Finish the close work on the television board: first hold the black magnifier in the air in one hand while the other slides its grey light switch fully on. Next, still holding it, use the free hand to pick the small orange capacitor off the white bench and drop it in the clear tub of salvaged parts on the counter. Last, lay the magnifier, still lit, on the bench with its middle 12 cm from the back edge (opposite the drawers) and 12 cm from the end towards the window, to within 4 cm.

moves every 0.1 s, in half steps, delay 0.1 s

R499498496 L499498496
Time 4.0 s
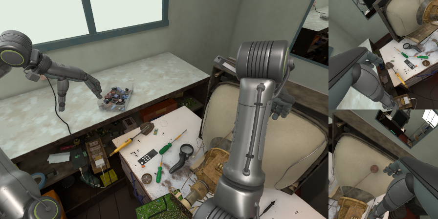C541 R561590348500600500580500559114t518487647i525624648m505625649r485625645l467623622e528600277 L422606384500600500420500440114t518513647i525376648m505376649r485375645l467377622e332600358

R499496496 L499496496
R499488496e496490501 L499488498e501492504
R498478494e499480502 L499478498e503480503
R498466494e501468502 L499464496e502470506
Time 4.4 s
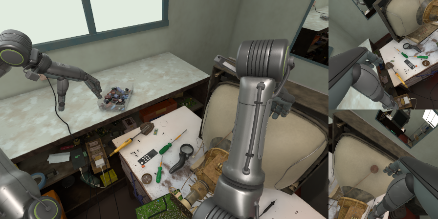C541 R561589348500600500580500560114t518487647i525624648m505625649r485625645l467623622e527599277 L422605385500600500420500440114t518513647i525376648m505376649r485375645l467377622e332600358

R499456496e499458502 L501454496e502460506
R499446496e496444501 L499444496e502448501
R499436496e487430497 L499436496e501434489
R499432496e484424494 L499432496e502430483
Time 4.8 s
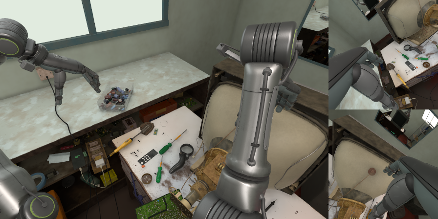C541 R561582348500600500580500559114t518487647i525624648m505625649r485625645l467623622e528592277 L422598385500600500420500440114t518513647i525376648m505376649r485375645l467377622e332593358

R499436496e489432497 L499436496e502436491
R499440496e493438498 L501438496e501442498
R499444496e496444501 L501442498e503446503
R499448498e499448502 L502446499e502450508
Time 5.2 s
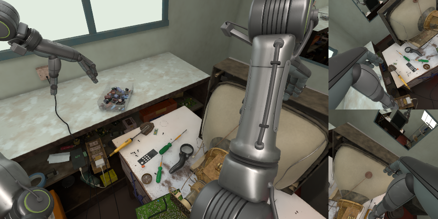C541 R561571347500600500580500559114t518487647i525624648m505625649r485625645l467623622e526580276 L422587384500600500420500441114t518513647i525376648m505376649r485375645l467377622e332582355

R498446494e499448502 L499446498e502450508
R498444494e496444501 L499444496e501448504
R499446496e496446501 L499444496e501450504
R499444496e496444499 L499444496e503448503
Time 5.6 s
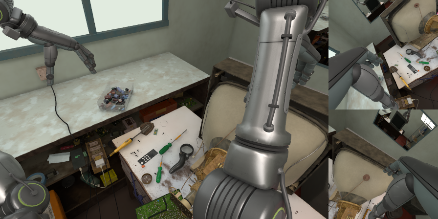C541 R561562348500600500580500559114t518487647i525624648m505625649r485625645l467623622e526571276 L422578385500600500420500440114t518513647i525376648m505376649r485375645l467377622e332572355

R499448496e499448502 L499446496e502452508
R499446496e498446501 L499446496e502448506
R499446496e496444501 L499444496e501448504
R500444494e496442499 L499444496e502446501
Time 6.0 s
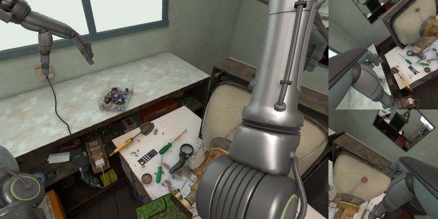C541 R561553348500600500580500560114t518487647i525624648m505625649r485625645l467623622e526562276 L422569385500600500420500440114t518513647i525376648m505376649r485375645l467377622e332563355

R500446494e498448501 L499446496e502450506
R498446494e498446501 L501446496e503448503
R499448496e499450502 L501446496e502450508
R499446496e496444501 L499444498e503446503
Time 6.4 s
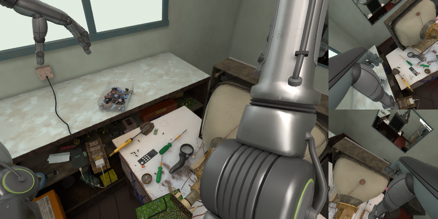C541 R562544348500600500580500559114t518487647i525624648m505625649r485625645l467623622e526553276 L422560384500600500420500440114t518513647i525376648m505376649r485375645l467377622e332554355

R498446494e498446501 L499446496e502450506
R498448494e498448501 L499446496e502452506
R498448494e498448501 L499446496e502450506
R499452496e501454504 L499450496e503456512
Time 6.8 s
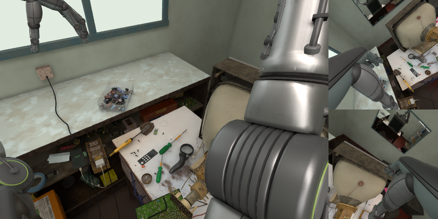C541 R561535348500600500580500560114t518487647i525624648m505625649r485625645l467623622e526544276 L422551384500600500420500440114t518513647i525376648m505376649r485375645l467377622e332545355

R499458496e508464508 L499458496e502466524
R499470496e508476508 L499468496e502478524
R499482496e505486505 Le502486516
Re498492501
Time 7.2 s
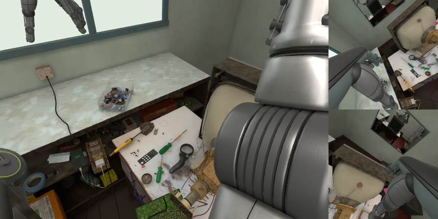C541 R561528348500600500580500559114t518487647i525624648m505625649r485625645l467623622e528538277 L422544384500600500420500440114t518513647i525376648m505376649r485375645l467377622e332539358

hold
hold
hold
L501496496
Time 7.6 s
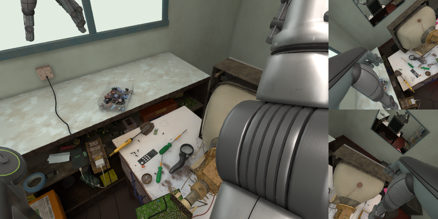C541 R561528348500600500580500560114t518487647i525624648m505625649r485625645l467623622e528537277 L422544384500600500420500440114t518513647i525376648m505376649r485375645l467377622e332538359

hold
hold
Lr500503500
Li502500500m501500500r500529500l501512505
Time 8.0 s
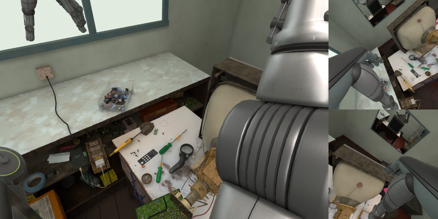C541 R561528348500600500580500559114t518487647i525624648m505625649r485625645l467623622e528537277 L422544384500600500420500440114t518513647i525376648m505376649r485375645l467377622e332538358

Li503500500m502500500r501564480l505547505
Lm502500500r503567449l508572479
Lm502500500r502542438l506558450
Lr502512458l503526451
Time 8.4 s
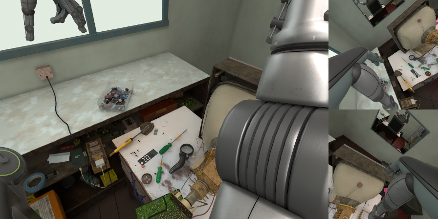C541 R561528348500600500580500559114t518487647i525624648m505625649r485625645l467623622e528537277 L422544384500600500420500440114t518513647i528376648m507376649r487448607l473443615e332538358

Lr501501484l501503473
hold
Lr500500498
Rr500497500 Ll501500498
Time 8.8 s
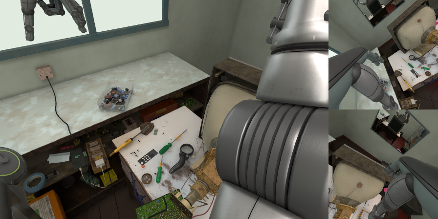C541 R561528348500600500580500559114t518487647i525624648m505625649r485625645l467623622e528537277 L422544384500600500420500440114t518513647i528376648m508376649r488452580l475454575e332538358

Ri502500500m501500500r500471500l501488505 Ll501500498
Ri503500500m502500500r501436480l505453505 Ll501500498
Rm502500500r503433449l508428479 Ll500500498
Rm502500500r503457441l507442448
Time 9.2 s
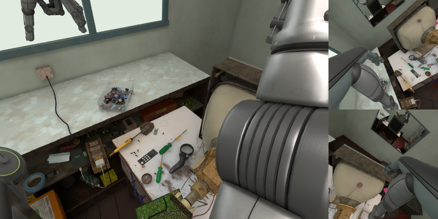C541 R561528348500600500580500559114t518487647i527624649m506625649r485573634l470588630e528537277 L422544384500600500420500440114t518513647i528376648m508376649r488452578l475454573e332538358

Rr502487461l503474451 Ll500499499
Rl501497474 Ll500499499
hold
R501500496t500502501i500496501m500498500r500501495l500501494 L501500496t500498501i500504501m500502500
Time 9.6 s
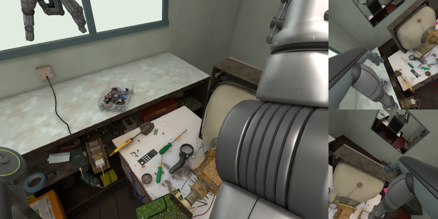C541 R561528348500600500580500559114t518487647i528624648m508625649r488547583l475545576e528537277 L422544384500600500420500440114t518513647i528376648m508376649r488452578l475454571e332538358

R504504499505500503500t500505501i500492501m500494500r500501496l500501495 L507508496500502500500t500495501i500508501m500506500
R511512503508502506500t500508501i500490500m500491500 L515520496500506500500t500492501i500510500m500509500
R521524511516504512500t500510501i500490500m500490500 L532542498500512500500t500489501i500510500m500510500
R530536519522506519500t500510500i500496500m500490500 L549564498500518500500t500490500i500510500m500510500
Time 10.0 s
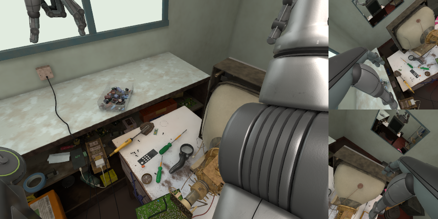C541 R562529349498600503581500559105t518493648i528614649m508617649r488548579l474546571e529538277 L423546384500600500419500442105t518507648i528386649m508383649r488452578l475453571e332539360

R538546525529508525500t500506500i500496500m500495500 L564584500500524500500t500494500i500510500m500510500
R542552528532510529500i500496500m500495500 L574598499500528500500i500511500m500511500
R541552524533510531500 L578604498502530499500t500499498i500510500m500511500
R539550521533510531500t500502500 L580606496502530499500t500495500i500504500m500510500e563590601
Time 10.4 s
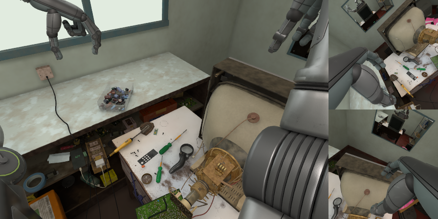C541 R568536354485597519583502555089t518501648i528608649m508609649r488548579l474546571e538547276 L434560385499600500411499454083t518499648i528400649m508397649r488452578l475453571e337549373

R533548514531510531500t500502500 L577606494500528500500t500491500i500504500m500505500e570598595
R530546511531510531500t500507501i500497500m500497500r500501498l501500499 L577604494499528498500t500489500m500503500e583614598
R526546506529510534500t500502500i501500500m500499500r500501500l501500500 L578606496499530498500t500494500i501500500m500501500e597628597
R526546504527510534500t500503500i500499500m500498500 L580606498499530498500t500494500i500505499m500505499r500500499l500500499e608640590
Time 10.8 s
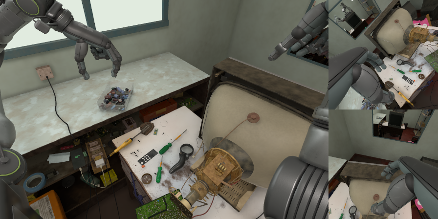C541 R573544359470588537586508551083t518505649i528605649m507606649r488548578l475546570e548561274 L448579385500600500405500470066t518488648i528405649m508404649r488452578l475453571e349565390

R522544498526510537500t500499499i500502500m500501500r500500501 L580608498500530500500t500499500i500501500m500501500r500500501
R517542494526508537500 L580606498502530499500t500496500r500500501
R513542486524508537500 L578606496502530499500t500494500i500501500m500501500r500499500
R510542483524508537500m500501500 L578604496502528499500t500498500i500499500m500499500r500499500l501500501
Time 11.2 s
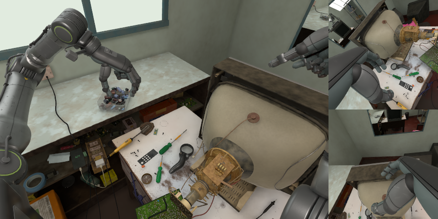C541 R576552360455573552586518548084t518505648i528607649m507606649r488548579l475546571e557575271 L462598385500600500401500487061t518485648i528406649m508406649r488452579l474453570e367588404

R507542480522508538500 L578606496500528500500
R504542476520508538500 L578606498500528500500
R503542470519506541500 L578606498502530499500r500501500
R497544466517506541500 L578606498502530499500
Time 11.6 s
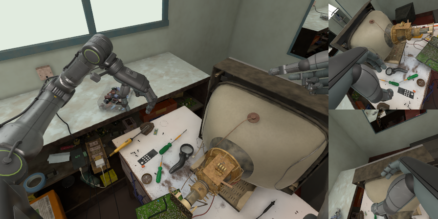C541 R577558358444554563583531547084t518505648i528607649m508607649r488548579l475546571e564590265 L475616385500600499400500504060t518483648i528405649m508405649r488452579l475453571e387614407

R494544462517506541500 L578606496502530499500
R491546459515506542500 L578606496502530499500
R488546455515504542500 L578606496502530499500
R484548453513502542500 L578606498501528498500
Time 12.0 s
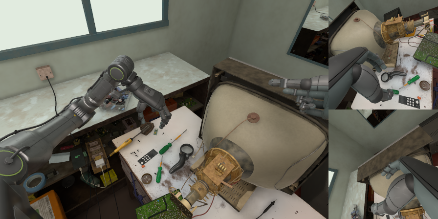C541 R576565352437533570576545547085t518505648i528607649m508607649r488548579l475546571e569605258 L489635386500600500403500522060t518483648i528405649m508405649r488452579l475453571e404638402

R478550448513502542500 L578606498501528498500
R475552444511502543500 L578606498502528499500
R472554441509500543500 L578606498502528499500
R470554440508500546500 L578606496502528499500
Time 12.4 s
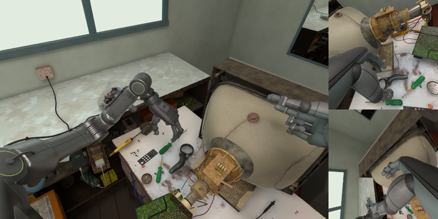C541 R572573344433511573564559549085t518505648i528607649m508607649r488548579l475546571e571621249 L502654386500600500408500538060t518483648i528405649m508405649r488452579l475453571e419655391

R466556439506498546500 L573604495501524498500
R463556437505498544500 L564600494501518498500
R464554439504498540500 L554590492502510499500
R465548445503496534500 L541576491
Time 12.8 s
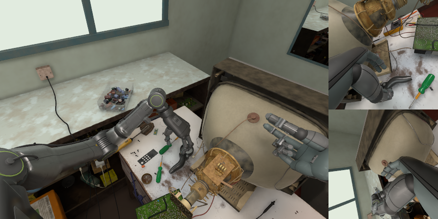C541 R567582334433490574546572552085t518505648i528607649m508607649r488548579l475546571e570637238 L515672385500600499414500551060t518483648i528405649m508405649r488452579l475453571e431666380

R472536458503496526500 L529554492502502499500
R480524470501496518500 L517534494
R490512484 L508516498
L502506499
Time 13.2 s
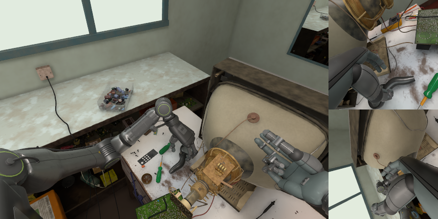C541 R562588327434479573533578553085t518505648i528607649m508607649r488548579l475546571e568648230 L520681384500600500415500552060t518483648i528405649m508405649r488452579l475453571e435671373

hold
L499498498
hold
hold
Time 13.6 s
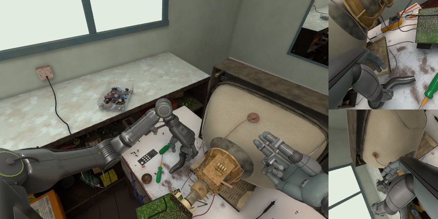C541 R562588327434478572533578553085t518505648i528607649m508607649r488548579l475546571e568649229 L520682384500600500415500552060t518483648i528405649m508405649r488452579l475453571e435671372

hold
hold
R497496497 L497494497
hold
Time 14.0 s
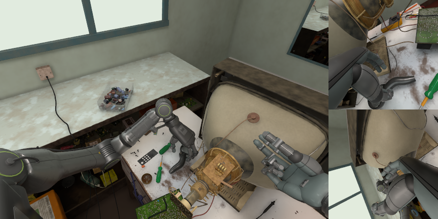C541 R562588327434479572533578553085t518505648i528607649m508607649r488548579l475546571e568649229 L520682384500600500415500552060t518483648i528405649m508405649r488452579l475453571e435671372

hold
hold
L500500500
L500510500t500496500i500504500m500504500
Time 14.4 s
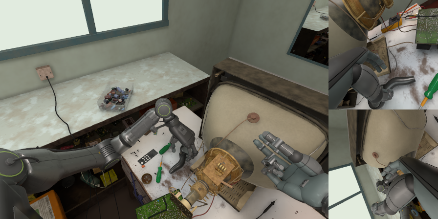C541 R562588327434479572533578553085t518505648i528607649m508607649r488548579l475546571e568649229 L520682384500600500415500552060t518483648i528405649m508405649r488452579l475453571e435671372

L502526499t500495500i500505500m500505500
L502550501t500495500i500505500m500505500
L505568503500498500500t500496500i500505500m500505500
L505574503t500496500i500505500m500505500
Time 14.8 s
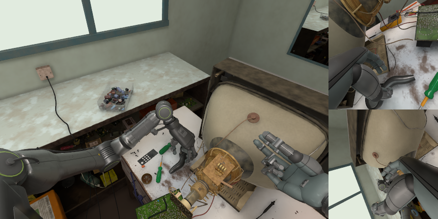C541 R562588327434479572533578553085t518505648i528607649m508607649r488548579l475546571e568649229 L520687384500600500415500552050t518478648i528411649m507411649r488452579l475453571e435673371

L502570501t500496500i500505500m500505500
L499552498t500496500i500505500m500505500
L499536498t499496500i500505500m500505500
L499516498t499495500i500505500m500505500
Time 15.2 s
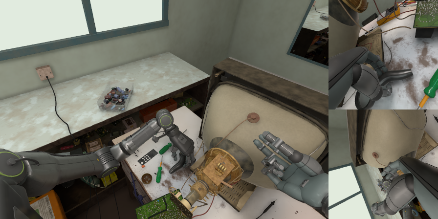C541 R562588327434479572533578553085t518505648i528607649m508607649r488548579l475546571e568649229 L521699385500600500414500551039t518474648i528417649m507417649r488452579l475453571e433677367

Lt500495500i500505500m500505500
Lt500495500i500505500m500505500
Lt500495500i500505500m500505500
Lt500495500i500505500m500505500
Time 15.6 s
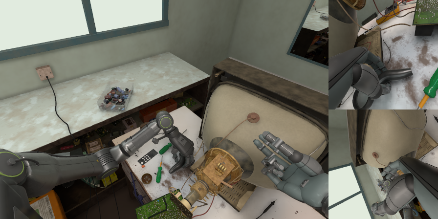C541 R562588327434479572533578553085t518505648i528607649m508607649r488548579l475546571e568649229 L521700385500600500414500551027t518468648i528424649m507423649r488452579l475453571e433678366

Lt500498500i500506500m500501500
Lt500494498i500503499m500502499l500500499
Lt501483495i499506497m500507497r500499497l500500497
Lt503473491i498511496m499511495r500500496
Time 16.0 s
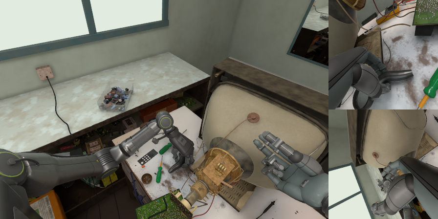C541 R562588327434479572533578553085t518505648i528607649m508607649r488548579l475546571e568649229 L521700385500600500414500551023t518467648i529427649m508425649r488452579l475453571e433678366

Lt503472490i498513495m499513494l501500497
Li498514496r500500497l501499497
Lt503473491m500513495r500500497l501499497
R495502495501500502500 L498492501r500500497l501499497
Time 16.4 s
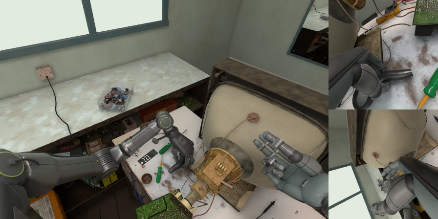C541 R562588327434479572533578553085t518505648i528607649m508607649r488548579l475546571e568649229 L521700385500600500414500551021t518464647i529427649m507426649r488452574l475453567e433678366

R491508488500500506500 L496482501i497514495r500499497l500500497
R481518476499500513500 L492464502499500498500r500499497
R470532462499498521500 L486442502m499514494r500499497l500500497
R457544447497496530500 L478418504497502497500
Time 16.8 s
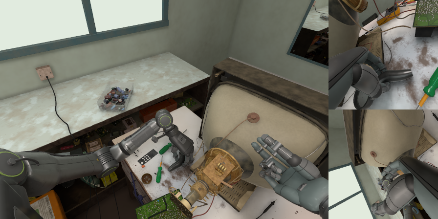C541 R561590325435476572529580553085t518505648i528607649m508607649r488548579l475546571e568651228 L521697385500600500414500551021t518465648i528427649m508426649r489452570l475452563e433678367

R448556435497494538500 L468398504497504495500i498513495r499499498l500499498
R444562428496492542500 L459386502491506490500
R440566427497492544500 L452380498488510485500
R443564430496492542500 L449378493482512480500r500498499l500499499
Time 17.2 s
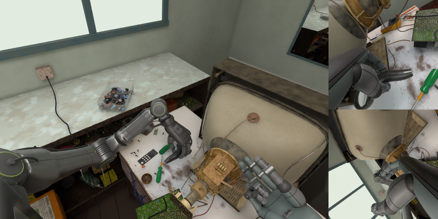C541 R552599314440463571509585552085t518505648i528607649m508607649r488548579l475546571e563662217 L515680386504600497415505553021t518465648i528427649m508426649r488451568l474452561e429672374

R446558435495494538500 L448378489482514478500
R457546447498494532500 L451378480479514476500
R467534461498496523500 L457378470479514476500
R481520474500496515500 L465380460479514476500
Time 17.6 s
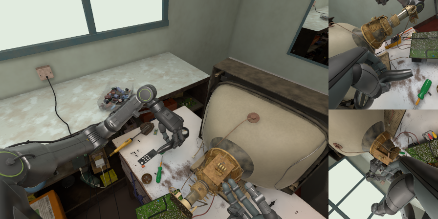C541 R544608304447452570489586550085t518505648i528607649m508607649r488548579l475546571e554675205 L508660383517598486422522558021t518465648i528427649m508426649r488449567l474451560e418663386

L470382450479514476500
L480386437479514474500
R499500498 L487390427479514474500
L497396416479514474500
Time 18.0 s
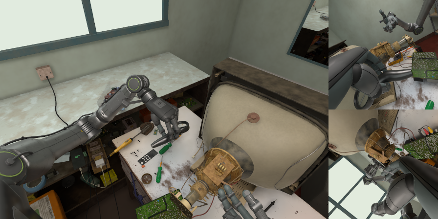C541 R543610302449450570484585550085t518505648i528607649m508607649r488548579l475546571e551678201 L503640374529592474431539561021t518465648i528427649m508426649r488449567l474451560e411655393

L505402408479516474500
L512412402479516474500
L517420398479516474500
L523428397479514476500
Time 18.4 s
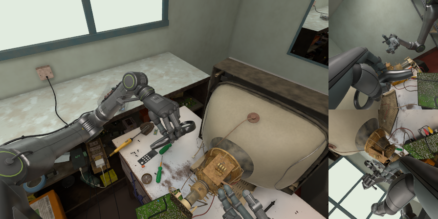C541 R543610302449450570484585550085t518505648i528607649m508607649r488548579l475546571e551678201 L505623358539583460443555561021t518465648i528427649m508426649r488449567l474451560e413652394

L529436395481514476500
L534442392481514476500
L539448389481514474500
L541452386479514474500
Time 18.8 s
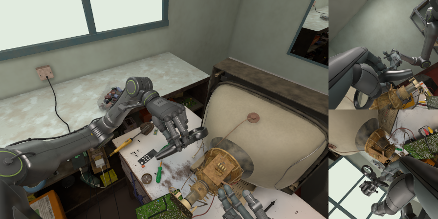C541 R543610302449450570484585550085t518505648i528607649m508607649r488548579l475546571e551678201 L510612340546572448457569558021t518465648i528427649m508426649r488449567l474451560e425656389

L544456383479514474500
L545460385481514476500
L544468391482512478500
L537474412485510481500
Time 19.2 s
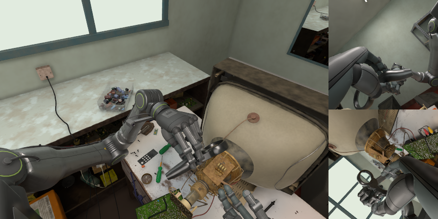C541 R543610302449450570484585550085t518505648i528607649m508607649r488548579l475546571e551678201 L518605320550559436472580552021t518465648i528427649m508426649r488449567l474451560e444665374

L527482435488508485500
L515488461
L506494482497502495500
hold
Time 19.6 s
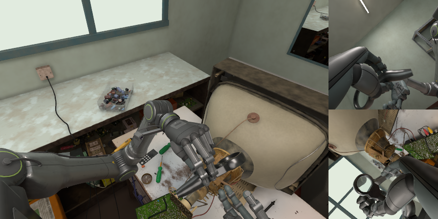C541 R543610302449450570484585550085t518505648i528607649m508607649r488548579l475546571e551678201 L523602309551550431481586548021t518465648i528427649m508426649r488449567l474451560e456670359

hold
hold
hold
hold
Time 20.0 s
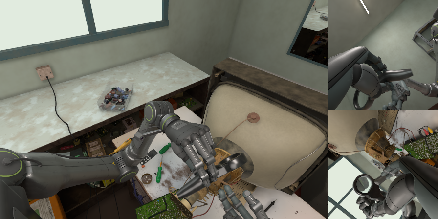C541 R543610302449450570484585550085t518505648i528607649m508607649r488548579l475546571e551678201 L524601308552550430481586548021t518465648i528427649m508426649r488449567l474451560e456671358

L496500499
hold
hold
L496498501
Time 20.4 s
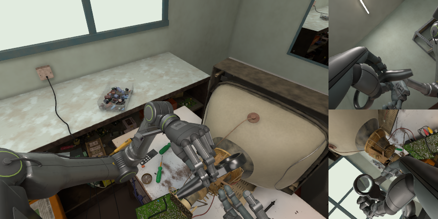C541 R543610302449450570484585550085t518505648i528607649m508607649r488548579l475546571e551678201 L523602308552550430481586548021t518465648i528427649m508426649r488449567l474451560e456671358

hold
hold
hold
R491494506t500505500i500497500m500497500
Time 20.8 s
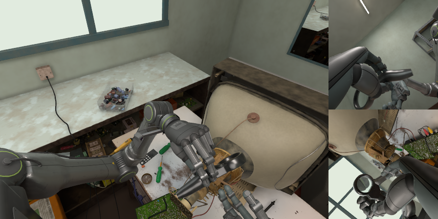C541 R543610302449450570484585550085t518505648i528607649m508607649r488548579l475546571e551678201 L523602309552550430481586548021t518465648i528427649m508426649r488449567l474451560e456671358

R484490517t500507500i500496500m500495500
R471484532500502500500i500496500m500495500
R464478544501502502500t499505500i500496500m500495500
R461474547t499505500i500496500m500495500
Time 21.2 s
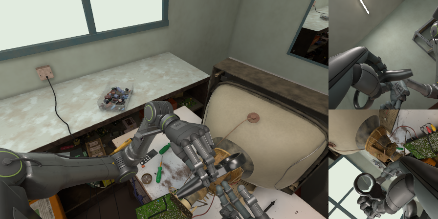C541 R540609305449450570485585550074t518511648i528603649m507602649r488548579l475546571e550679205 L523602308552550430481586548021t518465648i528427649m508426649r488449567l474451560e456671358

R464472544t500505500i500496500m500495500
R474478534t500505500i500495500m500495500
R483482521i500495500m500495500
R490490511t500503500i500495500m500495500
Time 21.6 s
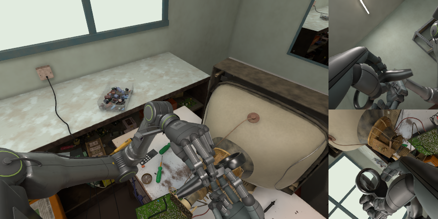C541 R535605312450449570484585550062t518517648i528597649m507596649r488548579l475546571e546679219 L523602309552550430481586548021t518465648i528427649m508426649r488449567l474451560e456671358

Rt500503500i500495500m500495500
Rt500504500i500495500m500495500
Ri500495500m500495500
Rt500499500i500495500m500495500
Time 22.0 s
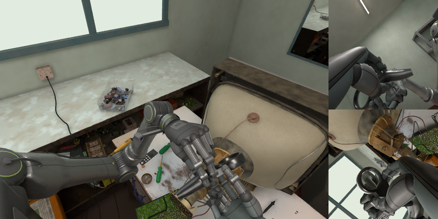C541 R534604313450449570484585550052t518520648i528591649m507589649r488548579l475546571e545679222 L523602309552550430481586548021t518465648i528427649m508426649r488449567l474451560e456671358

Ri500500499m500495500
Rt500505499i500498499m500498499
Rt501518498i500494499m500494498r500500497l500501498
Rt502527495i499488498m500490496l500500497
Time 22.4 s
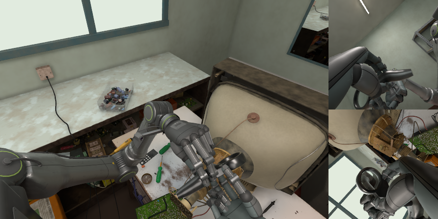C541 R534604313450449570484585550050t518520648i528589649m507587649r488548579l475546571e545679222 L523602309552550430481586548021t518465648i528427649m508426649r488449567l474451560e456671358

Rt502528494i499487498m500487496r500500496l501500497
Rt502528494i499485498m499486496r500500497l501501497
Rr500500497l501501497
Rr500500497l500500497
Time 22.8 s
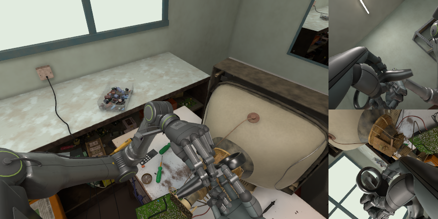C541 R534604313450449570484585550046t518522648i528587649m507586649r488548574l475547567e545679222 L523602309552550430481586548021t518465648i528427649m508426649r488449567l474451560e456671358

Rt503529493m500487496r500500497l500500497
Rr500501497
Ri498486497r500501497l500501497
Lt502486496i499506498m499507497
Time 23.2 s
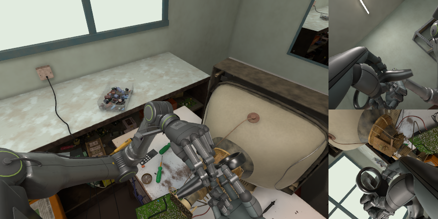C541 R534604313450449570484585550046t518522648i528587649m507585649r489548570l475548563e545679222 L523602309552550430481586548021t518465648i528427649m508426649r488449567l474451560e456671358

Rr499501497l500501498 Lt499500500i500501500m500501500
Lt500501500i500499500m500499500
hold
Rr500502499l500501499 Lt500499500i500499500m500499500
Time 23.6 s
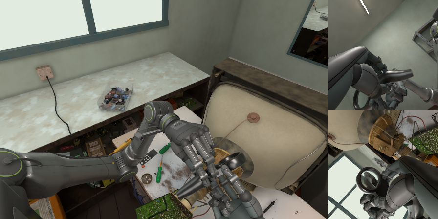C541 R534604313450449570484585550046t518522648i528587649m507585649r488549567l474549561e545679222 L523602309552550430481586548025t518468648i528426649m508425649r488449567l474451560e456671358

Lt500500499i500499500m500499500
Lt500504500i500495500m500494500r500500501l500500501
Lt500507500i500492500m500492500r500502505l500501502
Lt500505500i500493500l501502506
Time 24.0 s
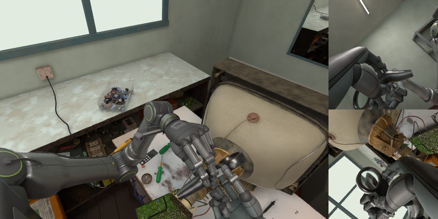C541 R534604313450449570484585550046t518522648i528587649m507585649r488551566l474550560e545679222 L523602309552550430481586548031t518470648i528423649m508421649r488449568l474451561e456671358

Lt500501500r500504505l501501504
Li500498500r500503504l501501506
Lr500502504l500501505
L496496501l500501505
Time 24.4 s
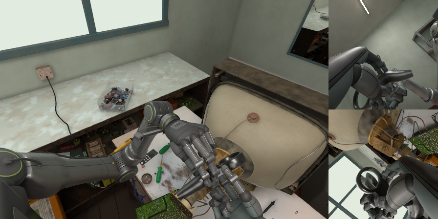C541 R534604313450449570484585550046t518522648i528587649m507585649r488551566l474550560e545679222 L523602309552550430481586548039t518473648i528417649m508416649r488454574l475453567e456671358

L491492506r500499502l500500502
L486484518l501500501
L482476534r500499501
L490472548502502499500r500499502
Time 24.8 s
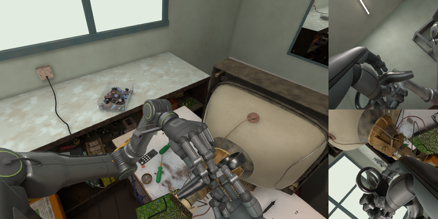C541 R534604313450449570484585550046t518522648i528587649m507585649r488551566l474550560e545679222 L522600310552550430481586548039t518473648i528416649m508416649r488453577l475453571e455670360

L504474563
L524478570501504498500
L538482573501504498500
L541486564503504497500
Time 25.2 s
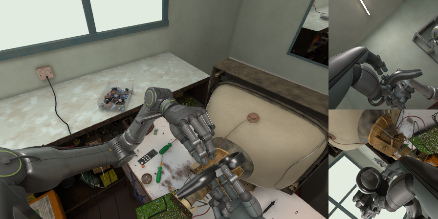C541 R534604314450449570484585550046t518522648i528587649m507585649r488551566l474550560e545679222 L523596321551550430483586549039t518473648i528416649m508416649r488452579l475453571e451663371

L533490547
L520494530
hold
hold
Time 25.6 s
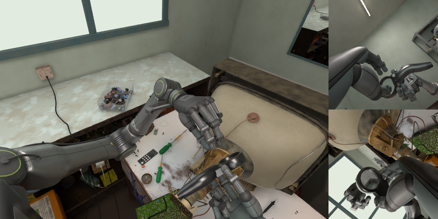C541 R534604314450449570484585550046t518522648i528587649m507585649r488551566l474550560e545679222 L529595330550551430484585550039t518473648i528416649m508416649r488452579l475453571e453657375

hold
hold
hold
hold
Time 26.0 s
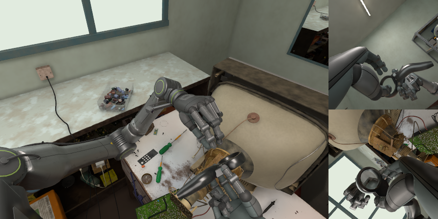C541 R534604313450449570484585550046t518522648i528587649m507585649r488551566l474550560e545679222 L529595330550551430484585550039t518473648i528416649m508416649r488452579l475453571e453657376

L499498496
Rt502528493
hold
hold
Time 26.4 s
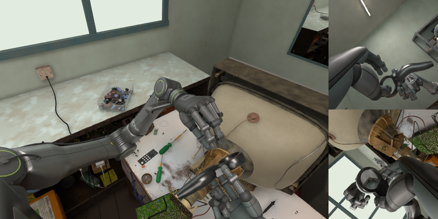C541 R534604314450449570484585550046t518522648i528587649m507585649r488551566l474550560e545679222 L529595330550551430484585550039t518473648i528416649m508416649r488452579l475453571e453657375

hold
Lt505498500i500495501m500499500
Lt534481497i502472500m500486503r500501506l500500502
Lt557458482i503445490m500449502r498489541l499499519
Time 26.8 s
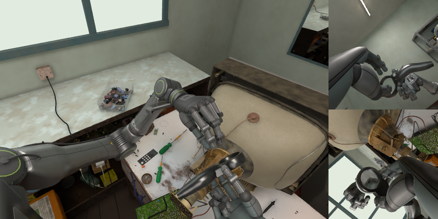C541 R534604314450449570484585550046t518522648i528587649m507585649r488551566l474550560e545679222 L529595330550551430484585550040t522471648i529413650m508415649r489452579l475453571e453657375

Lt554437462i502434476m498425488r493439563l491475547
Lt522430449i501446469m497429474r491386534l480424542
Lt490442455i500471478r494397498l476410512
Lt485469475i500487488r498444478l486432483
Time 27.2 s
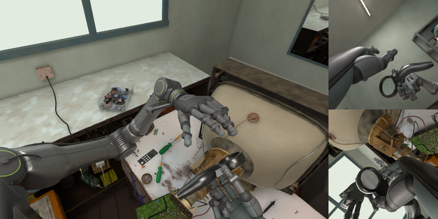C541 R534604313450449570484585550046t518522648i528587649m507585649r488551566l474550560e545679222 L529595330550551430484585550045t584397603i531338624m506332635r480365641l460403625e453657375

Lt491492495i499500501m500498499l496474484
Lt500510509i492526522m499521513r500508506
Lt494526516i488565535m499584517r502553520l503524515
Lt480541514i491594526m501615476r506602497l512568514
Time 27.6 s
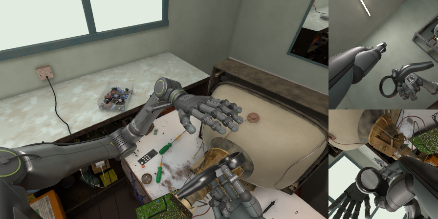C541 R534604313450449570484585550046t518522648i528587649m507585649r488551566l474550560e545679222 L529595330550551430484585550023t570384595i526347633m505340639r480343629l452359607e453657375

Lt465550502i497581507m503587448r508599451l520590477
Lt465544492i501545496m502536447r506556437l516564451
Lt478526493i501517496l512524459
Lt489513497i500504499
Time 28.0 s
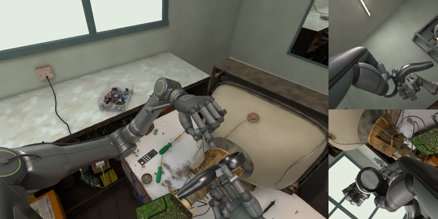C541 R534604314450449570484585550046t518522648i528587649m507585649r488551566l474550560e545679222 L529595330550551430484585550000t533440599i520439649m507447593r488452585l472454582e453657375

Lt495504498i501504499l501500494
L503500495i500502500
L508504490500502500500t499501498l500499496
L516512481
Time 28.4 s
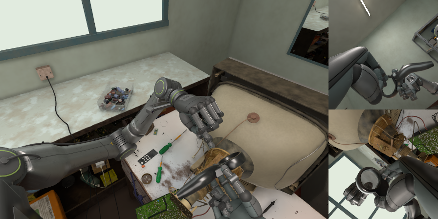C541 R534604314450449570484585550046t518522648i528587649m507585649r488551566l474550560e545679222 L530595329550551430484585550000t525447596i520443648m507448589r488453579l474454572e453657375

Rt501528494i498485497m501488497 L524520473502504501500
L525522469
L521520470
L510516475
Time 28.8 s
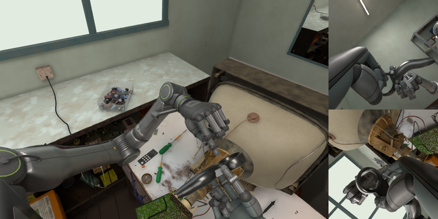C541 R534604313450449570484585550046t516523648i528587649m508586649r488551566l474550560e545679222 L534599325549552429485585551000t525448595i521444648m507448589r488453579l474454571e457659370

L501510481
L492506484
L486504485
Rt504528493i498485496 L482502486
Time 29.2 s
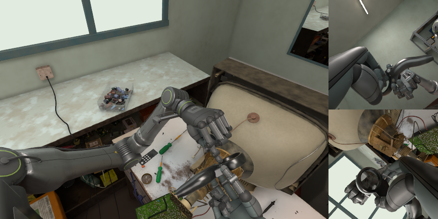C541 R534604313450449570484585550046t516523648i528587649m508586650r488551566l474550560e545679222 L534601322549552430485584551000t525448595i521445648m507448589r488453579l474454571e459661366

L484502488
L484502488i500497501
L484504488
L484504488
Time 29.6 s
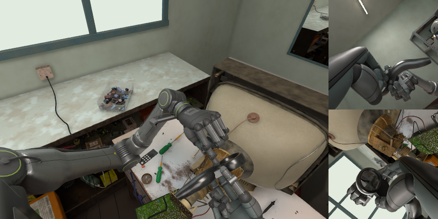C541 R534604313449449570484585550046t515523648i528587649m508586649r488551566l474550560e545679221 L532601321549552430485584551000t525448596i521444648m507448589r488453579l474454571e458663366

Rt507528494 L484502488
Li499497501
R501496502
L498496501
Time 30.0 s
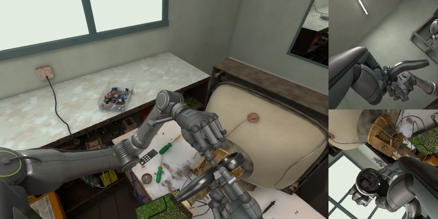C541 R534604313449449570484585550046t514522648i527587649m507586649r488551566l474550560e545679221 L530602320549552430484584551000t525448596i520443648m507448589r488453579l474454571e457664366

Rt508529493m500487496 L503490510
L503482526
L496470542
L492466550i500501500
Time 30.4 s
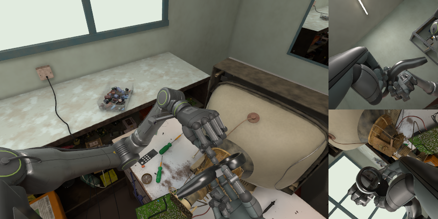C541 R534604313450449570484585550046t519522648i528588649m507586649r488551566l474550560e545679222 L531600322549552430485584551000t525448596i520441649m507448589r488453579l474454571e457662367

L489468546
Rt502528494 L492476533i500501500
Li500501500
L497494505
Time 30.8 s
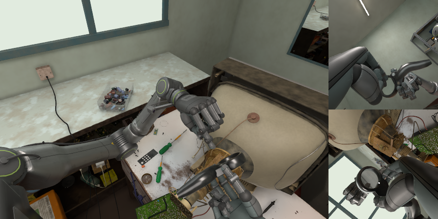C541 R534604313450449570484585550046t520523648i528588649m507586649r488551566l474550560e545679222 L530595330549552430485584551000t525448596i520442648m507448589r488453579l474454571e454656375

hold
hold
Lt500499502i500496501
Rt501528493 Lt499502521i498480505
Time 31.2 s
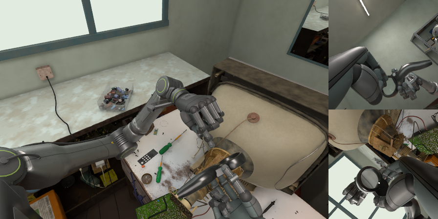C541 R534604313450449570484585550046t520523648i528588649m507586649r488551566l474550560e545679222 L530595330549552430485584551000t525448596i520443648m507448589r488453579l474454571e454655376

Lt496522546i497460505
Lt494549548i498450501l501500500
Lt495560528i500457496
Lt497540507i500471495
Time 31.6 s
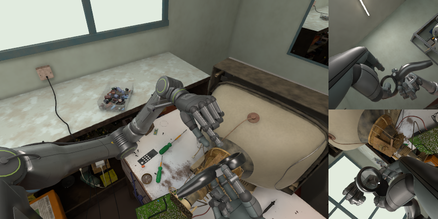C541 R534604313450449570484585550046t519523648i528588649m507586649r488551566l474550560e545679222 L530595330549552430485584551041t520481647i518397653m507448589r488453579l474454571e454655376

Lt499519498i500485496
Lt500507498
Lt500504499
hold
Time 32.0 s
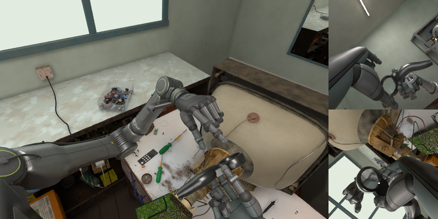C541 R534604313450449570484585550046t519523648i528588649m507586649r488551566l474550560e545679222 L530595330549552430485584551082t518511647i518376648m507448589r488453579l474454571e454655376

hold
hold
hold
Rt501528494i499484497
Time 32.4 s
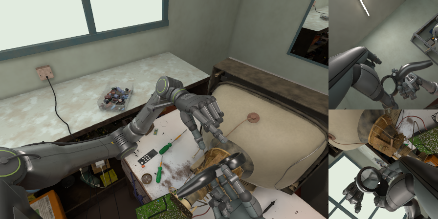C541 R534604313450449570484585550046t519523648i528588649m507586649r488551566l474550560e545679222 L530595330549552430485584551083t518513647i518376648m507448589r488453579l474454571e454655376

hold
hold
hold
hold
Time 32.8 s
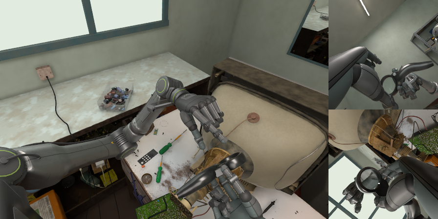C541 R534604313450449570484585550046t517522648i529587649m508586649r488551566l474550560e545679222 L530595330549552430485584551083t518513647i518376648m507448589r488453579l474454571e454655376

hold
hold
hold
hold
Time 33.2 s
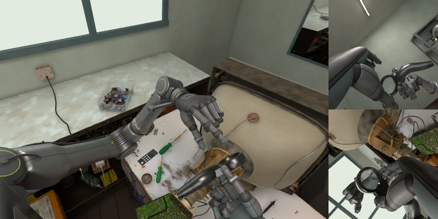C541 R534604313450449570484585550046t517522648i529587649m508586649r488551566l474550560e545679222 L530595330549552430485584551083t518513647i518376648m507448589r488453579l474454571e454655376

hold
L490500503501498502500t500495501i500508501
L480502509501494504500t500492501i500511501
L460506521501486510500t500489501i500512501
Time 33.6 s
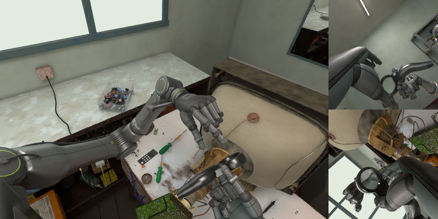C541 R534604313450449570484585550046t517522648i529587649m508586649r488551566l474550560e545679222 L529595331549552430484584551078t518511647i518382649m507448589r488453579l474454571e454655376

L442510532502478516500t500490500i500510500
L426516540504472522500i500510500
L419520546505468526500i500511497
L416526549505468526500t500499498i500511491
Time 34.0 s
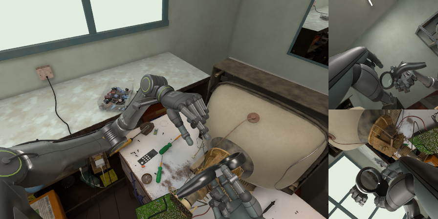C541 R534604313450449570484585550046t517522648i529587649m508586649r488551566l474550560e545679222 L520598337552558437469581550058t518498649i518396649m507448589r488453579l474454571e441656383

L417530548505468526500t499495500i500510486
Rt503528493 L419536548505468526500t499492500i501509484
L421538547505466528500t500491498i501509490
L423544547505466528500t500490491i501509495
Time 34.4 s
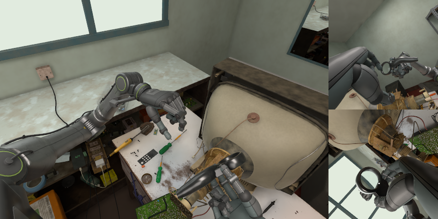C541 R534604313450449570484585550046t517522648i529587649m508586649r488551566l474550560e545679221 L506604346554568450448574543045t518492648i519411632m507448589r488453579l474454571e415651394

L427550546505466528500t501489484i501508499
L432556547505468528500t501489483
L435560546505466528500t501490489
L439566545505466528500t501491495
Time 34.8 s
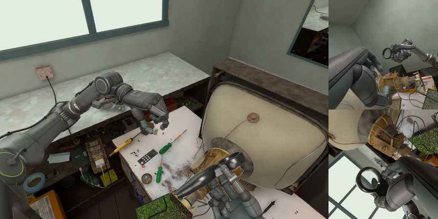C541 R534604314450449570484585550046t518523648i529587649m508586649r488551566l474550560e545679222 L494613355551577462429562533026t519477631i520420630m507448589r488453579l474454571e388641400

L443570542507466527500t499500502i500502500m500500499
L448576540507466527500t500499502i501507498m501500497r500499497l501499498
L454578539508466529500t501498499i500501500m501500500r500499500l501500500
L460582537505466528500t502495497
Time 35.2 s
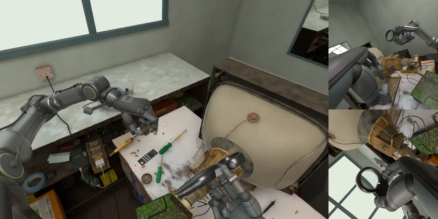C541 R534604313450449570484585550046t518523648i529587649m508586649r488551566l474550560e545679221 L484626363544586475415549518019t519473630i521424629m507449587r488452577l475453570e366631399

L465584534505466528500t501496498
L471588532505466528500
L475588529507466527500i500499500
L480590528507466527500
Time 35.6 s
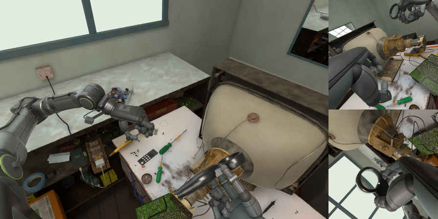C541 R534604314450449570484585550046t518523648i529587649m508586649r488551566l474550560e545679221 L478641370534593484406534501016t520468628i520421630m508449588r489452579l475454571e358631395

Rt504528493m499488497 L484592527507466527500
L488596524505466528500
L491598523506466530500
L497600519508466529500
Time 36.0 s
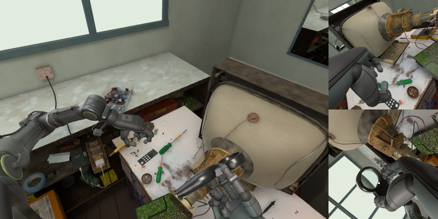C541 R534604314450449570484585550046t518523648i529588649m507586649r488551566l474550560e545679222 L474658376521597493403520483016t520468628i520420630m508449588r489452579l475454571e362646390

L501600518508468529500
L504600514507470525500
L503598512506474521500
L502590506504482515500
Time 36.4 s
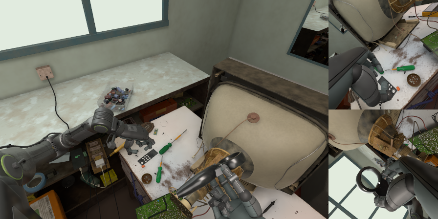C541 R534604314450449570484585550046t518523648i529588649m507586649r488551566l474550560e545679222 L474676380507600498407506465016t520468628i520420630m508449588r489452579l475454571e375669379

L501578502503490512500
L500558500
L501540498
hold
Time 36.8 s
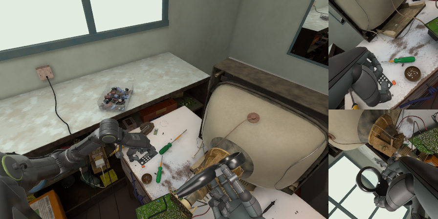C541 R534604313450449570484585550046t518523648i529588649m507586649r488551566l474550560e545679222 L474689381501600499409500459016t520468628i520420630m508449588r489452579l475454571e380683365

hold
L499500498502500499500
L499498498
hold
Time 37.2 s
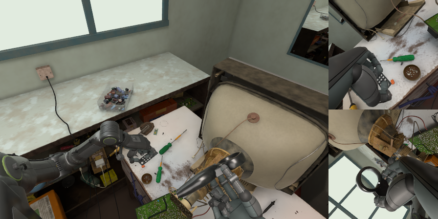C541 R534604313450449570484585550046t518523648i529588649m507586649r488551566l474550560e545679222 L474691381500600500409500459016t520468628i520420630m508449588r489452579l475454571e381685363

hold
hold
hold
L499496498
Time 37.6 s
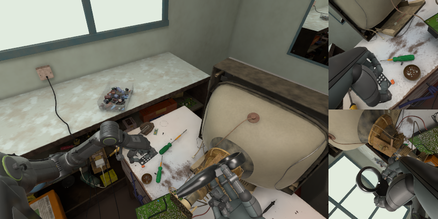C541 R534604314450449570484585550046t518523648i529588649m507586649r488551566l474550560e545679222 L474691381501600500409501459016t520468628i520420630m508449588r489452579l475454571e381685362

Rt502527493
hold
hold
L501506498500498500500
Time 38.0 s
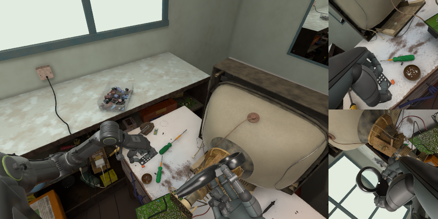C541 R534604314450449570484585550046t518523648i529588649m507586649r488551566l474550560e545679222 L474690381501600500409501459016t520468628i520420630m508449588r489452579l475454571e381685363

L502516499
L502536499500496500500
L502548499501496502500
L502556499501494502500
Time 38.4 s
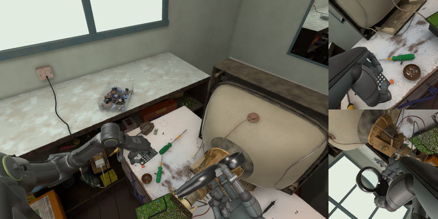C541 R534604314450449570484585550046t518523648i529588649m507586649r488551566l474550560e545679222 L474694381500600500410500457016t520468628i520420630m508449588r489452579l475454571e381687360

L502552499
L502544499
L499534498
L499522498
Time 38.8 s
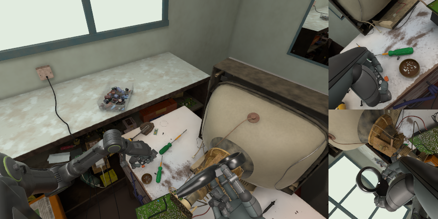C541 R534604313450449570484585550046t518523648i529588649m507586649r488551566l474550560e545679222 L475703381500600500411499455016t520468628i520420630m508449588r489452579l475454571e381692352

L498512499
L498506499
Rt502527494i497483496m501488497
hold
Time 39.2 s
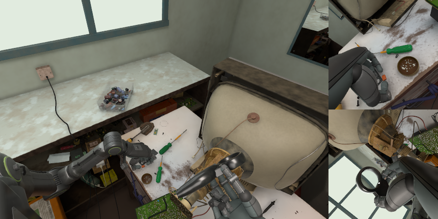C541 R534604313450449570484585550046t518523648i529588649m507586650r488551566l474550560e545679222 L474706381500600500411500455016t520468628i520420629m508449588r489452579l475454571e381693349

hold
Lt500497500i500503500
Lt500495500i500505500
hold
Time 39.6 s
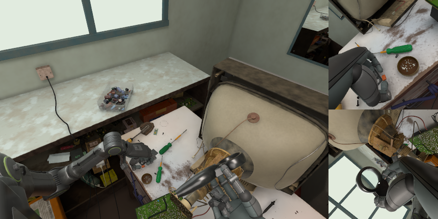C541 R534604313450449570484585550046t518523648i528588649m507586650r488551566l474550560e545679222 L474706381500600500411500455014t520467628i521422629m508449588r489452579l475454571e380694349

L499498498i500504501
Li500504501
Lt500499500i500504500
Lt500498500i500505500
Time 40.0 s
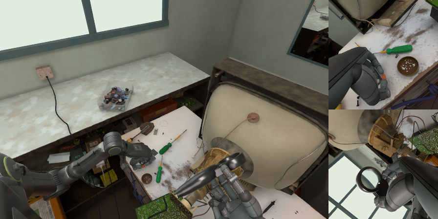C541 R534604313450449570484585550046t518523648i528588649m507586650r488551566l474550560e545679222 L474706381500600500411500455007t520463628i521427630m508449588r489452579l475454571e381694349

Lt500497500i500505500
Lt500497500i500505500
Lt500500499i500501500
Lt501498498i501502498m499500498r500500498l500500499
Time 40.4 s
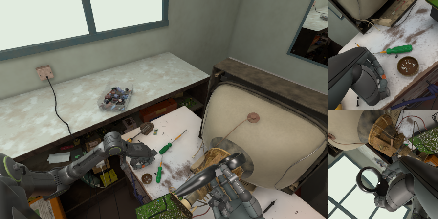C541 R534604313450449570484585550046t518523648i528588649m507586650r488551566l474550560e545679222 L474706381500600500411500455004t520461628i522431630m508449588r489452579l475454571e381694349

Lt501495497i501504497m500500496r500500496l500500497
L499498498l501500497
L499494498t501494498i501505498m500500496r500500496l501499497
L499488498m500500496r500500497l501499497
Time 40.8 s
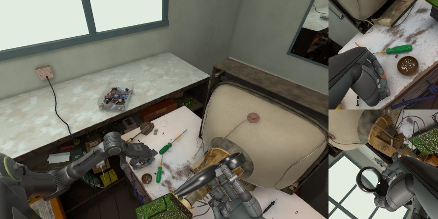C541 R534604313450449570484585550046t518523648i528588649m507586650r488551566l474550560e545679222 L474706381500600500411500455003t521461627i522432629m508449585r489452575l475454568e381694349

L499482498i501506498m500500496r499500497l500499497
L499470498t500494498m500500496r499500497l500500497
L499456498m500500496r500499497l500500497
L499438498m500500496r500499497l500499497
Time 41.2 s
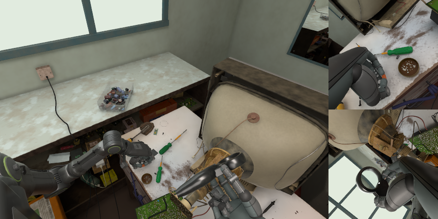C541 R534604313450449570484585550046t518523648i528588649m507586650r488551566l474550560e545679222 L474703381500600500411500455003t521461628i522432630m508448579r488452571l475453564e381693351

L499422498
L500420500m500499498r500499497
L500432500l500499499
L499456498
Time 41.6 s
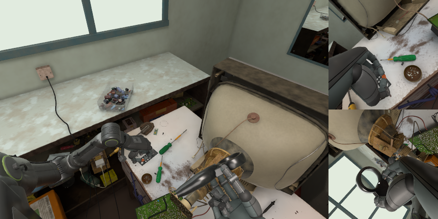C541 R534604313450449570484585550046t518523648i528588649m507586650r488551566l474550560e545679222 L474691381500600500411500455003t521461628i522432630m508448576r488451568l474452561e383687360

L499476498t501494498m500499499r499498499l500499499
hold
hold
L499498498
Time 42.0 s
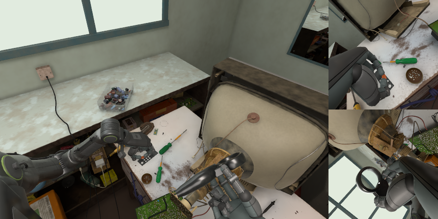C541 R534604313450449570484585550046t518523648i528588649m507586650r488551566l474550560e545679222 L474687381500600500411500455004t521460628i522432630m508447575r488449567l474450560e384684365

hold
L498496499
L495488505500498500500
L491476515502496499500
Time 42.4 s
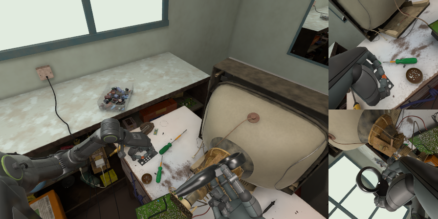C541 R534604313450449570484585550046t518523648i528588649m507586650r488551566l474550560e545679222 L474687381500600500411500455004t521460628i522432630m508447575r488449567l474450560e384684365

L486456533502492499500
L478436549501488498500
L470416566503486497500
L464404577503484497500
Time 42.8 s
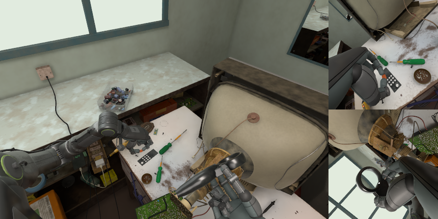C541 R534604314450449570484585550046t518523648i528588649m507586650r488551566l474550560e545679222 L472679387500600501413501451004t521460628i522432630m508447575r488449567l474450560e380677373

L461398582504482499500
L460398585504480499500
L457408590506480498500
L454422595505480497500
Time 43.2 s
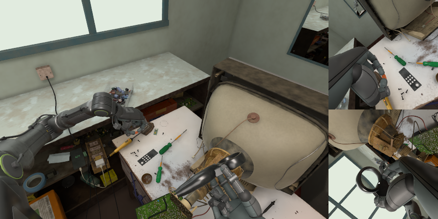C541 R534604314450449570484585550046t518523648i528588649m507586650r488551566l474550560e545679222 L466663402501600503419502442004t521460628i522432630m508447575r488449567l474450560e369652390

L450444604505480497500
L447462613505480497500
Rt501527493i498484496m500488496 L444478620505478497500
L443484622505478497500
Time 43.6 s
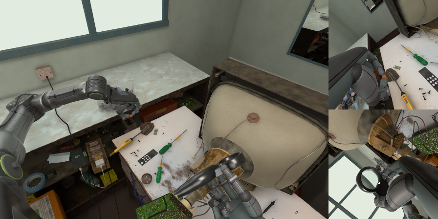C541 R534604313450449570484585550046t518523648i528588649m507586650r488551566l474550560e545679221 L457654420502600506426505433004t521460628i522432630m508447575r488449567l474450560e355627395

L443488622505478497500
L443488622508478498500
L443488624508478498500
L443490624508478498500
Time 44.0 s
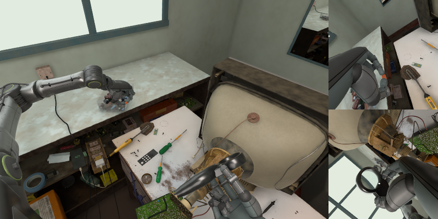C541 R534604314450449570484585550046t517523648i528587649m507586649r488551566l474550560e545679221 L448652442503600509435508424004t521460628i522432630m508447575r488449567l474450560e348614394

L443492622506480498500
L444496620506480498500
L446506611506482498500
L452520603506486498500
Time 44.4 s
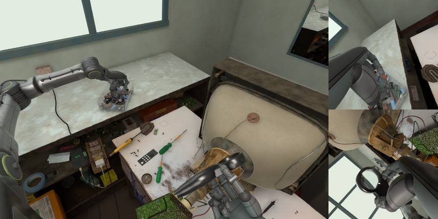C541 R534604314450449570484585550046t517523648i528587649m507586649r488551566l474550560e545679221 L438650464503599511445511417004t521460628i522432630m508447575r488449567l474450560e347611394

L459538587
L467550573504496499500
L475554554
L482550536
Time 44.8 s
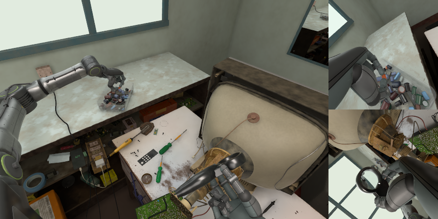C541 R534604314450449570484585550046t517523648i528587649m507586649r488551566l474550560e545679221 L431656479503599513449512415004t521460628i522432630m508447575r488449567l474450560e351617395

L490538517
Rt503527494 L497524505
Li501507496
L501504498
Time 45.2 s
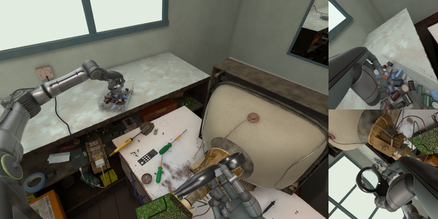C541 R534604314450449570484585550046t517523648i528587649m507586649r488551566l474550560e545679221 L430663483503599513449513415004t521460628i522432630m508447575r488449567l474450560e352623395

hold
hold
L499496496
hold
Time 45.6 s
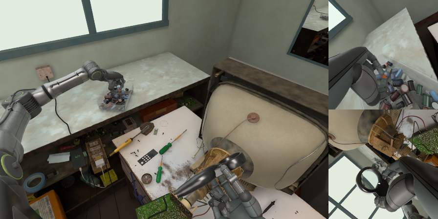C541 R534604314450449570484585550046t517523648i528587649m507586649r488551566l474550560e545679221 L430664483503599514449513415004t521461628i522432630m508447575r488449567l474450560e353624395

Lt500497499i500503498
Lt499500500i500501500
Lt500501500i500499500
hold
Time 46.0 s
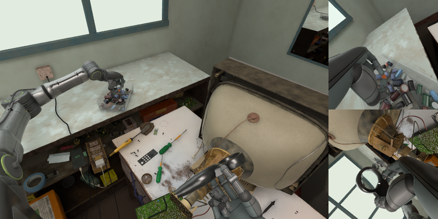C541 R534604314450449570484585550046t517523648i528587649m507586649r488551566l474550560e545679221 L430663483503599514449513415005t520461628i522431630m508447575r488449567l474450560e353624395

Lt501501500i500499500
Lt500501500i500498500m500500501r500500501l500500501
Lt500505500i499493500m500501506r500500504l500501502
Li499493500m500502509r500501505l501502506
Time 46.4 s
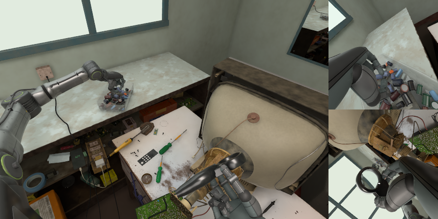C541 R534604314450449570484585550046t517523648i528587649m507586649r488551566l474550560e545679221 L430663483503599514449513415007t521463628i522429630m508447575r488449567l474450561e353624395

Rt504528493m500488496 Lt500502500m500502509r500503508l501501504
Lm500500507r500502506l501502506
L501490496r500500502l501501505
L504478491m500499503r500500503l501502503
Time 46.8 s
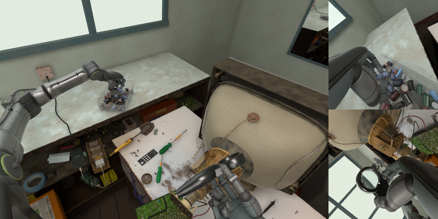C541 R534604314450449570484585550046t518523648i528587649m507585649r488551566l474550560e545679221 L430663483503599514449513415012t521466628i521423630m508449586r488452576l474453568e353624395

L510458483l500500502
L516436473
L518428473
L516434475
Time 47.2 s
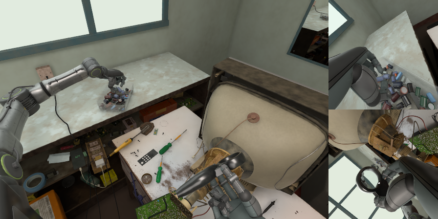C541 R534604314450449570484585550046t518523648i528588649m507585649r488551566l474550560e545679221 L432657480503599514450513415013t521466628i521423630m508448588r488452578l474454570e352620396

L510456483r500501501
hold
Rt502527493
L499496496
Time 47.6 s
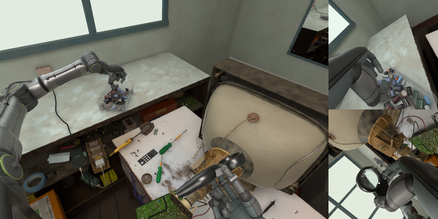C541 R534604314450449570484585550046t518523648i528588649m507585649r488551566l474550560e545679221 L434650478503599514450513415013t521466628i521423630m508448588r488452579l474453571e352615396

hold
hold
hold
hold
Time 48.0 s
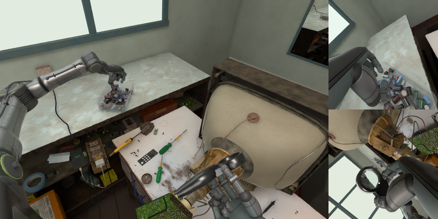C541 R534604314450449570484585550046t518523648i528587649m507585649r488551566l474550560e545679221 L434650478503599514450513415013t521466628i521423630m508448588r488452579l474453571e352615396

L499496496
hold
hold
Lt500500501i500499502m500500501
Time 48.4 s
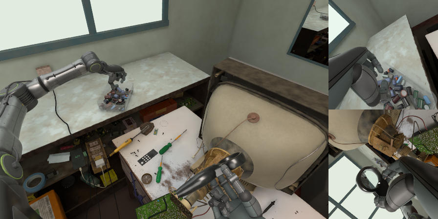C541 R534604314450449570484585550046t518523648i528587649m507585649r488551566l474550560e545679221 L434650478503599514449513415013t521466628i521423630m508448588r488452579l474453571e352615396

Lt500508510i499489512m499499513
Lt500524519i501473519m498488537
Rt501527494 Lt499536517i505461514m499455554
Lt500536507i505470505m501432543
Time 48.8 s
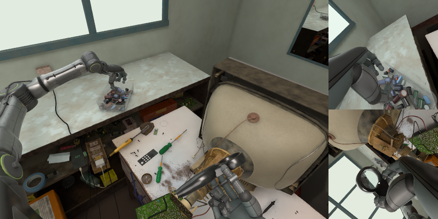C541 R534604314450449570484585550046t518523648i528587649m507585649r488551566l474550560e545679221 L434650478503599514449513415043t521482644i520401648m506443617r488452579l474453571e352615396

Lt498523500i506486500m502451521
Lt498511499i504496500m501474502
Li503496499m500488499
Lt499501500m500492500
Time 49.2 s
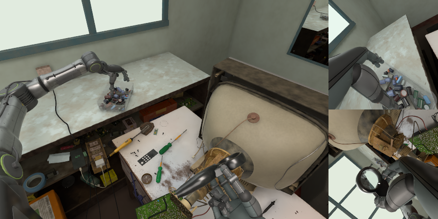C541 R534604314450449570484585550046t517522648i528587649m507585649r488551566l474550560e545679221 L434650478503599514449513415114t519512647i528378649m507382649r488452579l474453571e352615396

hold
hold
L505492488499502498500t500493501i500502500m500505500
L513486478501508496500t500489501i500505500m500508500
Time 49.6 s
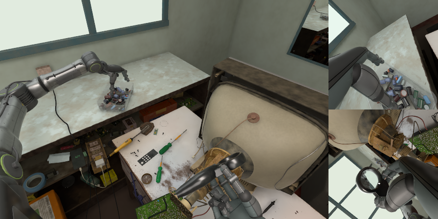C541 R534604314450449570484585550046t517522648i528587649m507585649r488551566l474550560e545679221 L434650478503599514449513415114t518512647i528379650m507376649r488452579l474453571e352615396

L529474461500516492500t500488501i500507500m500510500
L542462446501524487500t500490500i501504498m500510500
L558452429502532483500t500490500m500511500
L563446417501536479500t500490500i500504499m500511500
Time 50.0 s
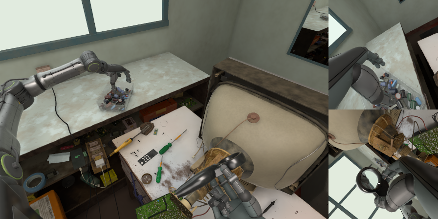C541 R534604314450449570484585550046t517522648i528587649m507585649r488551566l474550560e545679221 L439646472509599513442516420091t518498648i528390650m507389649r488452579l474453571e350612396

L568446410500538477500t500489500i500507500m500511500
L567444408500538477500t500491500i500510500m500511500
L567446408500540477500t500498500i500510500m500505500
L565446407500540477500t500498500i500509500m500504500
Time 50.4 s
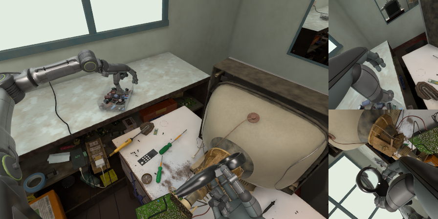C541 R534604313450449570484585550046t517522648i528587649m507585649r488551566l474550560e545679221 L451637457524597511428525435067t518485648i528398649m507403649r488453579l474453571e345603394

L564448405500540477500t500498500i500504500
L562448405500540477500t500499500i500500499l501500500
L562448403500538477500t500493499i500503499m500505499r500499498l501500499
L560450404498538478500t500499500i500501500m500501500r500499500l501500500
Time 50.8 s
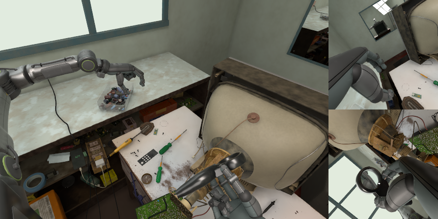C541 R534604314450449570484585550046t517522648i528587649m507585649r488551566l474550560e545679221 L463628441537593504419535453062t518484648i528404649m507405649r488452579l475453571e344598393

L557452401498540478500m500499500
L557452401500540477500r500500501l500500501
L556452399500540477500t500501500
L554454399500540477500
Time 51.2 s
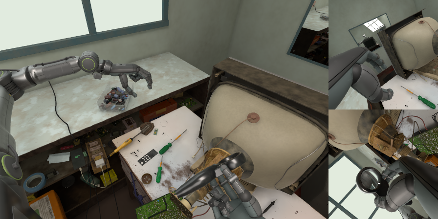C541 R534604314450449570484585550046t517522648i528587649m507585649r488551566l474550560e545679221 L474620425548587495415545472060t518483648i528405649m507405649r488452579l475453571e346599395

L554456397500540477500
Rt503528494 L552456398500540477500
L551456394500540477500
L549456394498538478500
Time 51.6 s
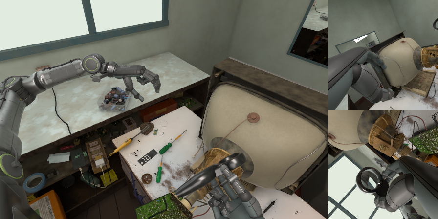C541 R534604314450449570484585550046t517522648i528587649m507585649r488551566l474550560e545679221 L483613407556581483417556492060t518483648i528405649m507405649r488452579l475453571e352608397

L547458393498538478500
L547460393500538477500
L544462391500540477500
L544462389500540477500
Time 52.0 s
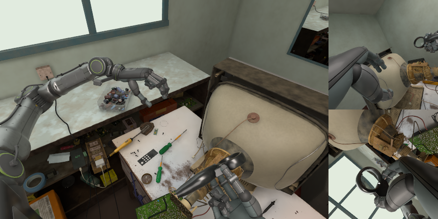C541 R534604314450449570484585550046t517522648i528587649m507585649r488551566l474550560e545679221 L492606389561573470425566509060t518483648i528405649m507405649r488452579l475453571e364620401

L541462388500540477500
L541462386501540479500
L539464387501540479500
L539464387501540479500
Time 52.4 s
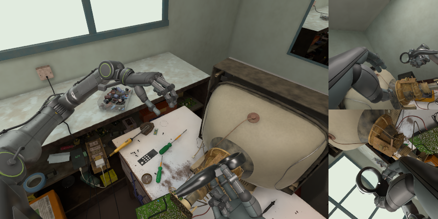C541 R534604314450449570484585550046t517522648i528587649m507585649r488551566l474550560e545679221 L499600370561566456439574526060t518483648i528405649m507405649r488452579l475453571e382633402

L536466385500540477500
L536466383500538477500
L533468380500538477500
L533470380501538479500
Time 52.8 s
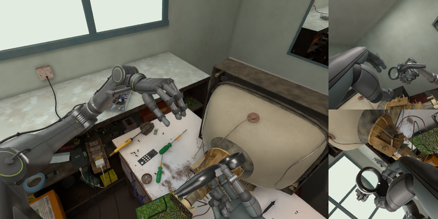C541 R534604314450449570484585550046t517522648i528587649m507585649r488551566l474550560e545679222 L505594350557558442456581539060t518483648i528405649m507405649r488452579l475453571e406644399

L534476384501536481500
L535486390500532484500
L535500404501524487500
L533510419500516492500
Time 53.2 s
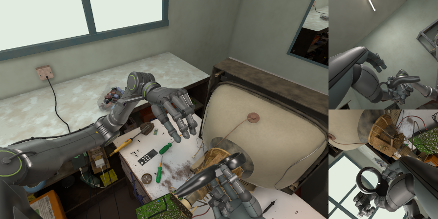C541 R534604313450449570484585550046t517522648i528587649m507585649r488551566l474550560e545679222 L511590330550553431474585546060t518483648i528405649m507405649r488452579l475453571e433653389

L524514442
L517514462
L508510481499500498500
hold
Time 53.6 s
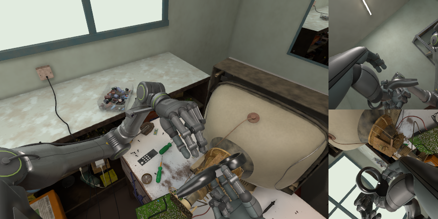C541 R534604313450449570484585550046t517522648i528587649m507585649r488551566l474550560e545679222 L515593320548551429479585547060t518483648i528405649m507405649r488452579l475453571e446659378

hold
hold
hold
hold
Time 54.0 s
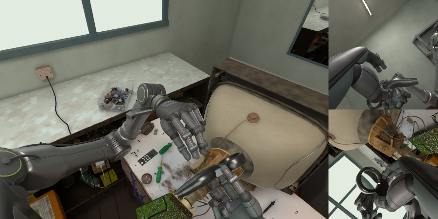C541 R534604313450449570484585550046t517522648i528587649m507585649r488551566l474550560e545679222 L516593320548551429479586547060t518483648i528405649m507405649r488452579l475453571e447661376

hold
L498500501
hold
hold
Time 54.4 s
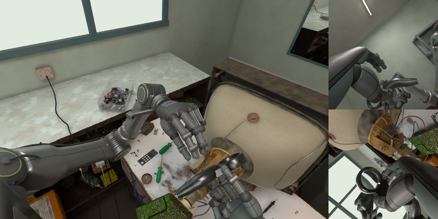C541 R534604313450449570484585550046t517522648i528587649m507585649r488551566l474550560e545679222 L516593320548551429479586547060t518483648i528405649m507405649r488452579l475453571e447661376

hold
L504504491502500499500t500498500i500502500m500502500
L510510481501502498500t500495500i500505500m500505500
L518520466503504497500t500495500i500505500
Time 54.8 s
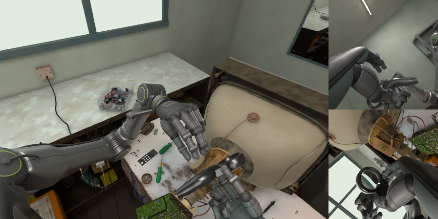C541 R534604313450449570484585550046t517522648i528587649m507585649r488551566l474550560e545679222 L516594320548551429480586548059t518482648i528406649m507406649r488452579l475453571e447661376

L524526459503506495500t500495500i500505500m500505500
L527530454t500496500i500505500m500505500
L526528456503502497500t500496500i500505500m500505500
L520522466t500496500i500505500m500505500
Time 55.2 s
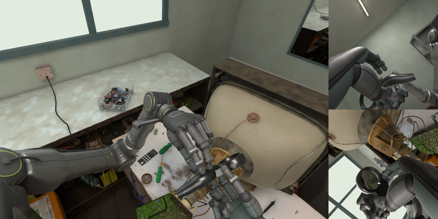C541 R534604313450449570484585550046t517522648i528587649m507585649r488551566l474550560e545679222 L520599313547551428483585549046t518476648i528413649m507413649r488452579l475453571e453665367

L512514476502500499500t500495500i500505500m500505500
Lt500495500i500505500m500505500
L500502494t500495500i500505500m500505500
Lt500495500i500505500m500505500
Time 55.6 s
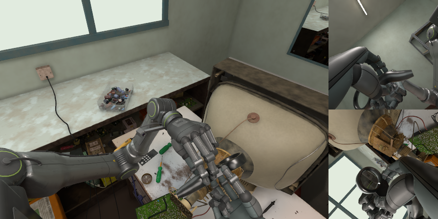C541 R534604313450449570484585550046t517522648i528587649m507585649r488551566l474550560e545679222 L523601309547551428483585550034t518471648i528419649m507420649r488452579l475453571e457669360

Lt500495500i500505500m500505500
Lt500495500i500505500m500505500
Lt499500500i500505500m500505500
Li500506500m501500500
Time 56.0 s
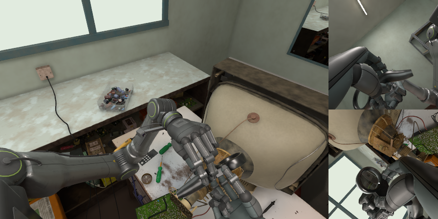C541 R534604313450449570484585550046t518522648i528587649m507585649r488551566l474550560e545679222 L523601309547551428483585550024t518467649i528425649m507425649r488452579l475453571e457669360

Lt500491498i499503499m500503499r500500499
Lt502479494i499506497m500507496r500500497l500500497
Lt503470490i498510495m499512494r500500496l501500497
Lt503470489i498513495m499513494l501499497
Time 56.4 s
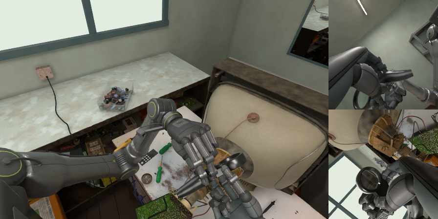C541 R534604313450449570484585550046t518522648i528587649m507585649r488551566l474550560e545679222 L523601309547551428483585550022t518465648i528427649m508426649r488452577l474453569e457669360

Lt503471490r500500497l501499497
Lr500500497l501499497
Lr500500497l500500497
Rt502514498i499492499m500494499 Lr500499497l500500497
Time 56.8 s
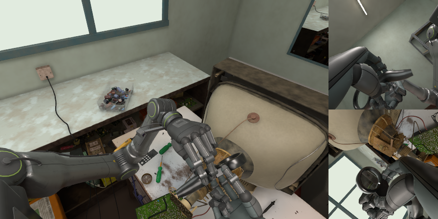C541 R534604313450449570484585550046t518522648i528587649m507585649r488551566l474550560e545679222 L523602309547551428483585550021t518465648i528427649m507426649r488452573l475452565e457669360

Rt500501500i500499500m500499500 Lt502472490r500499497
Rt500499500i500501500m500501500 Lr500499497l500499497
hold
Ri500501500m500501500 Lr499499497
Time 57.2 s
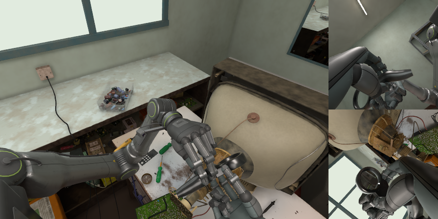C541 R534604313450449570484585550050t518520648i528589649m507587650r488551566l474550560e545679222 L523601309547551428483585550021t518465648i528427649m507426649r489451569l474452562e457669360

Rt500499500i500501500m500501500 Ll500499499
Rt500496500i500505500m500506500r500500501l500500501
Rt500492500i500509500m500512499r500499502l500499502 Lr500498499
Rt500494500m500510499r500498507l501498506
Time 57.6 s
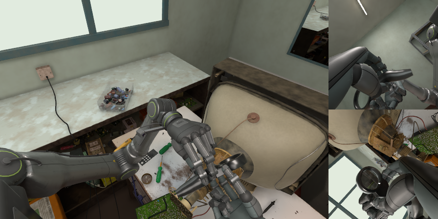C541 R534604313450449570484585550056t518517648i528592649m507591650r488551567l474550561e545679222 L523601309547551428483585550021t518465648i528427649m507426649r488450567l474450561e457669360

Rt500497500i500504500m500505500r500498505l502496505
Rr500497505l501498506
Rt500501500m500499500r500498504l500500504
R499498496l500501504 L495496503
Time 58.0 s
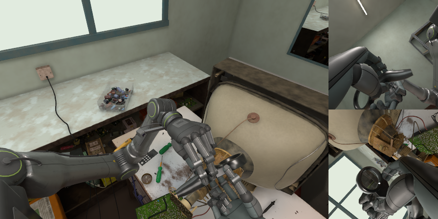C541 R534604313450449570484585550067t518513648i528598649m507598649r488547574l475546568e545679222 L523602309547551428483585550021t518465648i528427649m507426649r488449567l474450561e457669360

R502500493r500500502l500500502 L492492508
R510502483r500500502l501500502 L483486523500498500500
R516506473r500501502 L475480538501496502500
R522508463 L470480559502492506500
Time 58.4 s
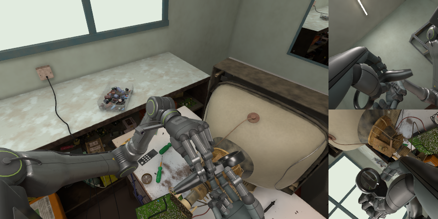C541 R535604312450449570484585550066t518514648i528598649m507598649r488547577l475547571e546679220 L522600312548551429483585550021t518465648i528427649m507426649r488449567l474450561e456668362

R523510461 L466488577501484510500
R522508463 L466502593500476516500
R516506473 L465518604499470521500
R510502483 L467526610500466525500
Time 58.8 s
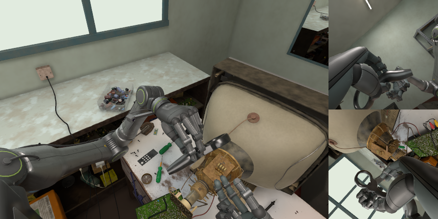C541 R539606306450449570484585550066t518514648i528598649m507598649r489548578l475547571e550678210 L517599325551555434472583548021t518465648i528427649m507426649r488449567l474450561e443663376

R504502491 L469530611501464527500
L471530613503462526500
L473532612503462526500
L473532612503462526500
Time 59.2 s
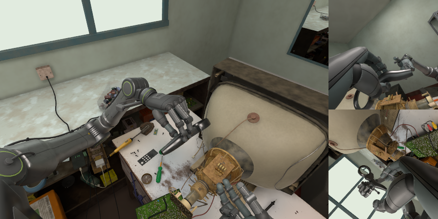C541 R540607304450449570484585550066t518514648i528598649m507598649r489548578l475547571e551677206 L512605345554564445450577540021t518465648i528427649m507426649r488449567l474450561e421656390

L473532610503462526500
L473530610503462526500
L473530612503460526500
L477534609503460526500
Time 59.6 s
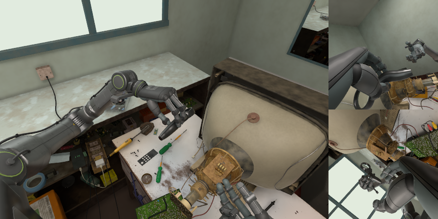C541 R540607304450449570484585550066t518514648i528598649m507598649r489548578l475547571e551678206 L507611365555573458431567527021t518465648i528427649m507426649r488449567l474450561e402648397

L483540608503460528500
L494550603503462528500
L507560599503462528500
L518570594503462526500
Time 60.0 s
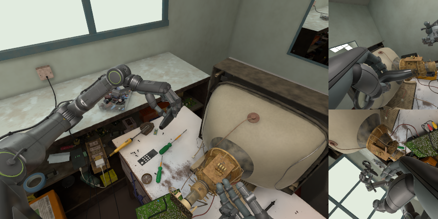C541 R540606304450449570484585550066t518514648i528598649m507598649r489548578l475547571e551678206 L505619385550581471417555510021t518465648i528427649m507426649r488449567l474450561e390641400

L528578592503462526500
L531582589503462526500
L535582588503462528500
L535582588503460528500
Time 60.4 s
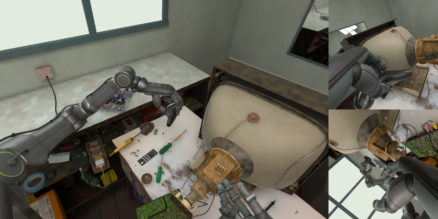C541 R540607304450449570484585550066t518514648i528598649m507598649r489548578l475547571e551678206 L509633402542589481409541490021t518465648i528427649m507426649r488449567l474450561e395646398

L535584588503460528500
L535584588505460528500
L535584588505462528500
L538584589505462528500
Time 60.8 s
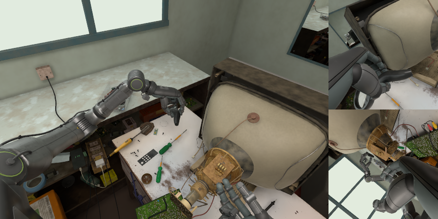C541 R540606304450449570484585550066t518514648i528598649m507598649r489548578l475547571e551678206 L514648418530595490408526469021t518465648i528427649m507426649r488449567l474450561e406652395

L538584589503462528500
L538586589503462528500
L537584587503462528500
L539586585505464526500
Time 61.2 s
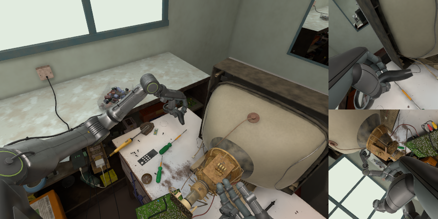C541 R540607304450449570484585550066t518514648i528598649m507598649r489548578l475547571e551678206 L519664435516599496414511450021t518465648i528427649m507426649r488449567l474450561e420655391

L540584583504466524500
L544586575505472519500
L548586564504480515500
L550584549504488509500
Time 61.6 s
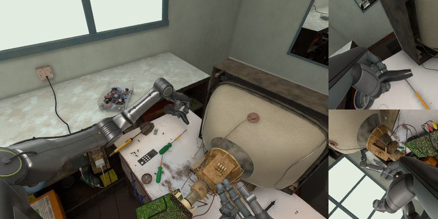C541 R540607304450449570484585550066t518514648i528598649m507598649r489548578l475547571e551678206 L525679450503600498425501434021t518464648i528427649m507426649r488449567l474450561e436652388

L549580537
L541570524504498501500
L531560515
L520546505
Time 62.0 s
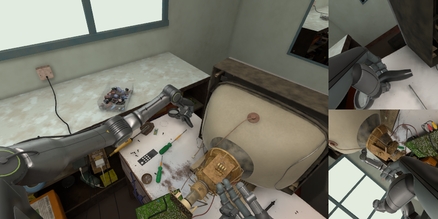C541 R540607304450449570484585550066t518514648i528598649m507598649r489548578l475547571e551678206 L532693457499600498427498431021t518464648i528427649m507426649r488449567l474450561e448647385

L512534499
L505524497
L501514496
L501508496
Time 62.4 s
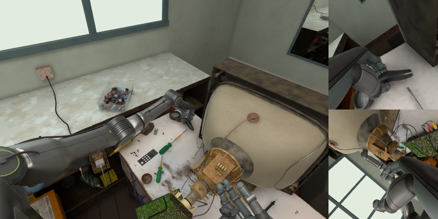C541 R540607304450449570484585550066t518514648i528598649m507598649r489548578l475547571e551678206 L534699458500600499427499431021t518464648i528427649m507426649r488449567l474450561e451646384

hold
L499502496
hold
hold
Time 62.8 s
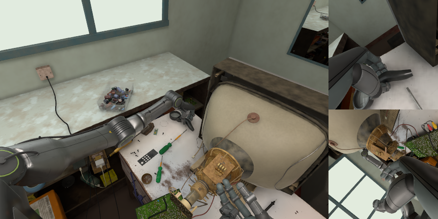C541 R540606304450449570484585550066t518514648i528598649m507598649r489548578l475547571e551678206 L534700458500600500427500431021t518464648i528427649m507426649r488449567l474450561e452646384

Lt501486496i499507498m500507497
Lt500501500i500501500m500501500
Li500499500m500499500
hold
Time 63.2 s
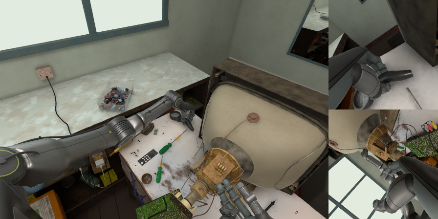C541 R540607304450449570484585550066t518514648i528598649m507598649r489548578l475547571e551678206 L534700458500600500427500431023t518467648i528426649m507425649r488449567l474450561e452646384

Lt500499500i500498500m500499500
Lt500500499m500499500
Lt500504500i500495500m500495500r500500501
Lt500508500i500492500m500490500r500500504l500501502
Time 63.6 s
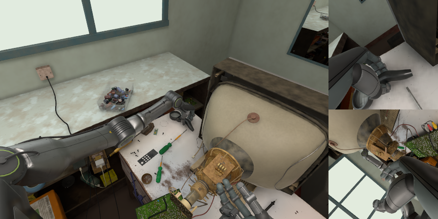C541 R540607304450449570484585550066t518514648i528598649m507598649r489548578l475547571e551678206 L534700458500600500427499431026t518467648i528424649m507423649r488449567l474450561e452646384

Li500492500r500501505l501502506
Lt500504500i500494500m500495500r500503507l500502504
Lm500499500r500501505l501503504
Lr500500502l501502504
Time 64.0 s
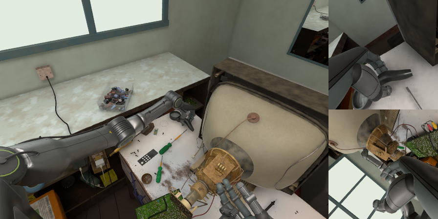C541 R540606304450449570484585550066t518514648i528598649m507598649r489548578l475547571e551678206 L534700458500600500427499431042t518474648i528415649m507414649r488451574l474453565e452646384

L499494496r500500502
L499488496r500500502
L497476497r500500502l500499502
L497462497r500501502
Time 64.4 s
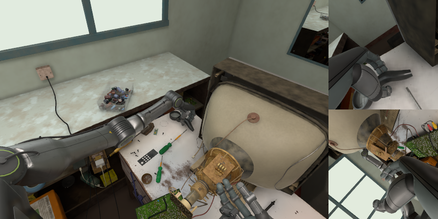C541 R540606304450449570484585550066t518514648i528598649m507598649r489548578l475547571e551678206 L534700458500600499427499431043t517475648i528414649m507414649r488451576l475455569e452646384

L493444496
L484430494r500501501
L471416491
L458408488
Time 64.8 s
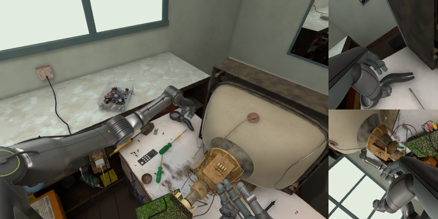C541 R540607304450449570484585550066t518514648i528598649m507598649r489548578l475547571e551678206 L533691458500600500427500431043t518475648i528414649m507414649r488452578l474454571e450646385

L450406484
L447412485
L453428485
L464446489
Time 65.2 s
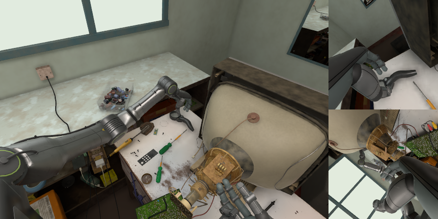C541 R540606304450449570484585550066t518514648i528598649m507598649r489548578l475547571e551678206 L525676456500600500427500431043t518475648i528414649m507414649r488452578l474454571e442647388

L477466491
hold
hold
hold
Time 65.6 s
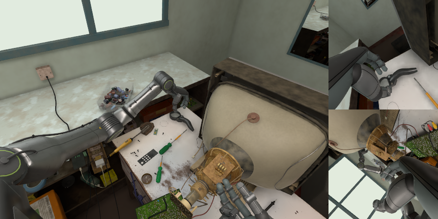C541 R540607304450449570484585550066t518514648i528598649m507598649r489548578l475547571e551678206 L521671455500600500427500431043t518475648i528414649m507414649r488452578l474454571e437647391

hold
hold
hold
L499496498
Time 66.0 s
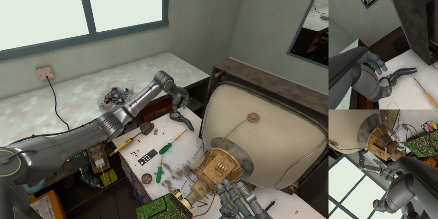C541 R540606304450449570484585550066t518514648i528598649m507598649r489548578l475547571e551678206 L521670455500600500427499431043t518475648i528414649m507414649r488452578l474454571e437647391

hold
hold
L499496496
hold
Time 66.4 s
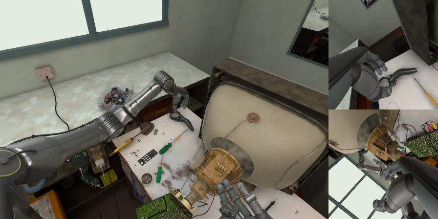C541 R540606304450449570484585550066t518514648i528598649m507598649r489548578l475547571e551678206 L521670455500600499427499431043t518475648i528414649m507414649r488452578l474454571e438646391

hold
hold
hold
hold
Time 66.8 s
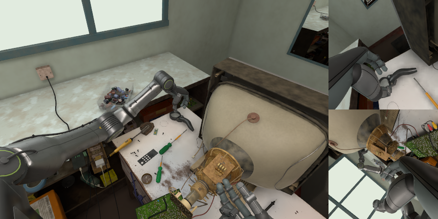C541 R540606304450449570484585550066t518514648i528598649m507598649r489548578l475547571e551678206 L521670454500600500427499431043t518475648i528414649m507414649r488452578l474454571e438647391

hold
hold
hold
hold
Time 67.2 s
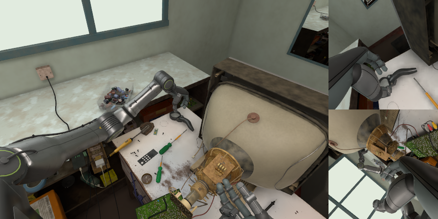C541 R540606304450449570484585550066t518514648i528598649m507598649r489548578l475547571e551678206 L521670454500600499427499431043t518475648i528414649m507414649r488452578l474454571e438647391

hold
hold
hold
hold
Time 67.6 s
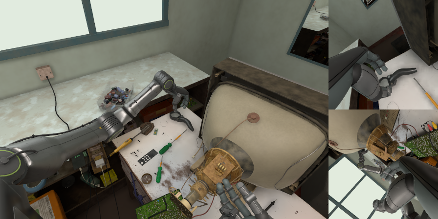C541 R540606304450449570484585550066t518514648i528598649m507598649r489548578l475547571e551678206 L521670454500600499427499431043t518475648i528414649m507414649r488452578l474454571e438647391

done
